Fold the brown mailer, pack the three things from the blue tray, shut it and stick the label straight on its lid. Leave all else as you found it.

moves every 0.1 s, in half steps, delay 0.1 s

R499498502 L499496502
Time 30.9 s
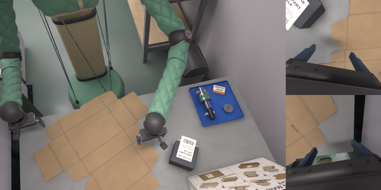C563 R366779344500600500405500468110e317769452 L515771330500600500405500468110e551723451

B498503496
B493511487
L501496506 B486521476
R504492508 B479532464
B474541454
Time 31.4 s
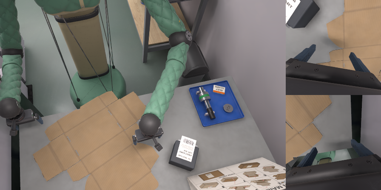C563 R359779357500600500403500476110e319769466 L507771330500600500403500476110e554723450

B470548446
B468552441
B467554440
B468553440
B469551441
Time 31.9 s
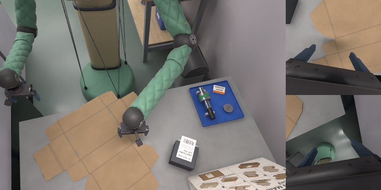C563 R349779395500600500400500498110e333769508 L487771336500600500400500498110e558723442

B472545449
B476538458
B482527469
B489517481
hold
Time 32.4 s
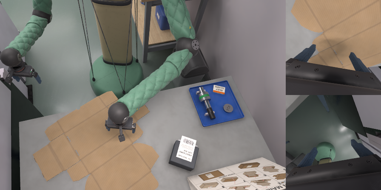C563 R348779416500600500401500510110e346769533 L478770341500600500401500510110e559723436

hold
hold
hold
hold
hold
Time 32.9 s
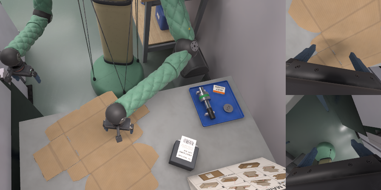C563 R347779415500600500401500510110e347769534 L477771341500600500400500510110e560723437

hold
hold
hold
hold
R510494473500494500480e490494460 L505494516500494500480
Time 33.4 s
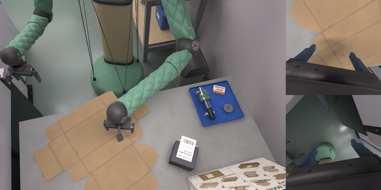C563 R347779415500600500400500509110e347769534 L477771341500600500400500509110e560723436

R521488444501488498500e486488428 L512490534499488502500
R531484424500486497500e494484406 L518492540499486502500
R537482413500484497500 L518492543500484503500
R537482406500482497500 L519490549499482504500
R537482406500482497500 L521490553498482503500
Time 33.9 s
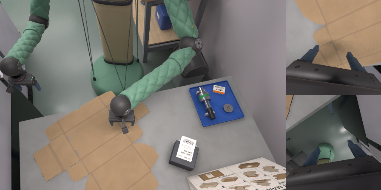C563 R355776394502600501400502496090e345765512 L481769351498600499400498496090e568726444

R536482407500482497500 L519490551499482502500
R536482407500482497500 L519492551500480503500
R534482406500482497500 L518498550500480503500
R536482404500482497500 L518502550500480503500
R536482407500484497500 L517506547500482503500
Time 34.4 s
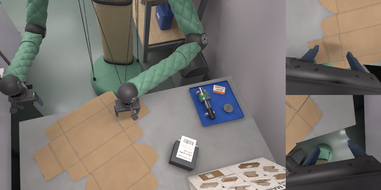C563 R365772368504600503402504479090e348757486 L487768364496600498403495478090e577730455

R536484407500484497500 L517510547500482503500
R534482406500482497500 L517516547499480502500
R532482409500482497500 L515518543499480502500
R533486408498482496500 L512522544500482503500
R534492406498482496500 L512526541499482504500
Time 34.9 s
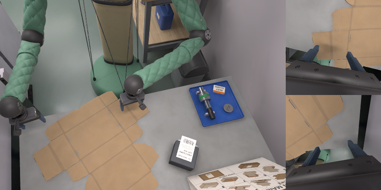C563 R374769342506600504407507464090e355744462 L491774376494600497408493461090e583734467

R534504406500480497500 L513530539498480503500e512512534
R534518410500480497500 L513530537499482502500
R530536418498482496500 L510526534499484502500
R527550426497482498500 L509526532499486502500
R522552439498484499500 L510520527499488502500
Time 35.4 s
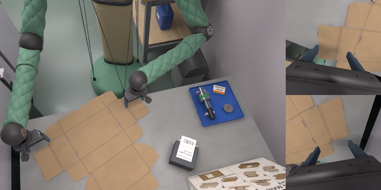C563 R384778316508600506416510446090e365727441 L495783385492600494416490446090e588737478

R520548450498488499500 L507516525499488502500
R515540459498490499500 L505514521500490500500
R511530471498492499500 L504512518500492500500
R505514486
R502504501498498499500 L500500507
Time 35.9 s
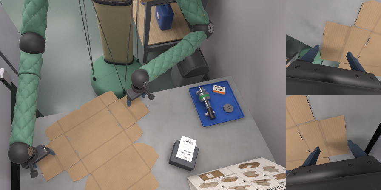C563 R387786307508599507420511440090e374713430 L497786389492599493421489440090e589738484

hold
R496496505
hold
hold
L499496502
L498494503
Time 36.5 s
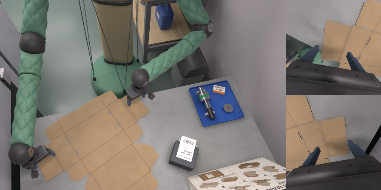C563 R387787307508599507421511440090e374714430 L497786389492599493421489440090e590738484

hold
hold
hold
R494512505 L496516502
R488530503500502500500 L496534502
R488536503 L497538500500502500500
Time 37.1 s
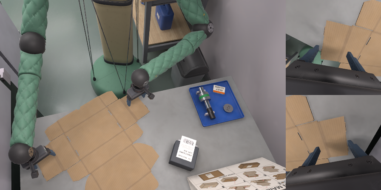C563 R386789307508599507421511440090e375712429 L496789389492599494420490440090e589739484

R492532504 L498532499
R498524506 L499526502
R500514510 L498520503
R499504514 L499510502
R498500513 L498504503
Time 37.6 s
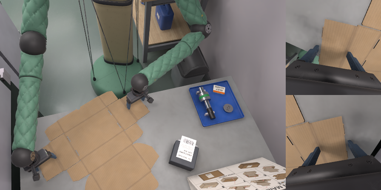C563 R385798306508599507420511441090e378707426 L496797389492599494420489441090e587741485

R499500512 L498504503
R509476494497498498500e561364433 L499506502
R499500522504500498500e554376440
Re523450479
hold
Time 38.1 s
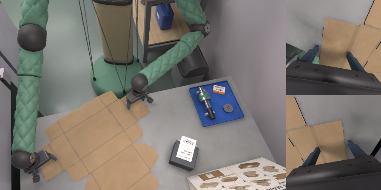C563 R386798305509599507420512441089e387684415 L496798389492600494420490441090e586741485

R493506527503500500500
hold
hold
R493492522 L498486499
R493482517 L494474501
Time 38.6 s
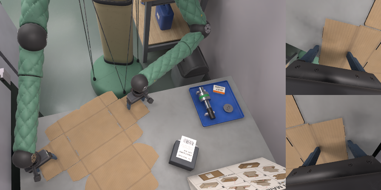C563 R386798305508599507421511440090e388685415 L496797389492600494420490440090e586741485

R495474511 L476464512
R480504540507504500500e455606544 L455464527
R499460512496500499500e465580534 L441460536
R507446500e492514504 L438460537
R500486527500500500500 L522508491
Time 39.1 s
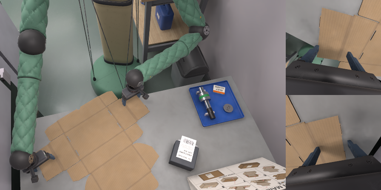C563 R383797305508599509420512441090e380700421 L485788395492599493420489441090e583744484

hold
hold
hold
R498490513
L494494505
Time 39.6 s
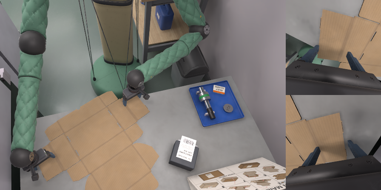C563 R384797307507599509420511442090e378706425 L491792392492599494420489441090e585742485

R498486513 L487490508
R499482514 L480486510
R499478514 L478486513
R499478514 L477484515
R499476514 L475484514
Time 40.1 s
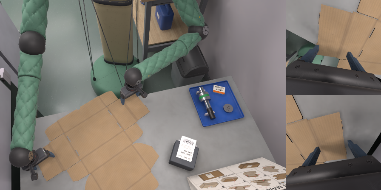C563 R383794307507599509420511442090e375710427 L486789394492599494420490441090e583744484

R493474520498500499500 L476484512
R476474522 L479486512
R459478529497500498500 L480486510
R451474533 L483488510
R447474535497500498500 L483490510
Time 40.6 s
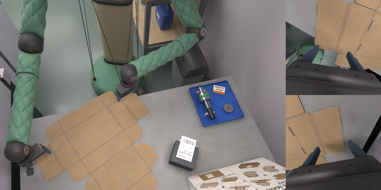C563 R376788313508599507420511441090e366722437 L481786397492599494420489441090e580745483

R453474530 L486490509
R466484522498500499500 L491492506
R483490513
L499498502
hold
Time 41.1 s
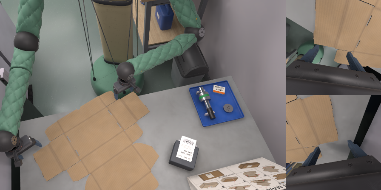C563 R369784318509599506420510441090e359726442 L479785398492599494420490441090e579746483

hold
L498496503
hold
R495496506 L495496504
R494494505 L495496504
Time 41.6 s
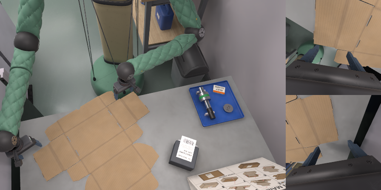C563 R369784318509599506420510441090e359727442 L479785398492599494420489441090e579746483

hold
hold
hold
R499496504 B501502499
B505510499
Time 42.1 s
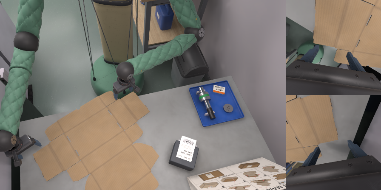C563 R369784318509599506420510441090e359727442 L479784398492599494420490441090e579746482

B510522500
B514532500
B516536500
B514532500
B509522501
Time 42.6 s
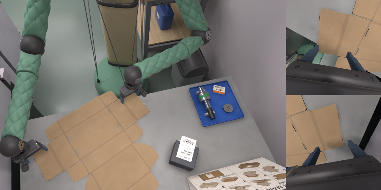C563 R384784309508599506420510441090e374726434 L495785389491599494420489441090e594746474

hold
hold
hold
hold
hold
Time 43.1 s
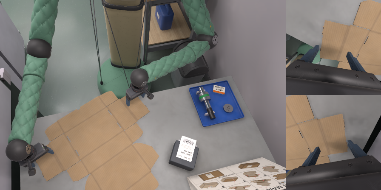C563 R384783310509599505420511441090e375727434 L494783390492599493420490441090e596746473

hold
hold
hold
hold
hold
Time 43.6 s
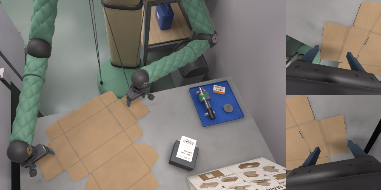C563 R387784308509599506420510441090e376727433 L497785388491599494420489441090e596746473

R494516501 L496514505
R499538492 L503536502
R503546490 L507546500
R502542494 L506542502
R500534500 L502532504
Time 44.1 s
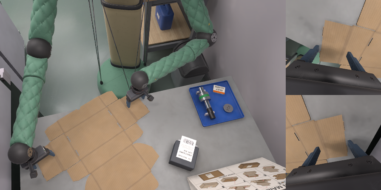C563 R386792307509599506420511441090e379724430 L497792388492599494420490441090e596747476

R498520503 L499520504
R496510505 L498512503
R496506505 L498506503
R499504504 L499504502
R500502503 L499504502
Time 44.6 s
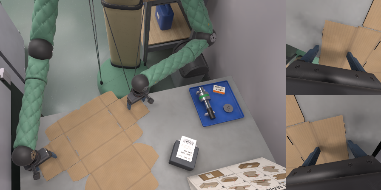C563 R386797306509599506420511441090e380724430 L497797389492599494420490441090e595748477

L499502502
R500500503500498500500
hold
hold
R499484502 L499484502
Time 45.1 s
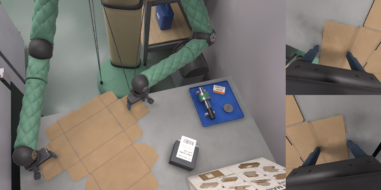C563 R386798306508600506420510441090e380724429 L497798389492599494420490441090e595748477

R499468502 L499468502
R498462503501500498500 L496462502
R496468505 L494470505
R496478505 L495480504
hold
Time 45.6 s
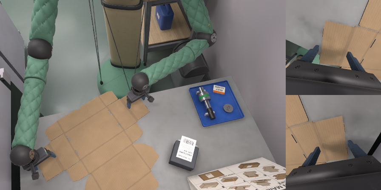C563 R386791306508599506420511441090e378724430 L496791389492599494420489441090e596747476

hold
hold
hold
hold
R500496503
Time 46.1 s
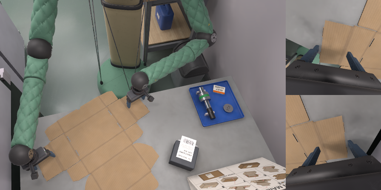C563 R386791306509599507420511441090e378724430 L496791389492599494420489441090e596747476

R502496501 L502498501
hold
hold
hold
R499510504 L499510502
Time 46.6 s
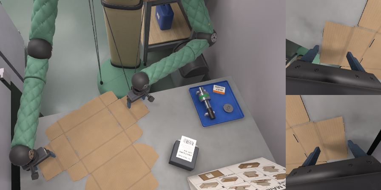C563 R386791306509599506420511441090e379724430 L497791388492599494420489441090e596747476

R499522504 L499520502
R499522504 L498522503
R499514504 L499516502
R499510504 L500512503
R499506504 L500506503e495500489
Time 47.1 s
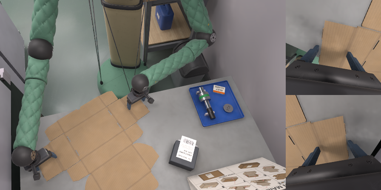C563 R386797306509599507420511441090e380724429 L497797388492599494420490441090e595748477

R498504503 L499504502e494500488
R499504504 L499504502e490502490
Le489502492
hold
hold
hold
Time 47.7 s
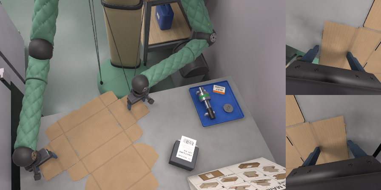C563 R386798306508599506420510441090e380723429 L497798388492599494420490441090e595748477

R502500507 L494500501
R506500509 L490500500
R508502513 L488502499
R508502513 L487502498
L487502498
R501502508 L486502495
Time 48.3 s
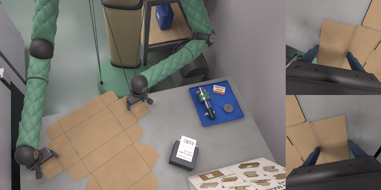C563 R387798307508600505420509441091e380725431 L496798388493600495420491441092e594748475

R503502517502504497500
R504502528502510497500
R506502549502518497500 L500500493496502505500
R512502568504524495500 L515500483495508506507
R521500583505530494500 L532500466494516508500
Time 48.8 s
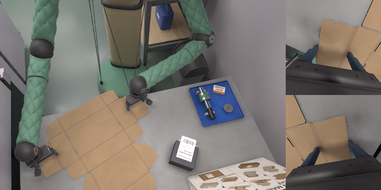C563 R385798313507600504415508448095e376735440 L497798388495600497419494442094e595747474

R531502590505532494505 L548498451494524508500
R540504587506530492500 L558498438496528509500
R544504579505528489500 L559498434495530511500
R539504561505522489500 L550498435495530511500
R532504544504516491500 L538498441495528511500
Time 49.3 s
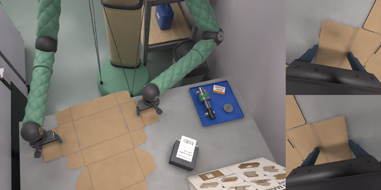C563 R389798334507600501404507473094e375750459 L517798374494600499406494466093e605737469

R527500525 L526498455496520509500
R517500510 L510498470496514509500e502490484
L501500486
L496500492496504505500
hold
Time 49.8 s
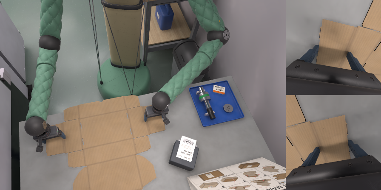C563 R390798336508600502403509477092e376752462 L522798368492600499403492476091e607734466

hold
R508492506 L492492501
R508482509 L490482503
R508472509 L489472502
R510468507 L486466502
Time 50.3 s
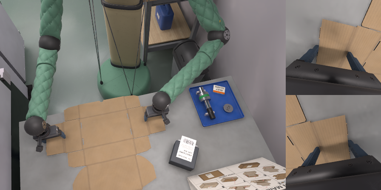C563 R391795337509600502403509477092e375752462 L522796368491600498403491477092e608733466

R514466508 L480462500
R520462507 L474460498
R527464507 L470462497
R534464508 L464464496
R542468511 L453466493
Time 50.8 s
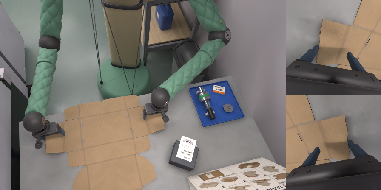C563 R394785338508600502403508477092e376752461 L519786367493600498403493477092e607732462

R548472513 L447470491
R552482514 L443480490
R551490512 L443488490
R548498513 L447498491
R540500510502498491490 L457500491498502509490
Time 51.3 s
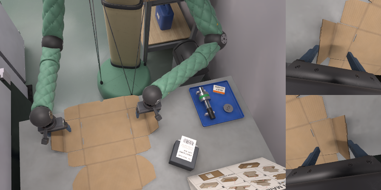C563 R405777341507600501403507477091e381752461 L508778364494600498403494476091e599733455

R515488493 L488490489
R490476473 L519476481
R491476441 L533478452
R510488423501500496500 L527488426
R526504415 L517504413e466484448
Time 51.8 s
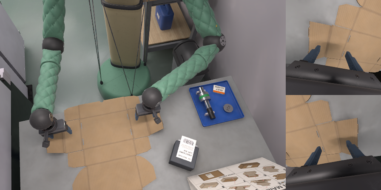C563 R407775329510599503403511477081e384746451 L511775353490600498403490477081e598731451

R532514417 L510514413
R530530425497500500467 L506530420497500500466
R524548443 L502548437
R518560469 L496560462498500499500
R512562491 L492562487
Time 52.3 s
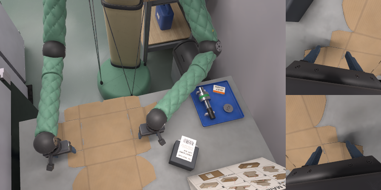C563 R414784311511599503403511477056e393734436 L513784334490599498403489477060e588731441

R505554504499500502500 L492554501
R504544505 L493544502
R502528504 L496528502
R500520503 L496520502
R500514503 L499514502
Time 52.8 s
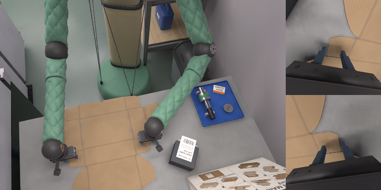C563 R416796311510599503403510477048e395735436 L511797334490599498403490477047e585734442

R500512503 L496512502
R504506505 L492506501
R508504506 L487504501
R512504507 L481504499500500500500
R514504505 L481504499
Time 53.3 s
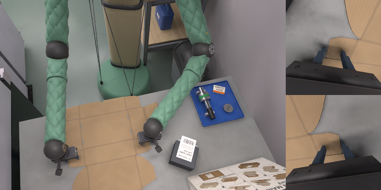C563 R417798311509600502403509477049e396735436 L510798333492600498403491477049e583734441

R511502505
L487502501
R508494506 L487494501
R508484506 L487484501
R509474504 L487474501
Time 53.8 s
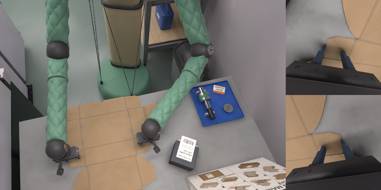C563 R417798311508600502403509477050e396735437 L510798333493600498403493477049e582734441

R512468507 L484466501
R516464509500500493500 L480460500497500508500
R520464510502500487500 L474458498496500512500e489494487
R527462510503498485500 L468460496497500515500
R533466512505498484500 L462462494495500516500
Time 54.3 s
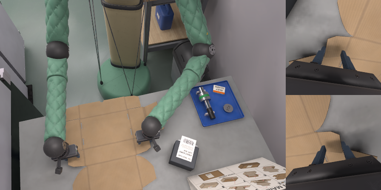C563 R419789312512599503403512478050e396735437 L508790333489599497403489477050e584732440

R541472512505500484500 L456468492497500518500
R547478514506500482500 L450474490497500518500
R554484515505498484500 L441480489497500515500
R559494518503498490490 L435490487497500510491
R563504519 L431502486
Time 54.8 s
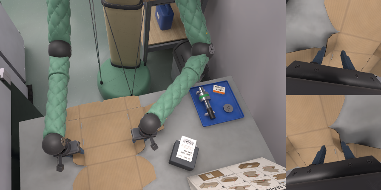C563 R431778315522598504405522477049e400735437 L497778330480598495405479477048e579732437

R561516518 L432516487
R559530518 L438532487
R556542519502500494500 L442544487498500506500
R544554515503500492500 L457556491497500508500
R526562512504500491500 L474564495497500508500
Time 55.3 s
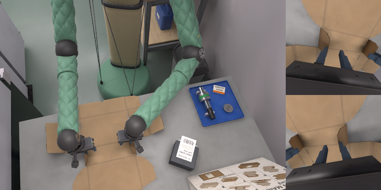C563 R446784318524597507406525478040e409738439 L482785326476597495406475477040e567735433

R518538509501500488500 L478538499495500511500
R509528512501500486500 L487528508495500514500
R502520514501500488500 L493518510495500511500
R498512509500500493500 L497512508
R498510503 L498510503499500502500
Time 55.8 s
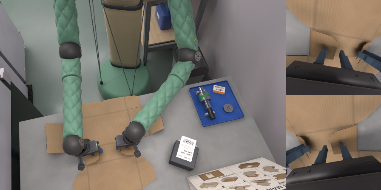C563 R449792319533594508409534478040e410740441 L479793326468594492408467478040e566739438

R498508499 L498510499
R498506499
hold
hold
hold
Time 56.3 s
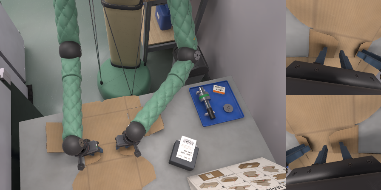C563 R449794319534594508409535478040e410739441 L479794326467594492408466478040e565739437

R498470503497502508500 L502472501500502493500e493480475
R495442504495502516500 L506444502503502485500
R483428500495500521500 L518428506505502479500
R462430497495500524500 L532428514506502475500
R437438501496500522500 L553436526505500476500
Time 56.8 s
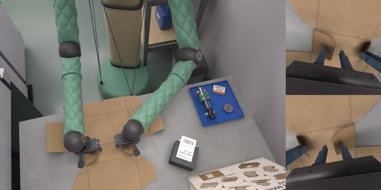C563 R445781318520598504404520478040e407739441 L483782327481598495404480479040e568733432

R421450514497500518508 L562448543503500482507
R418470541497500510500 L555470573503500490500
R425490569 L539488596504500495500
R430506588 L524504609e554516552
R436512594 L514512612
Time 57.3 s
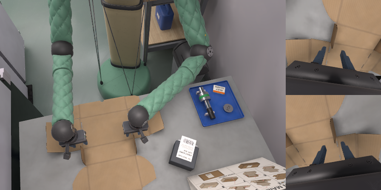C563 R425775331511599502403511478048e393748452 L495775346490599497403489478047e585733442

R441518593 L510516612
R442518592 L509516609
R441520593 L508516608
R441518593 L509516609
R443520595 L509518609
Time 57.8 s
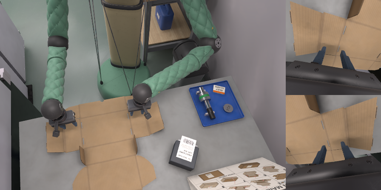C563 R411779353511599502403511478048e381760475 L498779373490599497403489478047e599737460

R449524589 L507524602
R462542572502500501500 L501542580e519508541
R480558550 L494558552501500498500
R497560525 L491558523
R503552510 L491550506
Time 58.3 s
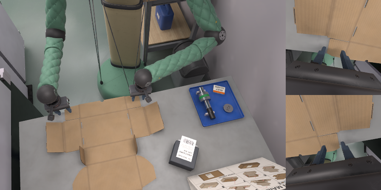C563 R401792372510599503403511478048e375766492 L499792394490600498403490478047e604740472

R503536502499500502500 L493534500
R500520503 L496520502
R500512503 L496512505
R501510506 L496510505
R504506505 L493506502
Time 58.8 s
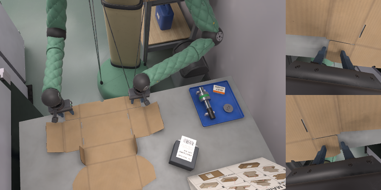C563 R402798372510600502403510478048e375767494 L498798393491600498403490478047e602742473

R509502504 L487506501
R512504504 L483506500500500500500
R512502504 L481504499
R509502504 L484504498
L486502499
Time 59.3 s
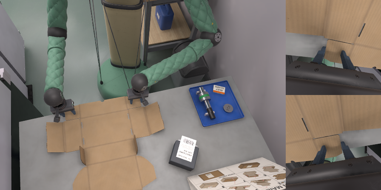C563 R404798373508600502403509478049e376767494 L497798393493600498403493478050e600743471

R506494502 L486494499
R508484503 L486484499
R509474504 L486474499
R512468507501500496500 L486466499498500506500
R517466507502500491500 L481464499497500510500
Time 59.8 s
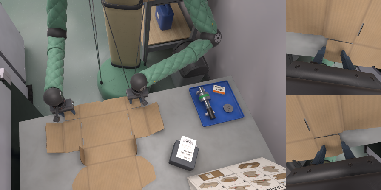C563 R404794372508600502403508478050e376767493 L496795393493600498403493478050e600742471

R521464508502500487500 L477460498498500513500
R527464510503498485500 L470462497497500515500
R533468509505498484500 L464464496495500516500
R542472511504500481500 L455468494496500519500
R548474513504500481500e520500490 L447472491496500519500
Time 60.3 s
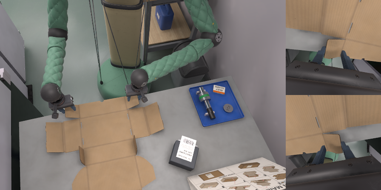C563 R409784374517598504404518479050e380767491 L491784392484599496404483478050e600742470

R557482514503498485500e501496488 L438480489497500515507
R560492517504498488491e490496490 L432490487496500512490
R563504516e488496493 L432504487
R563516516e484496495 L432518487
R561530515e474494495 L435534487
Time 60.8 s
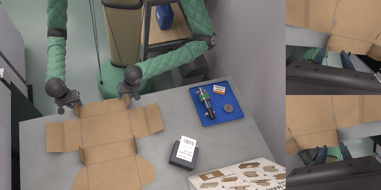C563 R423777377522597504405523479039e375764488 L476777389479598494405478478039e589745463

R558540515e465492494 L441544489
R547554514503500492500e467494501 L454558491500500507500
R527562510503500490500e486502512 L471566496498500509500
R521540508502500487500 L480540500495502514500
R512530511502500487500 L491528506495500514500
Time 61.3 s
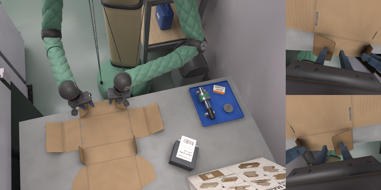C563 R434788378527596507406528479041e370764489 L466789385474596495406473478040e581751464

R505524511501500488500 L498522509495500511500
R502516507500500493500 L499516504
R499512502 L499512502
R498510499 L498510499502500501500
hold
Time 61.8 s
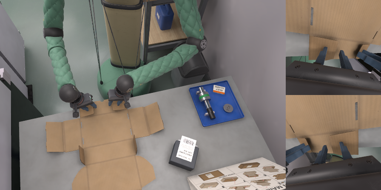C563 R435794380533594508408534479040e371765491 L465794386467594493408466479040e582752468

hold
hold
hold
R496472502498500506500 L500472503500500493500
R492444501497500515500 L505446504502500484500e492482457
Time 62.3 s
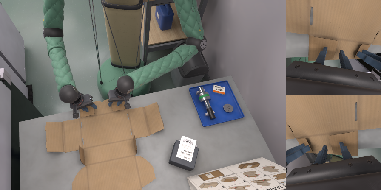C563 R435792380532595507408533479041e371765491 L465792386469595493408468479040e582752467

R481430496495500521500 L516432505504500478500
R466430495495500524460e457468451 L531428508505502476536
R460438500497500518500e424454452 L545438506503514485500
R464450508498500509500e411448459 L551450498502528494500
R489462524498500506500e423452466 L551460485501534498500
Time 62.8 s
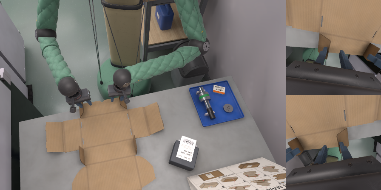C563 R427776379516599503404516478019e355755482 L475777386483598498402483489061e587743458

R523474537499500504500e445460470 L542472474503534500500
R546486542499500504500e462462464 L536480452503534500500
R558496540e487478471 L526488437503536500500
R559502538500500503500 L521494431502534501500
R559502538500500503500 L521496428500534500500
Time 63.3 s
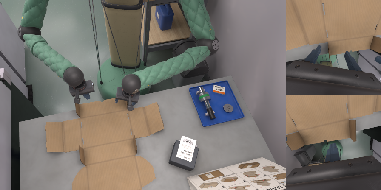C563 R438773389511599502403511478000e348749476 L483772372483598505404482520076e591734447

R559500538500500503500e529506487 L518496431500534500500
R560500539499500504500e514490471 L517496433500534500500
R559502541e517492470 L518496429500534500500
R556502539498500503500 L517496430501534498500
R557502537498498503500e536506482 L517494430501534498500
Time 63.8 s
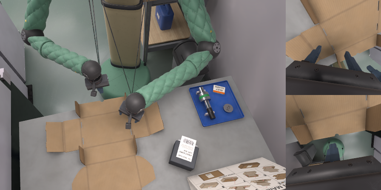C563 R453774398507600502403508478000e353750472 L488773355485598511414482547076e587725435

R558504535500500503500e525490466 L517496430500534500500
R560512534500500503500e528492466 L518496429500534500500
R557518527499500504500 L517496430500534500500
R551526518499500504500 L515498432500534500500
R543530512 L517504436500534500500
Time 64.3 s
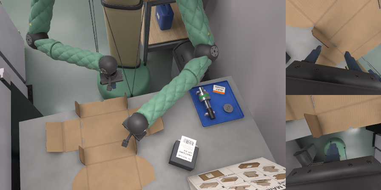C563 R470778406503600501402503478000e362751467 L494773333490598517436481574076e579717423

R537530507499500502500 L511518451500534500500
R529528501498500503500 L507532470500532500500
R522524501 L501540488500528500500
R516518502 L500538497498522499500
R510508503500500500500 L500524503498512499500
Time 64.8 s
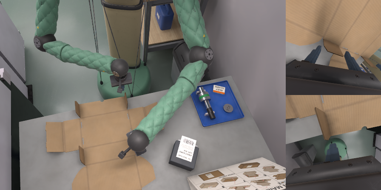C563 R478786406501600500402501478000e369753467 L496781325494598520457479588076e571715418

L499504504500504500500
L498496503
hold
R498500499 L498498503
R504512495 L494506508
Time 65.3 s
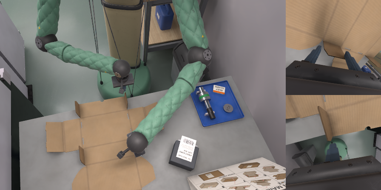C563 R479787406501600500402501478000e370753467 L496783325495598520460479589076e571715418

R507524490500502500500 L492514511498502499500
R507520490 L492514514
R503508490497502500500 L494506515500502500500
R502492491494500498500 L494492515
R500482490490500497500 L494484518498500499500
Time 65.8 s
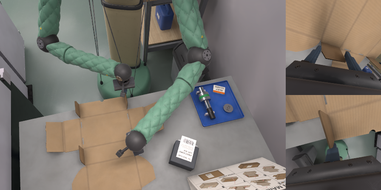C563 R481791403501600499402501479000e372754466 L495785328496598519462481590077e572717419

R501476486482500497500 L493480522
R503474480479500495500 L494478525498500499500
R502472474476500495500 L492478531497500500500
R503472470475500494500 L491478536497500500500
R505474466475500494500 L490480540498500499500
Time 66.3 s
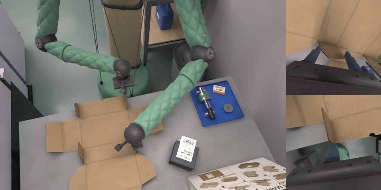C563 R481784399504598482402501479000e369752466 L493779333497599514461486591077e577717422

R506476465472502494500 L489484542500500500500
R506482462472502494500e491490488 L490486544500506500500
R504486464475500494500 L494490545499514502500
R504488464475500494500 L497496545499516502500e517498507
R506492465476500495500 L495498544499516502500
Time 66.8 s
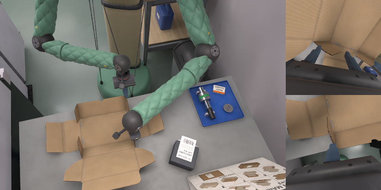C563 R483779390509591461402501479000e366751464 L492775343498600510469490594077e584717426

R506492465476500495500 L494502545499518502500
R505494466476500495500 L494506545499516502500
R504494468476500495500 L492508544500510500500
R504498468479500495500 L492512538498504499500
R503502470485500497500 L492512534
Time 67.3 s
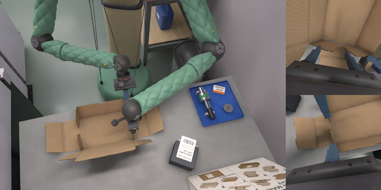C563 R485776382512582445402501479000e365751465 L491775352499600506479494598076e589717429

R502506474491500498500 L493514530500500500500
R502508477 L494512525
R500508483 L495512521500500500500
R500508490 L497512515497500498500
L497514515492500497500
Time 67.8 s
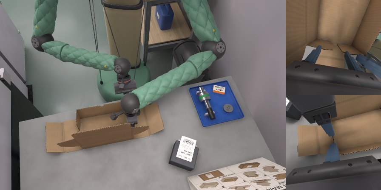C563 R486776377513579440402501479000e366750464 L490777357500600502479498598074e591719432

L495518516
L495524516
hold
hold
R497494498e500492490
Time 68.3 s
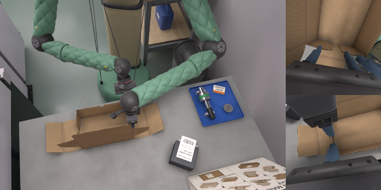C563 R486776377513579440402500479000e366750464 L490777357500600499479501598073e591719432

R498484499e498490486
R494484508 L497526515
R490494520
R491504516
R497508508
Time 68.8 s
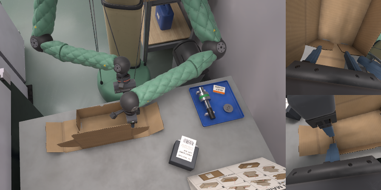C563 R485775379513579440402501479000e364750464 L490777357500600501479499598074e591719432

R498510503
R499508502 L499524512
R499508502500498500500 L497518510512500501500
L497510508525500503500
L496504502531500505500
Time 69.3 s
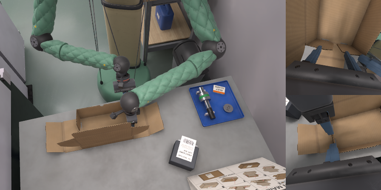C563 R485776380514579440402501478000e364750465 L489777358498600509479491597075e589719431

L497498498530500507497
R500508493 L498504499515500503500
R502508491 L499510502498500499493
R502508491 L498512506490500497500
R500508493 L500512507490502497497
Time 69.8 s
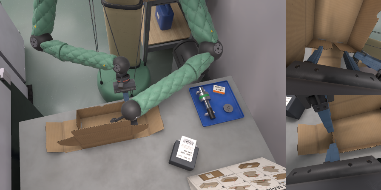C563 R485776378514579440402501478000e365750464 L489776357496598517479482596067e588719430

R500508493 L498512506490502497500
R500508493 L499510504488500496500
R499508494 L499512504485500497500
L500514503482500497500
L500516503488500496500
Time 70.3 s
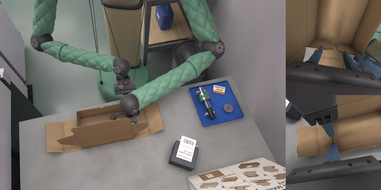C563 R486776376514579440402501478000e366750463 L489778358499600501479499598064e591719432

R499508502 L499518504
hold
L498518506
hold
hold
R487488518506500502500
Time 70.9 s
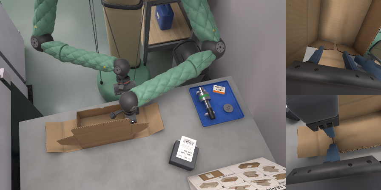C563 R486776376514579440402500478000e366750463 L489778357500600499479501598063e591719432

R472466531510500503500
R448452526516500502500e463480490
R426454513519500504500e451470486
R408472490519500504500e443466490
R404488472518500503500e442466492
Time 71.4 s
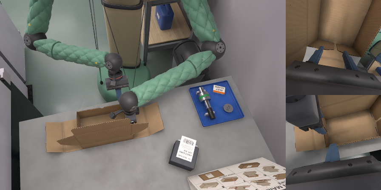C563 R468767378511587452402501478000e354744463 L489778357501600499479501598063e591719432

R403498463515500503500e443466493
R402500461515500503500e448466494
R404500462516500505500e452466494
R404500462516500505500e456466492
R403502463515500503500e458466494
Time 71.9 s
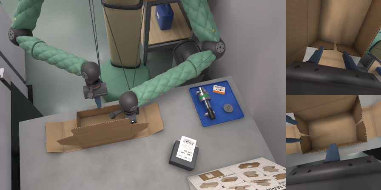C563 R442768368508594466402500478000e340735462 L489778357501600499479501598063e591719432

R401502462516500502500
R404500462516500505500
R406502463516500505500
R407504461515502503500
R407506461515500503500
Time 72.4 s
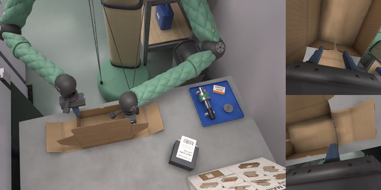C563 R419769358505598478402501479000e329727461 L489778357501600499479501598063e591719432

R407510461515500503500
R407514461515500503500
R405516460516500505500
R410518461516500505500e499472472
R412520460515500503500
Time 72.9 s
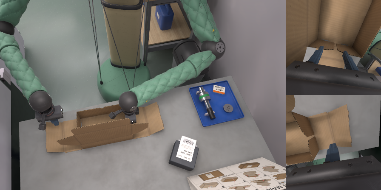C563 R393774347502600494402501478000e325720458 L489778357501600499479501598063e591719432

R413528463515500503500
R434546471515500503500
R454564481515500506500
R479570492509500504500 L502518507
R496564499503500502500
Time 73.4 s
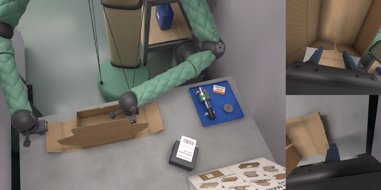C563 R377790340500600507402501478000e329719453 L489778357501600499479501598063e591719432

R500552503
R505536504
R514504505
R522472507
R528450509500500500500
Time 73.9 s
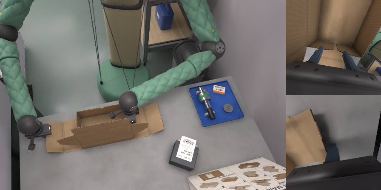C563 R380792341499600507402500478000e332721453 L489778357500600499479501598063e591719432

R533444509503500500520
R530442510504500501500e509482474
R530442510506500502540
R539440511506500502500
R549446514506500502524
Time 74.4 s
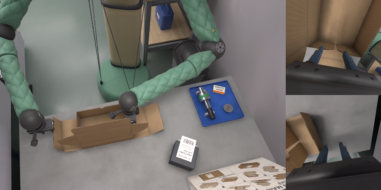C563 R388779343498599511402500478040e331717450 L489778357500600499479501598063e591719432

R555454516506500502500
R559458518507500500520
R559470518507500500500
R560480517507500500500
R561490518506500502500
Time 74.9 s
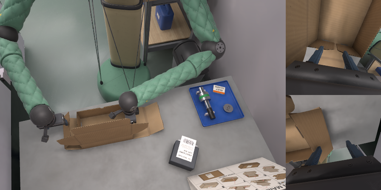C563 R403770347497599517402501478080e337718445 L489778357500600499479501598063e591719432

R563498519506500502500
R561506518504500501500
R555510516503500500500
R551514515
R547522514
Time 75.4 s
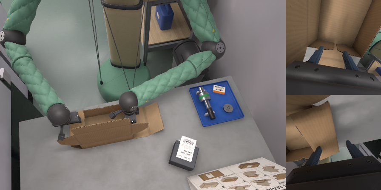C563 R420772351496598520402501479080e346721442 L489778357500600499479501598063e591719432

R545536513
R539546511e537514490
R524550508e530512493
R506544505e522510497
R498526503
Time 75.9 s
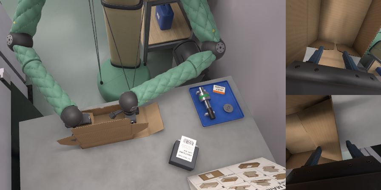C563 R427784353496598521402501478080e352726442 L489778357500600499479501598063e591719432

hold
R497500500
hold
hold
hold
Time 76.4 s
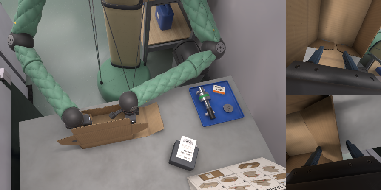C563 R427785352496598520402501478080e352726442 L489778357500600499479501598063e591719432

R499498502500500500464
hold
hold
hold
hold
hold
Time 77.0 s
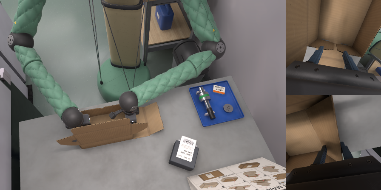C563 R427784352496598520402501478044e352726442 L489778357500600499479501598063e591719432

R499504502500500500490
R493520500500500500490
R487534501500500500490
R487538501500500500483
R486532499500500500480
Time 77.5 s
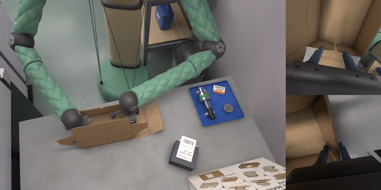C563 R423790352496598520402500478018e352727443 L489778357500600499479501598063e591719432

R493536502
R498536503500500500491
R498524503
R504520505
hold
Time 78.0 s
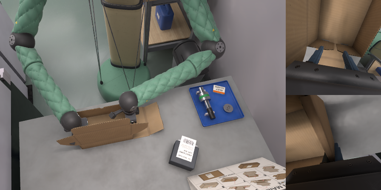C563 R423793351495598520402500478009e353727443 L489778357500600499479501598063e591719432

R504514505501500498497
hold
R504516505
R504524505
R504532505
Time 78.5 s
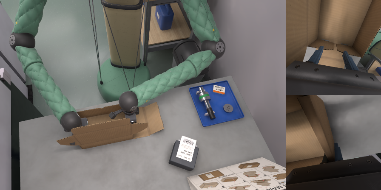C563 R423794351495598520402500478009e353728443 L489778357500600499479501598063e591719432

R504540505
R505544506
R504546508
R504548508
R504546508501500498506
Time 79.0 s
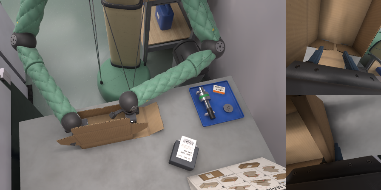C563 R423796350496598517402500478010e354728444 L489778357500600499479501598063e590719432

R503544510506500499504
hold
R502538514
hold
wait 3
L504488505
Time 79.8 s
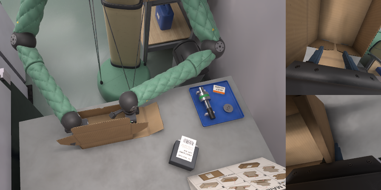C563 R423797350496599516402500478009e353729444 L489778357500600499479501598063e590719432

L508462506502498501460
L516456505500486500460
L528468509501472498460
L539484511501464498466
L543494509503462500500
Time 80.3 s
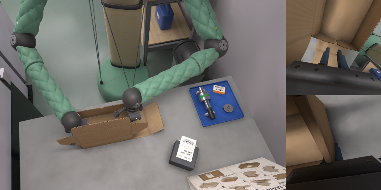C563 R423797350496599516402500478009e353729445 L496771359501600501459500591000e596718435

L544500510503462500500
L542500511501462498500
L541502515501462498500e522502521
L541502515501462498500e522500521
L543506516501462498500
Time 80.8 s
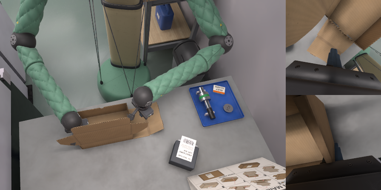C563 R423797350496599516402500478009e353729445 L508771363501600502429499571000e603718442

L540506520501462498500
L542506521501462498500
L542508521503462500500
L540508520503462500500
L539508521501462498500
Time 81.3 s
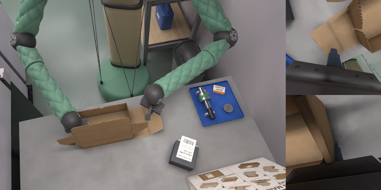C563 R423797350496599515402500478009e353729445 L519773367500600504410499544000e610720451

L539508524501464498500
L543508522501464498500
L539514521501464498500
L536516519501462498500
L527518515503462500500
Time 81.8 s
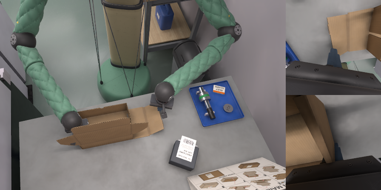C563 R423797350496599515402500478009e353729445 L530777373500600505401499511000e617720461

L517522510503462500500
L508528506501462498500
L503536502501464498500
L502550501501478498500
L500562503500490500500
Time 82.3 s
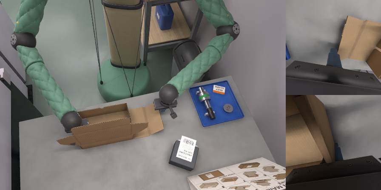C563 R423797350497599515402500479009e353729445 L533788374499600507402500479000e616725466

L499556502
L496542502e488512496
L487506498
L476472495
L469450495501500498500
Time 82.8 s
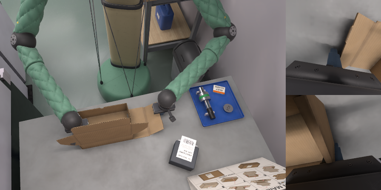C563 R423797350497599515402500479009e353729445 L530792373498600507402500478000e613728465

L466444495503500500520
L466442495504500501500
L468444496504500501540
L459442495506500502500
L450446493506500502524
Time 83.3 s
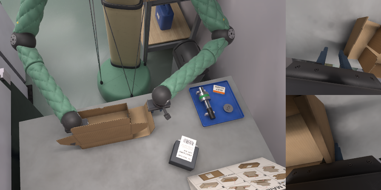C563 R423797350497599515402500479009e353729445 L520777372497599511402500478050e609727458

L443456493506502502500
L439462492506500502520
L440472491507500500500
L440480491507500500500e458494449
L439490492506500502500e467480446
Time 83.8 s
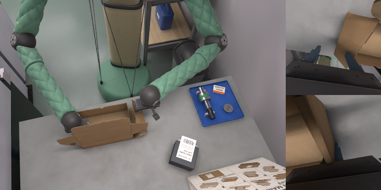C563 R423797350497599515402500479009e353729445 L505769369497598517402500478079e598728447

L440498491506500502500e460492453
L440506491
L442512492502500501500
L447516491
L453522490
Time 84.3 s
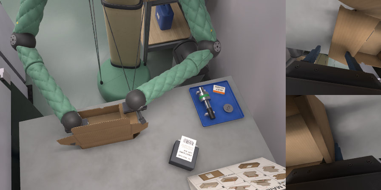C563 R423797350497599514402500479009e353729445 L490772366495598520402500478079e587729439

L454534491
L459548492
L477550498
L494544501
L502528501
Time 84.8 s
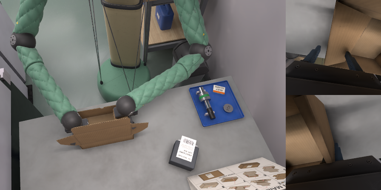C563 R423797350497599515402500479009e353729445 L483784365495598520402500478080e579734439

hold
hold
hold
L499500502501500498464
hold
hold
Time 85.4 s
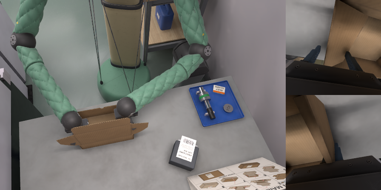C563 R423797350497599515402500479009e353729445 L483784365496598520402500478066e579734439

hold
hold
hold
L502502501500500500490
L506516502500500500490
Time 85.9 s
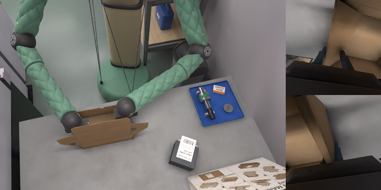C563 R423797350497599514402500479009e353729445 L484784365496598520402500478035e580734439

L506534502500500500490
L509540504500500500490
L508544506499500502487
L508540506
L502538504
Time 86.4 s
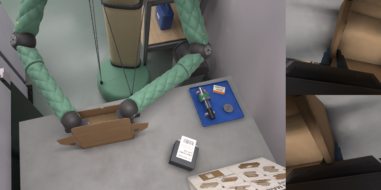C563 R423797350497599515402500479009e353729445 L487791365495598520402500479016e580735441

L500526503500500500492
hold
hold
hold
L495510504500498500497
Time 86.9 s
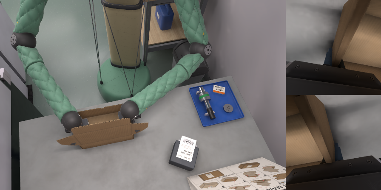C563 R423797350497599515402500479009e353729445 L487794366496598520402500479009e580736442

hold
L495514504500500500500
L495522504
L493530502
L496538502
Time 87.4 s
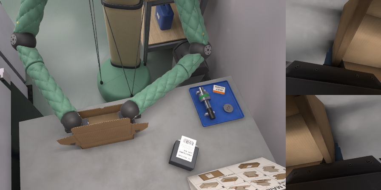C563 R423797350497599515402500479009e353729445 L487794366496598520402500479009e580736442

L495542504500500500504
L495546504
L495546504
L494544505
hold
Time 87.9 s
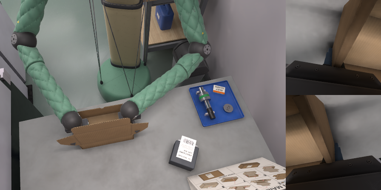C563 R423797350497599515402500479009e354729444 L488797365496599517402500479009e580736442

L494538508
hold
hold
R499514514513500502512 L494514508508500503512e492500497
R499490514 L495492506e498494493
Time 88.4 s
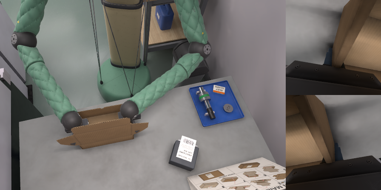C563 R423797350496599515402500479009e354729444 L488797365497599516402500479009e580736442

R498460513 L497468508
R499432512 L496446509
R499404512e491468478 L497424510
R496396512503498500540e488464476 L500414510
R486402502500496497540 L506412509
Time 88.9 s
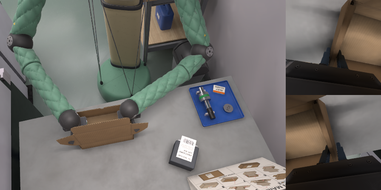C563 R422779351496598519402500478043e348724443 L487782365496598519402500479021e584733440

R478422493499490494540 L512420507503500500540
R474448488495482489523 L536440509501500498540
R477466488492474484500 L559464514498498499540
R472474491490470483500 L579482521496498499537
R472476491490470483500 L581494525496500499500
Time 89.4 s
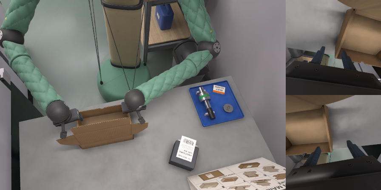C563 R417766349502599515407508463084e339718444 L497769368496598518402500478072e595727443

R468478489490468483500 L584500527496500499500
R467480488490470483500 L584500524496498499500e560474534
R467482484489470482500 L584502524497498498500
R471484481490470480500 L583502522497498498500
R477486478491470481500 L582502523496498499500
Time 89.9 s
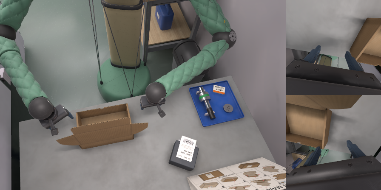C563 R408760344517598507426517435084e331715447 L522769374497599514403500477079e614720456

R481486476490470483500 L583500522496500499500
R486484475489470482500 L582500523496500499500
R487486471489470482500 L585500523496498499500
R491488468489470482500 L584500524497498498500
R496488465489470482500 L583500526495498496500
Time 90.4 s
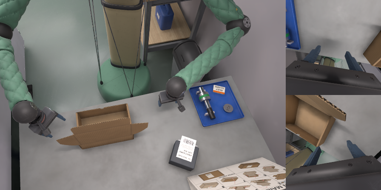C563 R405757337530595505449521417084e330713447 L543769379497599510403500476079e631709470

R500490463490470483500 L581500522
R503490462490470483500 L582500523496500499500
R503490462489472482500 L582500523496500499500
R503490462489472482500 L581498525496498499500
R500490463489470485500 L579498524496498499500
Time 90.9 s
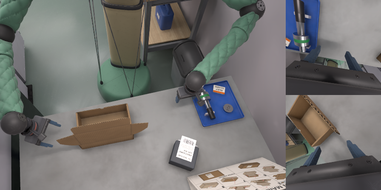C563 R406754325545589507480518404084e336712441 L568770386498600506403500475079e644694483

R501490461489470485500 L582500523494498498500
R504490461489470482500 L579506524
R503490462489470482500 L575512523497500498500
R503490462490470483500 L563518519496500499500
R503492462490472483500 L551520515496498499500
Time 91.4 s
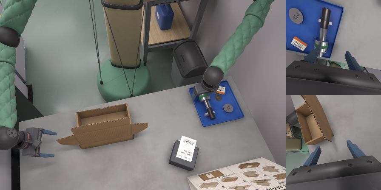C563 R406752315555582513508510401084e347707431 L587772390500600502403500474079e653678493

R503490462489472485500 L542518514
R502490464489472485500 L533514512498500499500
R503490480493482490500 L518506509
R500496497
hold
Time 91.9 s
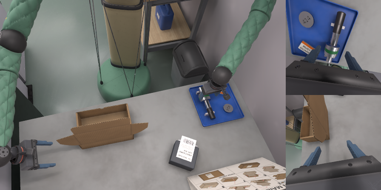C563 R408751306562576520530500405084e357702422 L596777392500600500403500474079e654674495

hold
hold
hold
L499524502500500500497
L497550500500502500500e482552487
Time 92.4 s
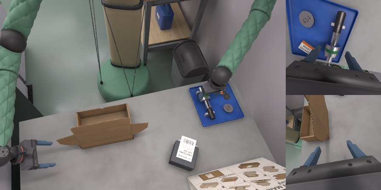C563 R408751306562576519530500405084e357702422 L596779393500600500403500474079e654675495

L497562500
L499554502
L498546503498500499500
L498530503
L499516504
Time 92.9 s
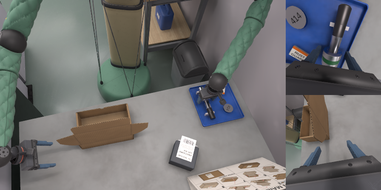C563 R408751306562576519530500405084e357702422 L596792392500600500403500475076e651684494

hold
hold
L499496502500500500460
L499496502500500500460
L499496502500500500460
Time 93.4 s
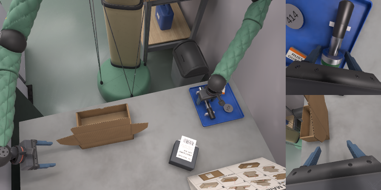C563 R408751306562576519530500405084e357702422 L596794392500600500403500475061e651685494

L499496502500500500460
L498496503500500500490
L498496503500500500490
L498494503500500500490
L496478502
L496460502
L497436500
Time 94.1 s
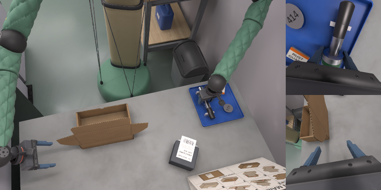C563 R408751306562576520530500405084e356702423 L596791393500600501403500475059e651684494

L500426500
L499432502
hold
hold
hold
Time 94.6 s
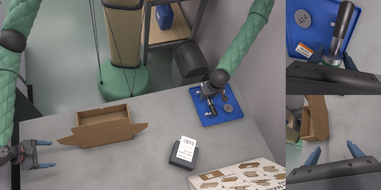C563 R407751306562576519530500405084e356702423 L596783393500600501403500475059e653677495

hold
L499484502
L498482503
hold
L499482504
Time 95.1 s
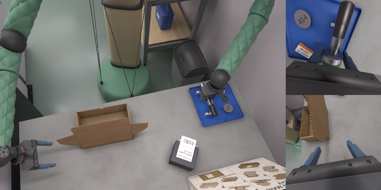C563 R408751306562576520530500405084e356702423 L596782392500600501403500475059e653677495

hold
hold
L499486502
L491472498498504499500
L476446495498512499500
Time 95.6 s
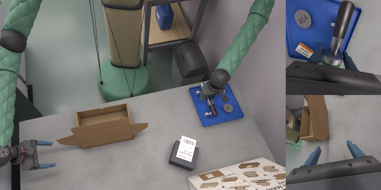C563 R408751306562576520530500405084e356702423 L596781392500600500403500476059e654677495

L463422490497522498500
L451406486498528496500
L435418484498530496500
L414442479498532496500
L399470478497534498500
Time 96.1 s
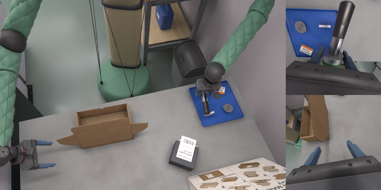C563 R407751306562576519530500405084e356702423 L581765388503600498400503501059e651680489

L396482476497532498500
L393486476497532498500
L391486477498532496500
L391486479498532496500
L393484481497532498500
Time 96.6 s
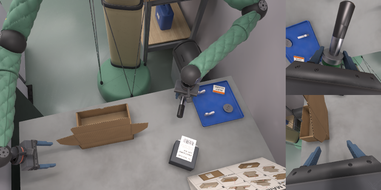C563 R408751306562576520530500405084e356702423 L553765381505600496405506531059e638700475

L392484478497532498500e432560427
L394486479497530498500e428552425
L392486478497530498500e424548424
L397486479498530496500e425542427
L397486474498532496500e423536426
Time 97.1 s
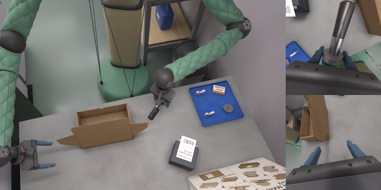C563 R408751306562576520530500405084e356702423 L525765374506599492419510558059e621713458

L395484470497532498500e418532425
L397484464497532498500e415526423
L400484461497532498500e414518424
L402484458497532498500e413512426
L404484459497530498500e413508429
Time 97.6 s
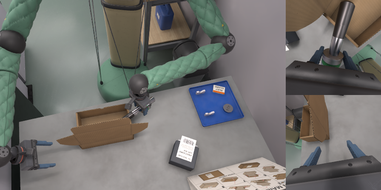C563 R407751306562576520530500405084e356702423 L498765364506599488440513579059e601719440

L402484458497532498500e409504428
L404484459498530496500e408500432
L404482459497530498500e409494435
L402482458497532498500e406492438
L411496462497530498500e410494446
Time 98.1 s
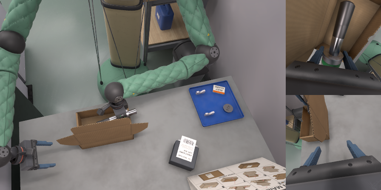C563 R407751306562576520530500405084e356702423 L472765351505599485468516593059e578719424

L427518471497522498500e421500462
L450546480498516499500e437510481
L479568492e458520499
L500576503e475526511
L507562508e480524510
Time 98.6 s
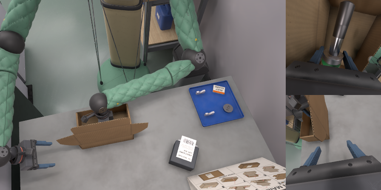C563 R407751306562576520530500405084e355702423 L460783346504598483480517596059e567723422

L505546506e479516505
L502532504e480512503
L503518502e480508500
L502508504e482504497
L502500504e485502494
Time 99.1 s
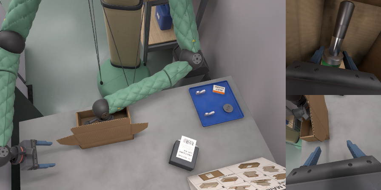C563 R407751306562576520530500405084e356702423 L460793346504599483479517596059e565727424

Le486500492
hold
hold
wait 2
L502486504
L503488502
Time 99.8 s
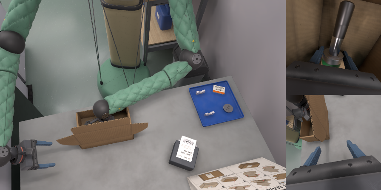C563 R407751306562576520530500405084e355702423 L461794346504599483479517596059e565727424

hold
L502486504
hold
L500496503500500500516
hold
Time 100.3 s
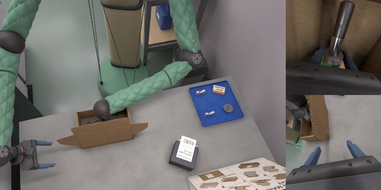C563 R407751306562576519530500405084e355702423 L461795346504599483479517596059e565727425

L500490503
hold
L502496504
L501472508
L499442512
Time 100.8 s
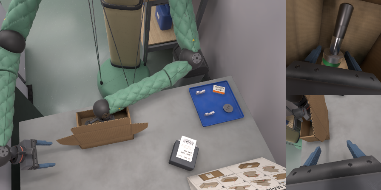C563 R407751306562576520530500405084e356702423 L461791347504599483479517596075e565726424

L498416516
L502404521500500500511e509472482
L521408528500496500500e524472488
L547422534502490501500
L573454539502486501500
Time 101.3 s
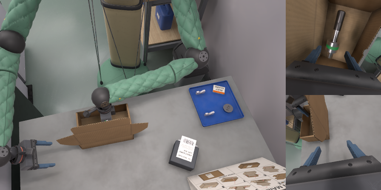C563 R407751306562576520530500405084e356702423 L467768354504599483475517595075e574720423

L592484540503482502500
L602500543503480502500
L602500543503480502500
L598500542503482502500
L599498541502482501500
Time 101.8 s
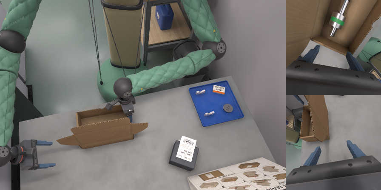C563 R408751306562576519530500405084e356702423 L491768363504599486460514590086e597719437

L596498541502482501500
L596500541503482502500
L598500542503480502500e569472551
L596498541502480501500
L594498542502482501500
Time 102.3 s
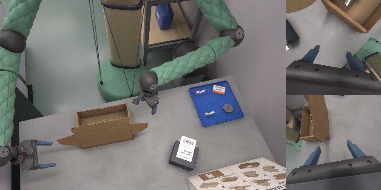C563 R408751306562576519530500405084e356702423 L518768374504599488444512582086e619712453

L595498543504482501500
L594498542503482502500
L595498540503482502500
L596498541502482501500
L598498542502480501500
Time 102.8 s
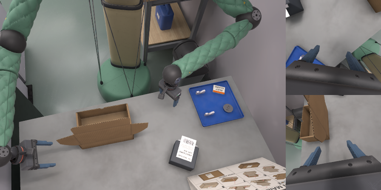C563 R408751306562576519530500405084e356702423 L547768386504600492429509570086e638698471

L594498542503482502500
L596498541503482502500
L598498542502480501500
L598498542502480501500
L597498544503482502500
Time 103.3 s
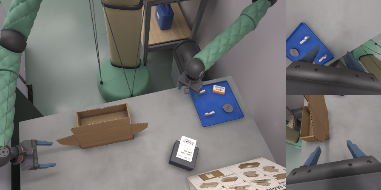C563 R408751306562576519530500405084e357702422 L574769397503600495418506556086e652677488

L595498543503482502500
L595496540502482501500
L596496541502482501500
L596498541503482502500
L596502541503480502500
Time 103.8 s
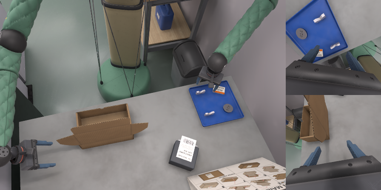C563 R408751306562576519530500405084e357702422 L600769407502600498409503542086e659651499

L592518540502480501500
L583534539502480501500
L568548533502482501500
L552552524502486501500
L539548518502488501500
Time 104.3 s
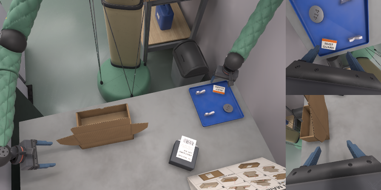C563 R408751306562576519530500405084e357702422 L618780414501600499404501527086e660642502

L527536515502492501500
L513518509500496500500
L502502504
hold
hold
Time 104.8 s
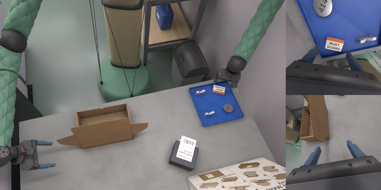C563 R408751306562576519530500405084e357702422 L622785416500600500403500523086e660643502

hold
hold
hold
L496496502
hold
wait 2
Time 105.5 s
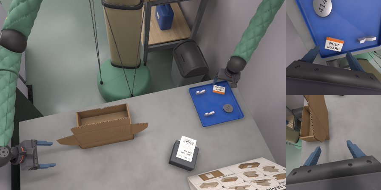C563 R408751306562576519530500405084e357702422 L622785416500600500403500524086e660643502

L494512498500504500500
L489528495500508500500
L491540498
L494542501
L498536503
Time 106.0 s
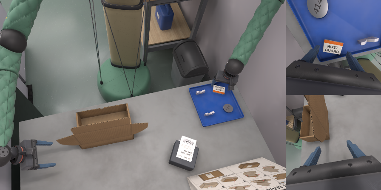C563 R408751306562576519530500405084e357702422 L621792415500600500404500527086e659652501

L498524503
L499510502
hold
hold
L498496503500502500460
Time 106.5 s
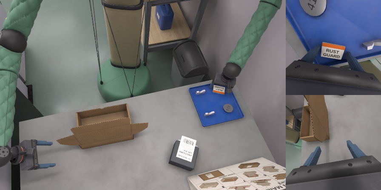C563 R408751306562576519530500405084e357702422 L620797415500600500404500527086e659655500

L498498503500502500460
L500498503500500500460
L500496503498500499460
L499494502498500499490
L498478503500500500490
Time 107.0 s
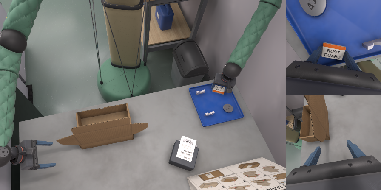C563 R408751306562576519530500405084e357702422 L620797415500600500404500528069e659655500

L499460502500500500490
L499446502
L498442503
L498460503
L498484503
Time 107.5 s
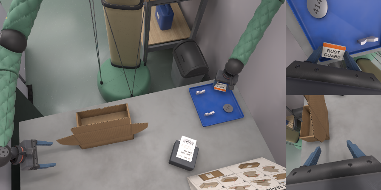C563 R407751306562576519530500405084e357702422 L620786415500600500404500528069e660646501

hold
hold
hold
L485470497500498500500
L469442492500494500500
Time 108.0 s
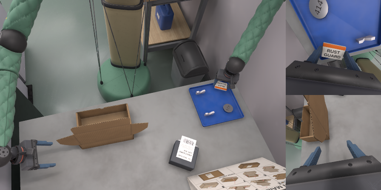C563 R408751306562576519530500405084e357702422 L619784414500600500404500527069e660645501

L451424486500492500500
L433424483500492500500
L418442477500492500500
L404466472500492500500
L398486470500492500500
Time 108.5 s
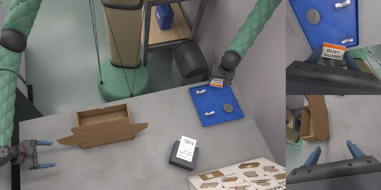C563 R407751306562576519530500405084e357702422 L601769409500600500402500520069e659647500

L393494466500492500500e481616459
L394498469500492500500
L394496469500492500500
L393496471500494500500
L392496468498492499500
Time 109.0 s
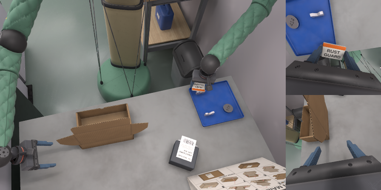C563 R408751306562576520530500405084e357702422 L576768400500600500401500513069e653674489

L394498469498492499500
L395498470500492500500
L394498469500492500500
L397496469500492500500e431588429
L395496470499494502500e427578427
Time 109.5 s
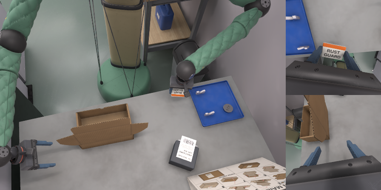C563 R408751306562576520530500405084e357702422 L547768391500600500400500506069e638699474

L395498470497494500500
L395498470498492499500
L394496469500492500500
L394496469500492500500
L398498470500492500500
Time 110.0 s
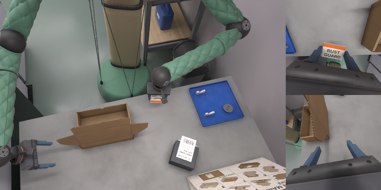C563 R407751306562576519530500405084e356702423 L518768382500600500400500499069e617717457

L395496470499492502500
L393496471497492500500
L394496469498492499500e400532434
L394498469500492500500
L395496467500492500500
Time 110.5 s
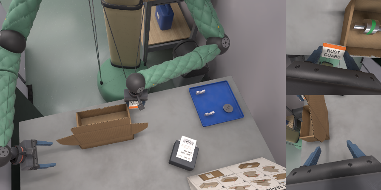C563 R408751306562576519530500405084e356702423 L490768373500600500400500491069e593727441

L394496469500492500500
L394496469497492500500
L395496470497494500500
L397498471500494500500
L397502469500492500500e390500454
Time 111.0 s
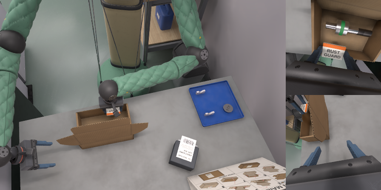C563 R407751306562576519530500405084e356702423 L462768364500600500401500484069e565732429

L409522472497492500500
L422548478499494502500
L455574487499496502500
L485588497
L503584502
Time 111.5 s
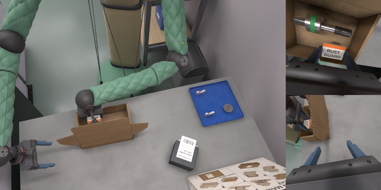C563 R407751306562576520530500405084e356702423 L442784358500600500402501479069e548735427

L505572504e484512508
L504556501
L503538500500500500514
L502520504
hold
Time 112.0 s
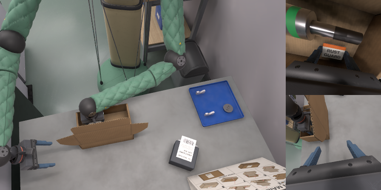C563 R407751306562576519530500405084e356702423 L442797358500600500402500479072e547738430

hold
hold
hold
L502498501
L502492501
L502466501
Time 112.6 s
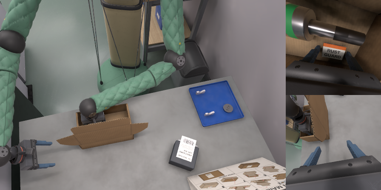C563 R407751306562576519530500405084e356702423 L442797358500600500402500479083e547738430

L502436501
L502412501
L506400502500500500489
L522398504e515470473
L543412509e533472482
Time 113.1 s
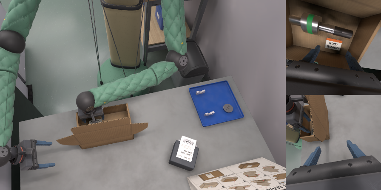C563 R407751306562576519530500405084e356702423 L444775359500600500402500479072e551734426

L573442512e556480499
L598476515
L611496517
L609498518
L607500517
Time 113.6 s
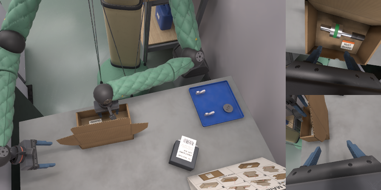C563 R407751306562576519530500405084e356702423 L468768362500600500402500479072e573731432

L607500517
L607500517500498500500e582480533
L607498517
L610498516
L606500518
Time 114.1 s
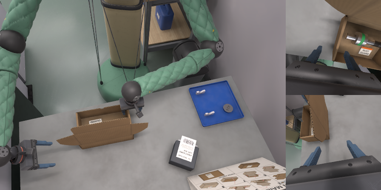C563 R407751306562576519530500405084e356702423 L498769366500600500402500478072e598725444

L604500517
L607498517
L603498519
L606498518e563460539
L604498517e559458538
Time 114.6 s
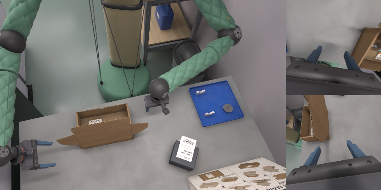C563 R408751306562576519530500405084e356702423 L527769370500600500402500478072e619716458

L603496516500498500500e556458539
L603500519
L606498518
L607498517
L603498516
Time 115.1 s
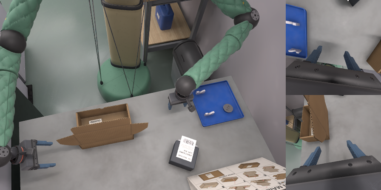C563 R408751306562576519530500405084e356702423 L559769374500600500403500477072e636702472

L604496517
L605498520
L606498518
L604498517501498498500
L607496517
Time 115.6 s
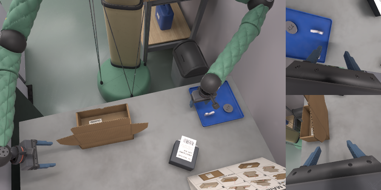C563 R408751306562576519530500405084e356702423 L585770378500600500403500477072e648685484

L604496517
L603498519
L606500518
L601514517
L595528516498498499500
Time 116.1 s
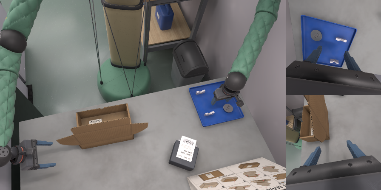C563 R408751306562576519530500405084e357702422 L613771382500600501403500476072e655669493

L578544512
L556550511
L543548509
L531536508
L515518506
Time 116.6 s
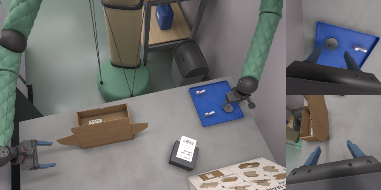C563 R408751306562576519530500405084e357702422 L630785384500600500403500475072e655670495

L505502504
hold
hold
hold
hold
L498516503
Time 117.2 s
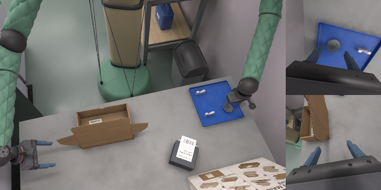C563 R408751306562576519530500405084e357702422 L630785384500600500403500476072e655671495

L498534503e485544484
L498542503
L498536499
L498532503
L499522504
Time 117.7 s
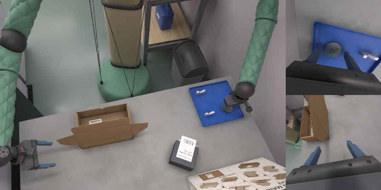C563 R408751306562576520530500405084e357702422 L630795384500600500403500476072e653678493

L498510503
hold
hold
L500496503500500500460
L500496503500500500460
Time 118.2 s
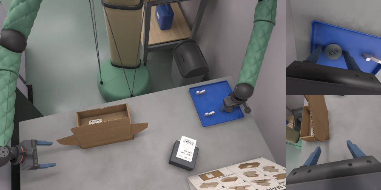C563 R408751306562576519530500405084e357702422 L630797384500600500403500476055e652679493

L499496502500500500460
L499496502500500500490
L498492503500500500490
L498478503498500499490
L499460502
L499444502
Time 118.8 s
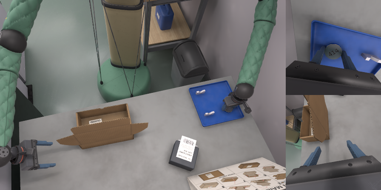C563 R408751306562576520530500405084e357702422 L630794384501600500403501476054e653676494

L499438504
L499458504
L499484502
hold
hold
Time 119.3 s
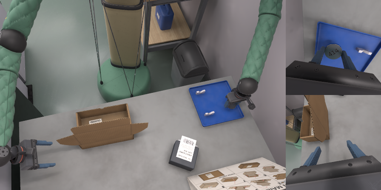C563 R407751306562576519530500405084e357702422 L629786384501600500403500476054e655671494

L484468501
L466438500
L448420496500500500500
L429422495
L412440492
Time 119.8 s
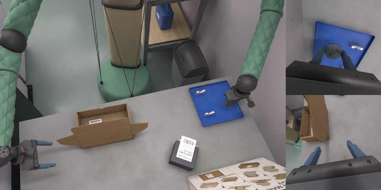C563 R408751306562576519530500405084e356702423 L621774383500600500403500476054e656666494

L399466488
L395486487500502500500
L388492487
L389496488
L387496489e459580448
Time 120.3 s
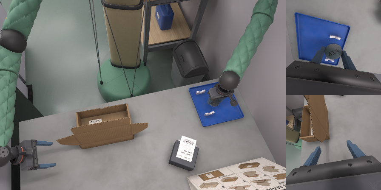C563 R408751306562576520530500405084e357702422 L594768379501600500403501476054e651680487

L387496489
L389494488
L390496491500502503500
L391496489
L392496488
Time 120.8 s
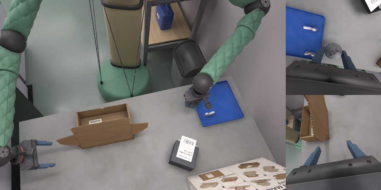C563 R407751306562576520530500405084e356702423 L564768376500600500403500477054e639698475

L388496487
L387496489
L387496489
L391496487
L389496488498502499500
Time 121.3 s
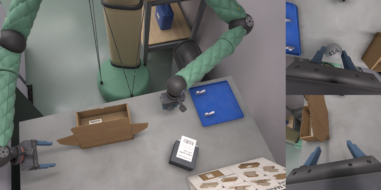C563 R408751306562576520530500405084e356702423 L534768372500600500403500477054e622714461

L391494489e419542435
L390496491e414538434
L392496488
L392496488
L389496488
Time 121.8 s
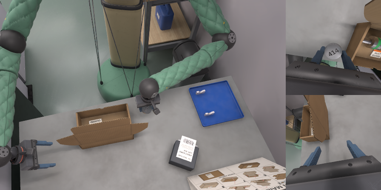C563 R408751306562576520530500405084e356702423 L502768368500600500402500478054e601725446

L388494490
L387496489
L392500488500502500500e402516448
L401520489e408516457
L419546492
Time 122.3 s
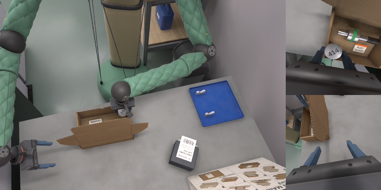C563 R407751306562576520530500405084e356702423 L475769364500600500402500479054e577731434

L451572496
L482586501
L500582503
L506570502
L503554502
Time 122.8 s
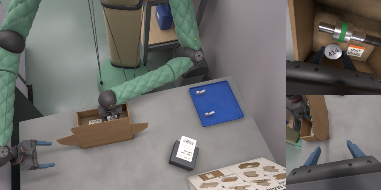C563 R407751306562576519530500405084e356702423 L465790363500600500402500479054e569738437

L503542502500500500514
L502520501e488500493
L500504503
hold
hold
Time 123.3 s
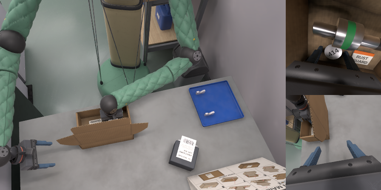C563 R407751306562576519530500405084e356702423 L466798363500600500402500479068e568739438

hold
hold
L502498501
L503498502
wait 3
L502468501
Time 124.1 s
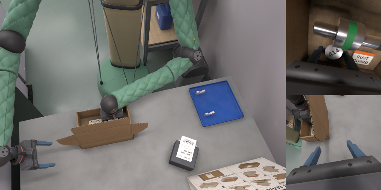C563 R407751306562576519530500405084e356702423 L466798363500600500402500479068e569739438

L502434501
L502410501
L500400503500500500492
L504394501500502500500e502468467
L512402501500506500500e506464468
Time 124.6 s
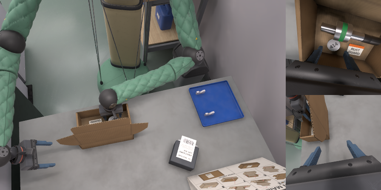C563 R407751306562576519530500405084e356702423 L466778363500600500402500479068e571733434

L518418499500518500500
L523442499501530498500
L528450499501536498500
L531450498500536500500
L531450498502536501500
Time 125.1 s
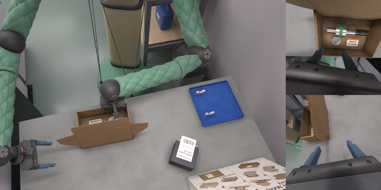C563 R407751306562576520530500405084e356702423 L473758362500600499400500505060e579724429

L531452498502536501500
L531452498500538500500
L533450499500538500500
L534450498500536500500
L532450496500536500500
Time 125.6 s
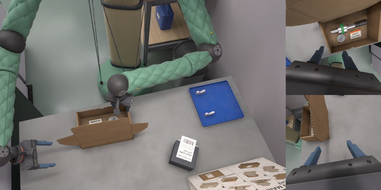C563 R407751306562576519530500405084e356702423 L481747361500600500407500536060e588714426

L531452498501536498500e520458483
L531450498501536498500e527442477
L530452497500536500500e532432476
L529454494500536500500e524444481
L527458487500536500500
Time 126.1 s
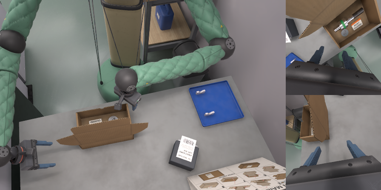C563 R407751306562576520530500405084e356702423 L489735360500600500425500566060e598699423

L523462479500536500500
L520468470500536500500
L516474462500536500500
L512478457500536500500
L510482453500536500500
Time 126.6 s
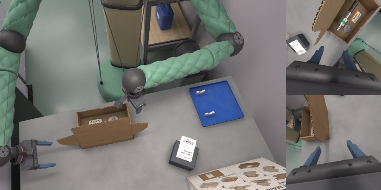C563 R408751306562576519530500405084e356702423 L495727351500600500451500587060e600692420

L506482452500536500500
L494484458498534499500
L467486461498526499500
L439490465498512499500
L421492472500504500500
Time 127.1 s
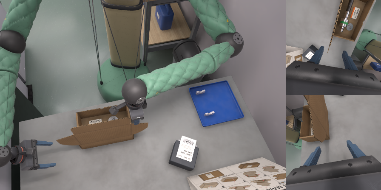C563 R408751306562576519530500405084e356702423 L492723339500600500478500598060e591688412

L420494481
L431498489
L450496493
L474494498
hold
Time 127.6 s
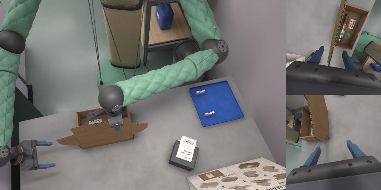C563 R407751306562576520530500405084e356702423 L474723334500600500478500598060e577689406

hold
L502498501
L500498500500500500460
L499498502500502500460
L498498506496500499460e489498495
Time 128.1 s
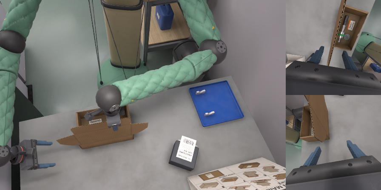C563 R407751306562576519530500405084e356702423 L474723334500600500479500598060e577689405

L497498510482500497460e501496498
L497496515470500493463
L498498516466500492500
L497498518466500492500
L497502515466500492500
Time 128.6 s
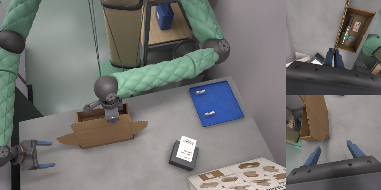C563 R407751306562576519530500405084e356702423 L473723337505598479479521596002e582688407

L498502513464500491500
L499504512464500491500
L499504512464500491500
L499506512463500493500
L499506512463500493500
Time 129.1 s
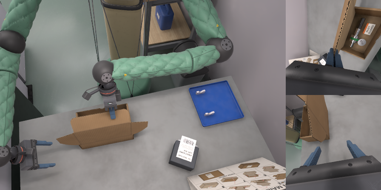C563 R407751306562576520530500405084e356702423 L473725340511586450482552584002e586690410

L499508512464500491500
L497508510466500492500
L498510509464500491500
L498510509464500491500e493512502
L500510507466500492500e492510501
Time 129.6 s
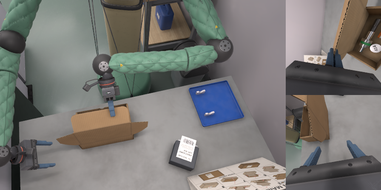C563 R407751306562576520530500405084e356702423 L472727343517561423487579560002e586693412

L500510507466500492500
L500512507466500492500
L500512507466500492500
L501512506466500492500
L499512504466500492500
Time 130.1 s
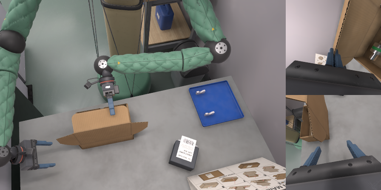C563 R407751306562576520530500405084e356702423 L472730344520535408493594534002e585697413

L500512503468500494500e481512496
L500510503470500493528
L500500503494500498500
L500490507519500504534
L496478522532500506500
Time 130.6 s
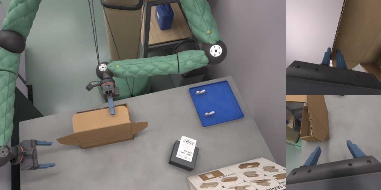C563 R407751306562576520530500405084e356702423 L472732345521516404496599516038e583698413

L492470541534500508500
L492462551532500506500e502488494
L499460549531500508540e508484496
L520466540531504513540
L547482530529510519523
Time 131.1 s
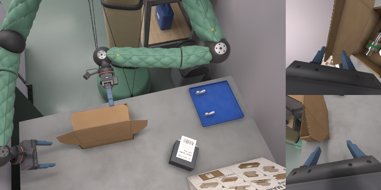C563 R407751306562576520530500405084e356702423 L471724355518546413490589545072e589695414

L572496521526512522500
L587502517525512523500
L589508514525512523500e611460572
L585508513526514522500e603454573
L580506509526514522500e596454576
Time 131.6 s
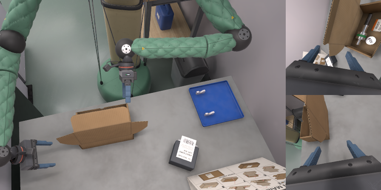C563 R408751306562576519530500405084e356702423 L491724360497568426480572567084e617686432

L576508508526514522500e584454574
L567512500526512522500
L560518489526512522500
L549528474527514525500
L536534462525514523500
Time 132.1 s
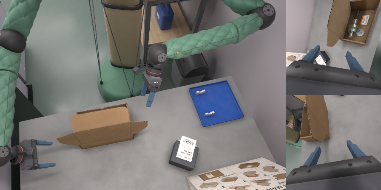C563 R407751306562576519530500405084e356702423 L510728359474580447477549584084e635675450

L528538449525512523500
L518540441525512523500
L516544437526514522500
L515544439526514522500
L514542443523512522500
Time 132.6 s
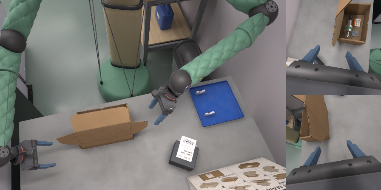C563 R408751306562576519530500405084e356702423 L517740344451583472480521596084e633677447

L514540448522510521500
L513534455520510517500
L508524466515508513500
L503514482508504509500
hold
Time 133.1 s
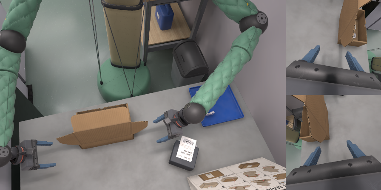C563 R408751306562576519530500405084e356702423 L520750331436577491487501599084e625685441

hold
hold
hold
hold
L497498500
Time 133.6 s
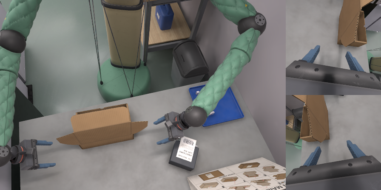C563 R408751306562576519530500405084e356702423 L520750331436576491487500599084e625685441

L496498499501500498500
hold
hold
hold
R513496512 L478496503e478506476
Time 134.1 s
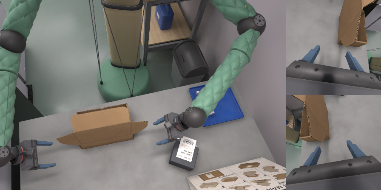C563 R408751306562576520530500405084e356702423 L520751330436577492487500599084e624685440

R529496519 L460496503
R530498517 L460496500
R520496510e525490483 L476496499
L487496501
R504496505 L493496502
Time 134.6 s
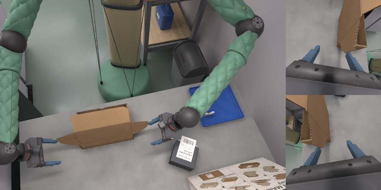C563 R413751309561577519530500405085e355704424 L514751330436577492488500599084e622686437

R502496511 L491496508
R500496517 L491496516
R499496524 L486496522499500502500
R500496530501498498500 L484496525499502502500
R503496537501496498500 L477496531500504500500
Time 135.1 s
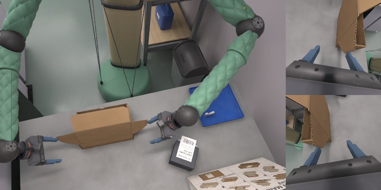C563 R413751313561577520531500405084e352706427 L512751334436577493489500599084e623686438

R509494542500496500500 L472496534500504500500
R514494545500496500500 L467496535500504500500
R518494546500496497500 L461496533500504503500
R524496542501496498500 L457496528500504503500e477510481
R529498539501494498500 L455498524500504500500
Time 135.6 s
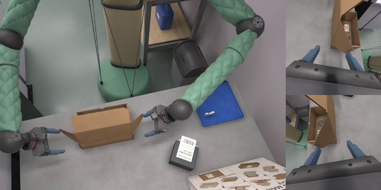C563 R417751324560577523536500407085e347712434 L504751342436577497495500600084e623686438

R534500535501494498500 L451500519500504500500
R534504532501496498500 L452504514500504500500
R534504525 L455504507
R531504518500498500500 L459504502
R529502514 L464504501
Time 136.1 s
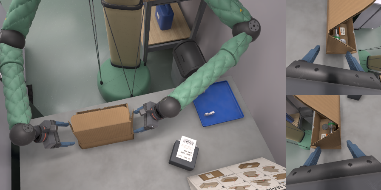C563 R425752330559576525539500408084e348715436 L494752344436577498498500600084e617689434

R525502513500500500476 L473502500500500500475
R511504508 L486504502
R498506503 L498506503
L503504502
R496500502 L500500503
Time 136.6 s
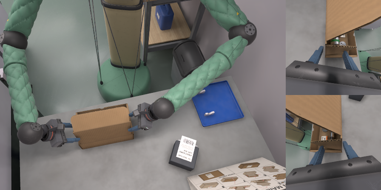C563 R429754331559577526540500408061e349717436 L490754344436577499498500600059e615690433

R497502508 L498500506
R496504512 L496504512
R495498521 L495498521
R491492528e492500504 L491492528e498500496
R491490533 L489488532
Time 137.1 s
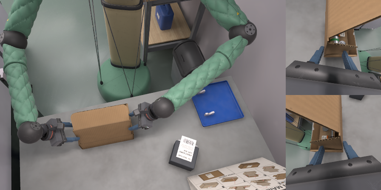C563 R428755334559577526540500408061e346718439 L490754347436577499498500600059e617690434

R491492533 L491492533
R492500534 L492502534
R493512537 L492510534
R492518534 L491516533
R494520532 L490518530
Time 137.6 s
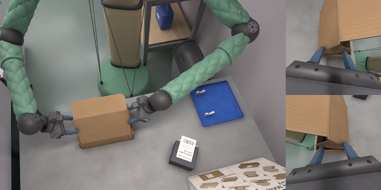C563 R426756343559577525539500408061e340721445 L488756356436577498498500600059e619690437

R494520528 L491518526
R495518524 L492516521
R495512516 L494510515
hold
hold
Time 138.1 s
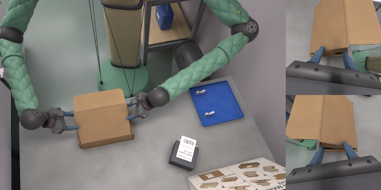C563 R425759348559577525540500408061e338723449 L487760360436577499498500600059e620692438

R500500503
R498498503500500500460
R480486503500500500460
R464468506501502498460
R463444523501506498463 L496496502
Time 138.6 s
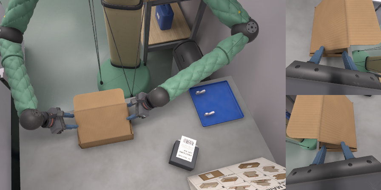C563 R423758347559576525540500408027e336722450 L487760360436577499498500600059e620692438

R469426542500510500500
R479418552500510500500
R490420557500512500500e461484523
R518442560500512500500
R541460560501512498500
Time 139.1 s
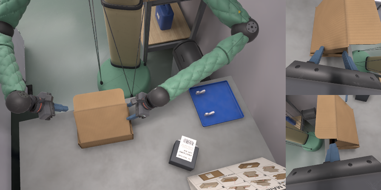C563 R418739359561577519530500405000e323719459 L487759360436577498498501600060e620692438

R556482551501512498500
R558496543501510498500
R549504531501506498500
R539506524500504500500
R520520517
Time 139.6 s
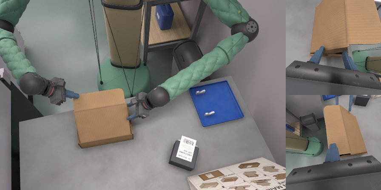C563 R433737371563576514522500402000e325723463 L487759360436577498498500600059e620692438

R505538511
R495548506 L495500506
R495550506 L494502508
R496550505 L494502508
R500550500 L494504508
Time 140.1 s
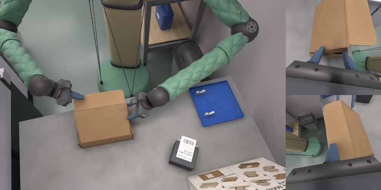C563 R433748373563576514522500402000e326728467 L487760361436577498498500600059e620692438

R502548494 L495504506
R503548490 L497506508
R502546487 L496508509
R504542488 L496510509
R503536490 L495510511
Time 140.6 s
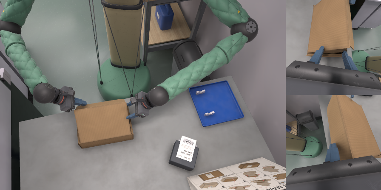C563 R434762370563576514522501402000e329731467 L486762363436577499498500600059e620693439

R503532492 L495512511
R501528498 L494510508
R500526507 L494510508e489506492
R498526509 L494512508
R498526509 L494512508
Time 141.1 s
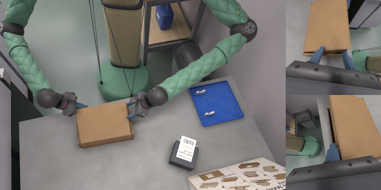C563 R434770370563577514522500402000e331733469 L486766364436577499498500600059e619694439

R498518506 L495508506
hold
L494498501
hold
R498494503
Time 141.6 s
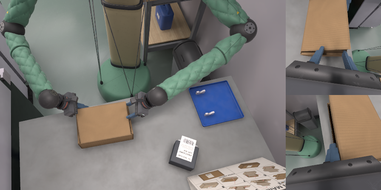C563 R434773371563577514521500402000e331734470 L486768365436577499498500600059e619695440

R495480516498502499500
R490462527498504499500
R485432527
R489414515
R507428480
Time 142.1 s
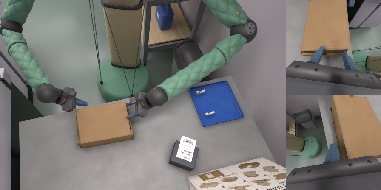C563 R432761375563576512520500402000e325731472 L486767365436577499498500600059e619695440

R528454449
R541486431
R541508431
R528526459
R511534488 L495496504
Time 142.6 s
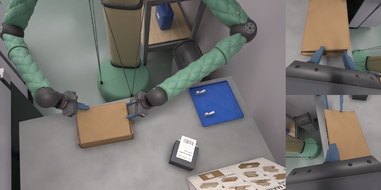C563 R440757360563576513520500402000e337730459 L486768365436577499499500600059e619695440

R498530506 L504486508
R496522512 L519472511500500500464
R496520512 L531462515496500499500
R496524512 L540458520491500496500
R497526510 L540454527486498492500
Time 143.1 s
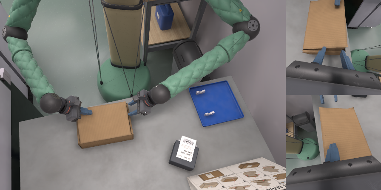C563 R441766361564576513520500402000e337733461 L492761368437578496499504600023e626690444

R497526510 L536452532481496489500
R497526510 L534456532478494486500
R497526510 L533462526478494486500
R497526508 L536468519478494486500
R498524506 L539476511477494488500
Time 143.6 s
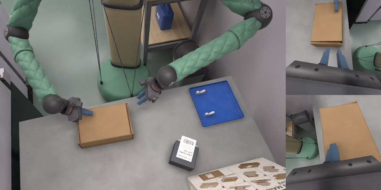C563 R441773363563576512520499402000e338735463 L502751374447582478495523597023e636681453

R498518503 L545486503477494488500
R499512504 L549494494478494486500e517484520
R498508503 L552498486476494485500
R498504503502502501500 L555502483476494485500
R499490502505514506500 L555504483478494486500
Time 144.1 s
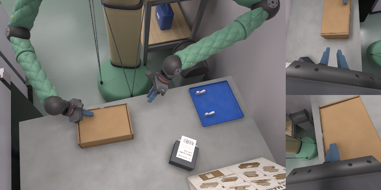C563 R441776363563576513520500402000e338736464 L515749372458581459494542590023e642676462

R499478502509526512500 L557504480477494488500
R499468502508532513500 L554504480477494488500
R496468502509534514500 L555504483478494486500
R496472502509534514500 L557504483476492485500
R497476498509532514500 L556504481475492487500
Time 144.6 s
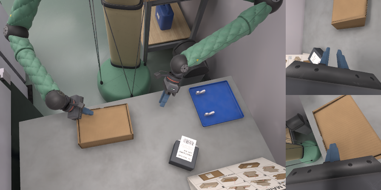C563 R440770363556583502490509401000e336734465 L532751366471574439496563578023e646675470

R495480494509532514500 L556506481477494488500
R493482490509532514500 L553506482478494486500
R491486488509534514500 L554504480478494486500
R488488486509532514500 L554502480477494488500
R486490482509534514500 L557504483475492487500
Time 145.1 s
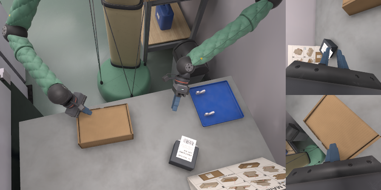C563 R439766360545589495462514409000e337733461 L546753360482563425500577564023e649675477

R485492479509534514500 L556506484476492485500e499508504
R484496478509532514500 L555504483478494486500e499508504
R483496475509532514500 L554504480477494488500e498514506
R485496477509532514500 L550510482475494487500
R484496478509532514500 L543512479478494486500
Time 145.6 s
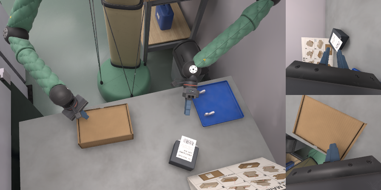C563 R435765353529595492432515428000e341731456 L563756354495545411508589544023e650676480

R484498478508534516500 L535522476481494489500
R485498479508534516500 L527534473486496492500
R484498478509532514500 L516544472492498494500
R484496478509532514500 L501550471
R484498478509532514500 L493548475
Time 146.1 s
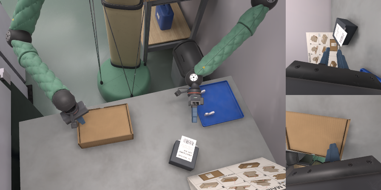C563 R431766346513599494411509455000e347730449 L569767346500535406513593535023e646686478

R484496478509532514500 L490542480
R484496478509534514500e536484462 L492532484
R487496481508530513500 L494524488
R491496488504518508500 L495512494
R496496499500506503500
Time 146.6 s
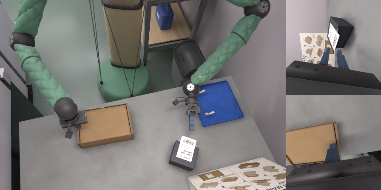C563 R428765341501600500402501480000e353727443 L567776341500535406513593535023e641694475

hold
R498496503500500500500
hold
hold
R500500500 L499498502
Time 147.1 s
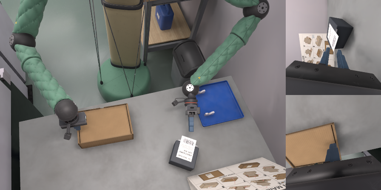C563 R428765341500600500402501480000e353727443 L567776341500535406513593535023e641694475

hold
hold
hold
L493502490
L487508473e475524469
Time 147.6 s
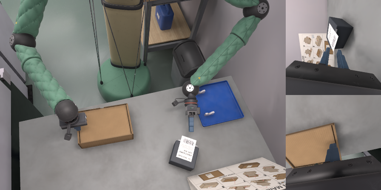C563 R428765341500600500402501480000e353727443 L567776340500535406513593535023e641694474

L482512464e470528463
L483512465e470528466
L487508473
L491504481500498500500
L496500492
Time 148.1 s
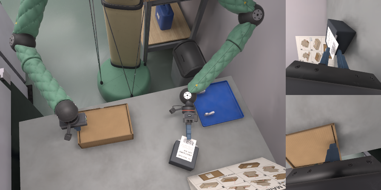C563 R428766340500600500402501480000e353727443 L563780331501535407512593535023e636699468

hold
L498496503
L498496503500500500476
hold
hold
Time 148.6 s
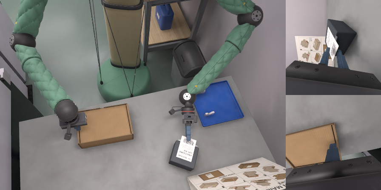C563 R428766341500600500402501480000e353727443 L563780331501536407512593535011e635700468

hold
hold
hold
L499508504
L501500508
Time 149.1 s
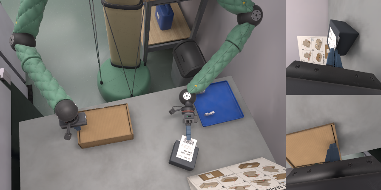C563 R428766340501600500402501480000e354727442 L563778331500534406512594533000e635700468

L502486514
L505466521
L504448525
L505446521
L501454516
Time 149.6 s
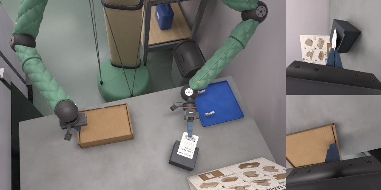C563 R428765341500600500402500480000e353727443 L565770335501535406512593535000e640693471

L500470507
hold
hold
hold
L499496504
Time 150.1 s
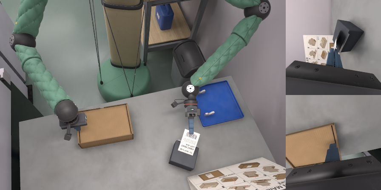C563 R428766340501600500402501480000e353727442 L565767335501536407512593535000e641691471

hold
L498494506
L500494507
hold
hold
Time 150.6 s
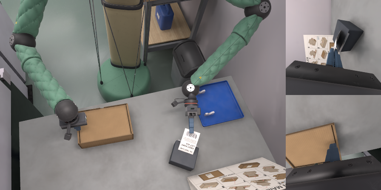C563 R428766341501600500402501480000e353727443 L565767336501536407512593535000e642691472

L476476505497496500500
L453454510497492500500e486508475
L432442515497490500500e479514467
L419442520496488499500e470528463
L408462524496486499500e455550460
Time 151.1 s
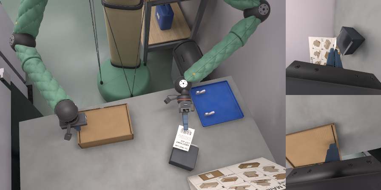C563 R428766340500600500402501480000e353727443 L552756339507533406510594534000e638693467

L402484525494486501500e443566456
L394494526494486501500e431576452
L394498526494486501500e424578452
L398498524496486499500e420574454
L395500527496486499500e412576455
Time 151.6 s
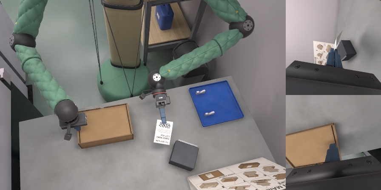C563 R428766340500600500402501480000e354727442 L522755346520529407505595531000e622711457

L397498529494486501500e409572458
L393498528494486501500e402570458
L395498525496486499500e396566459
L397498526496486499500e394564462
L397498526494486501500e390560467
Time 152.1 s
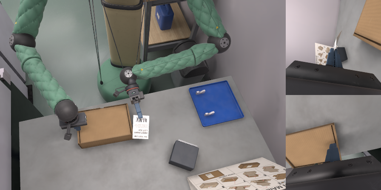C563 R428766340501600500402501480000e354727442 L497755352531526409501596528000e597729447

R503496502 L395498527494486501500e385554467
R521496498 L398498527496486499500e385546470
R545498493 L395500527496486499500e381544472
R564498490 L395498525494488501500e377544482
R575498493 L401502524494488501500e372560515
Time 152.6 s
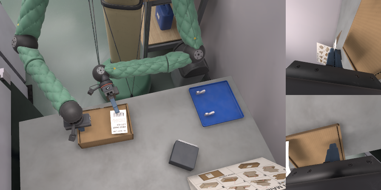C563 R436766339501600500402501480000e360727439 L469756359543522412497597523000e567742441

R574502500 L413520523496488499500e373580555
R571508508 L428542524496490499500e383580575
R561510512 L458556516e425552559
R552512514 L485564507e465524531
R543512512 L502556501500500500500e489508512
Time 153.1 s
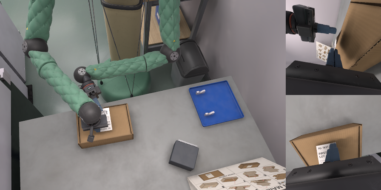C563 R454769340501600500402501480000e372729436 L453767363549519415496598520000e544758455

R536508509 L503542500
R521502505 L503520500
hold
hold
hold
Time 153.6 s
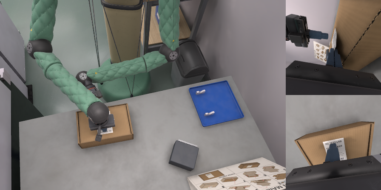C563 R458770341501600500402501480000e375730436 L454773362549520415496598520000e544758457

hold
hold
R500496503 L501498498
hold
hold
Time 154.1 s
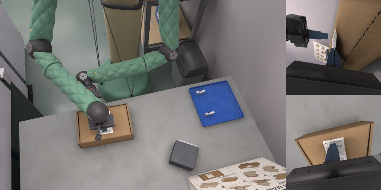C563 R458770341501600500402501480000e375730436 L454773362549520415496598520000e544758457

hold
R500508503
R500520503 L500498503
R500524503
R502522501
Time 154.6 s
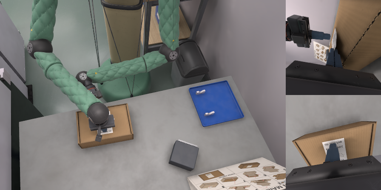C563 R458774341501600500402501480000e376731437 L454773362549520415496598520000e544758457

R502516501
R500508503
R500504503
R500504503 L500496503500500500510
L500496503500500500509
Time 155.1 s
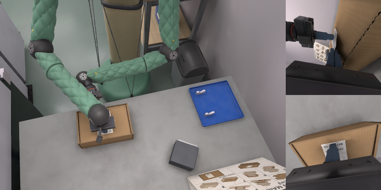C563 R458777341501600500402501480000e376731437 L454773362549520415496598520009e544758457

R500504503
hold
L500498500
hold
L500498503
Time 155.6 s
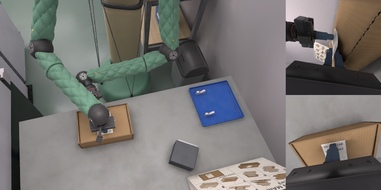C563 R458777341501600500402501480000e376732437 L454773362549520415496598520008e543758457

L498496509
L498496516
L496496519
L496496522
L494496535
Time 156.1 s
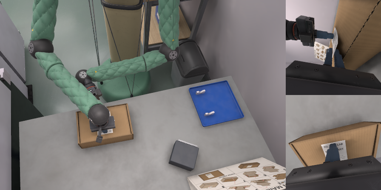C563 R458777341501600500402501480000e376732437 L453773366549520415496598520008e543759458

L492496548e491518533
L490498554e483528554
L490504550500500500492e479530559
L495522531e482520541
L499540504
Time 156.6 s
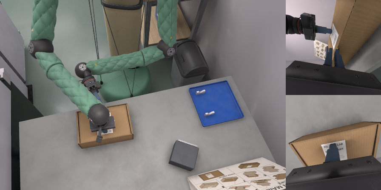C563 R458777341501600500402501480000e376732437 L451775377549520415496598521000e541765471

L503542490
R500504507 L504532488
R495504526 L503516492
R492506548
R488506561 L501500498
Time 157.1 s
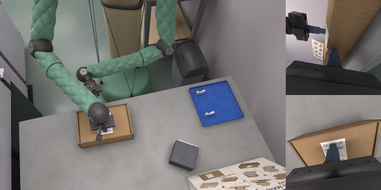C563 R457777347501600499402500480000e373733440 L451782375549520415496598520000e540766472

R488506563
R488506561
R489506559
R489506562
R490504557502500501540e476510522
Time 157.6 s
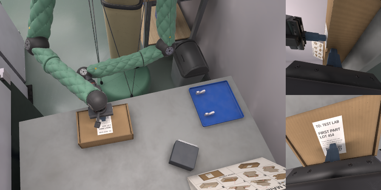C563 R454777362501600499402501480000e365739449 L451783375549520415496598520000e540766472

R496492532502500501540
R501482498503500500540
R513480452503500500527
R520488418
R523492405
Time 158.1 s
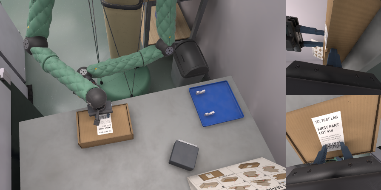C563 R456775355501600501402501480044e368736444 L451783375549520415496598521000e540766472

R522494409
R514500441
R506508472
R500510493
R499506504
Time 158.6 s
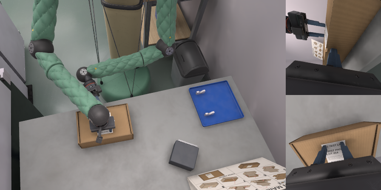C563 R458776341500600501402501480044e377731437 L451783375549520415496598520000e540766472

R495506526
R492506548
R489506562
R488506563
R488506563e470516527
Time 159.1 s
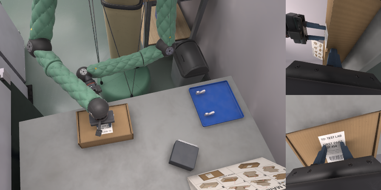C563 R456777353500600499402500480044e371736443 L451783375549520415496598520000e540766472

R487506562
R488506561
R490504557503500500460 L504494501
R492488538503500500460 L507482515
R489468512503500500460 L515466526504500501500
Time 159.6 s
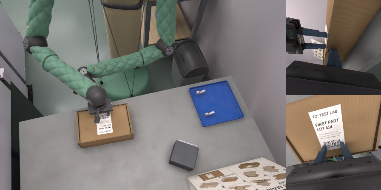C563 R453777365500600500402500480043e363739451 L451781376549520415496598521000e541766472

R473462485500502500460 L539452524510500503500
R451468469500502500480 L568442513513500502500e560490499
R436480458 L582448493515500503500e566484491
R428490452 L588458475518500503500e563480489
R428494452 L585476458518498503500e555480486
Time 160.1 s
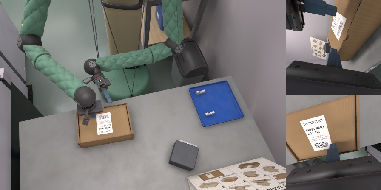C563 R440771356501600500402501481000e356734449 L468769376548532418494594533000e556763473

R427494454 L585488446518498503500e549478481
R438500462 L575498446516500505500e543480482
R451506469 L563504455512500504500
R469516482 L540518472509500502500
R488520496 L519528491
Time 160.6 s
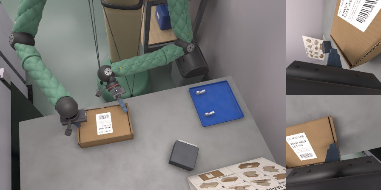C563 R425773346501600500402501481000e350730448 L486770363547544424491589546000e568759471

R497514500 L504520501
R499502502
R500498503
hold
hold
hold
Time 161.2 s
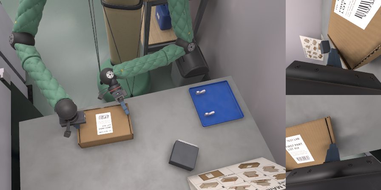C563 R425775346501600500402501481000e350731449 L487773363547544424491588546000e568759471

hold
R502496501
hold
R502498501
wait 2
R500504503 L500506503
R500512503 L500512503
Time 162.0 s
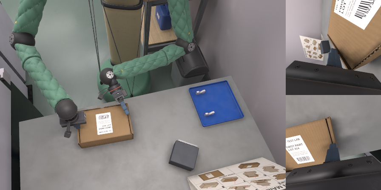C563 R425776346501600500402501481000e351731448 L487773363547544424491588546000e568759472

R500514503 L500514503
R500516503 L502516501
R500524503 L500522500
R500526503 L500522500
R499506502 L502500501
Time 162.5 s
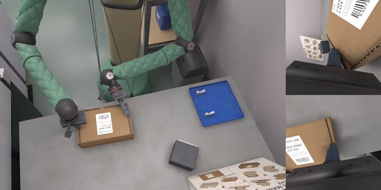C563 R425776346501600499402501481000e351731448 L487775363547542423492589544000e567759472

R499480502 L502476501504500501540
R498454503 L504454508503500502540
R495432506500500500540 L509438519500500503540e513490489
R481428516500500500540 L520440540502500501540
R466432522500498500540 L528444553500500500528
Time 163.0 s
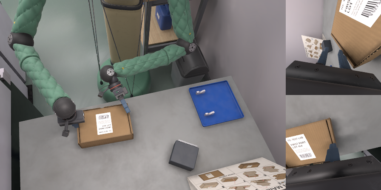C563 R422764347501600500402501481021e348729448 L489763368547545424491588546059e571758472

R458446524500500500540 L529454551
R457458518500500500528 L525464541
R463468513e474482501 L519472531
R473476510 L514480525
R484486505 L509486514
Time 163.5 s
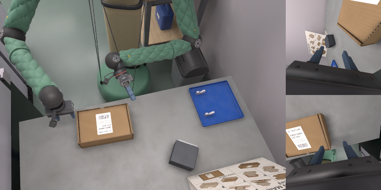C563 R413755351501600500402501480060e339725450 L495756377547545424491588546060e578757477

hold
R502496504
hold
hold
hold
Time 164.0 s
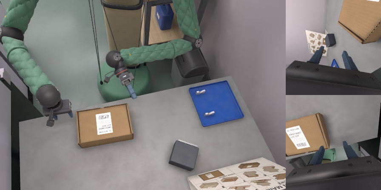C563 R412754351501600500402501480060e338725451 L495755378547545424491588546060e579757477

hold
hold
hold
hold
hold
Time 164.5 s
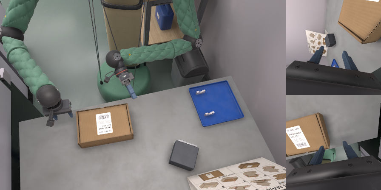C563 R412754351501600500402501480060e338725451 L495755378547545424491588546060e579757477

done
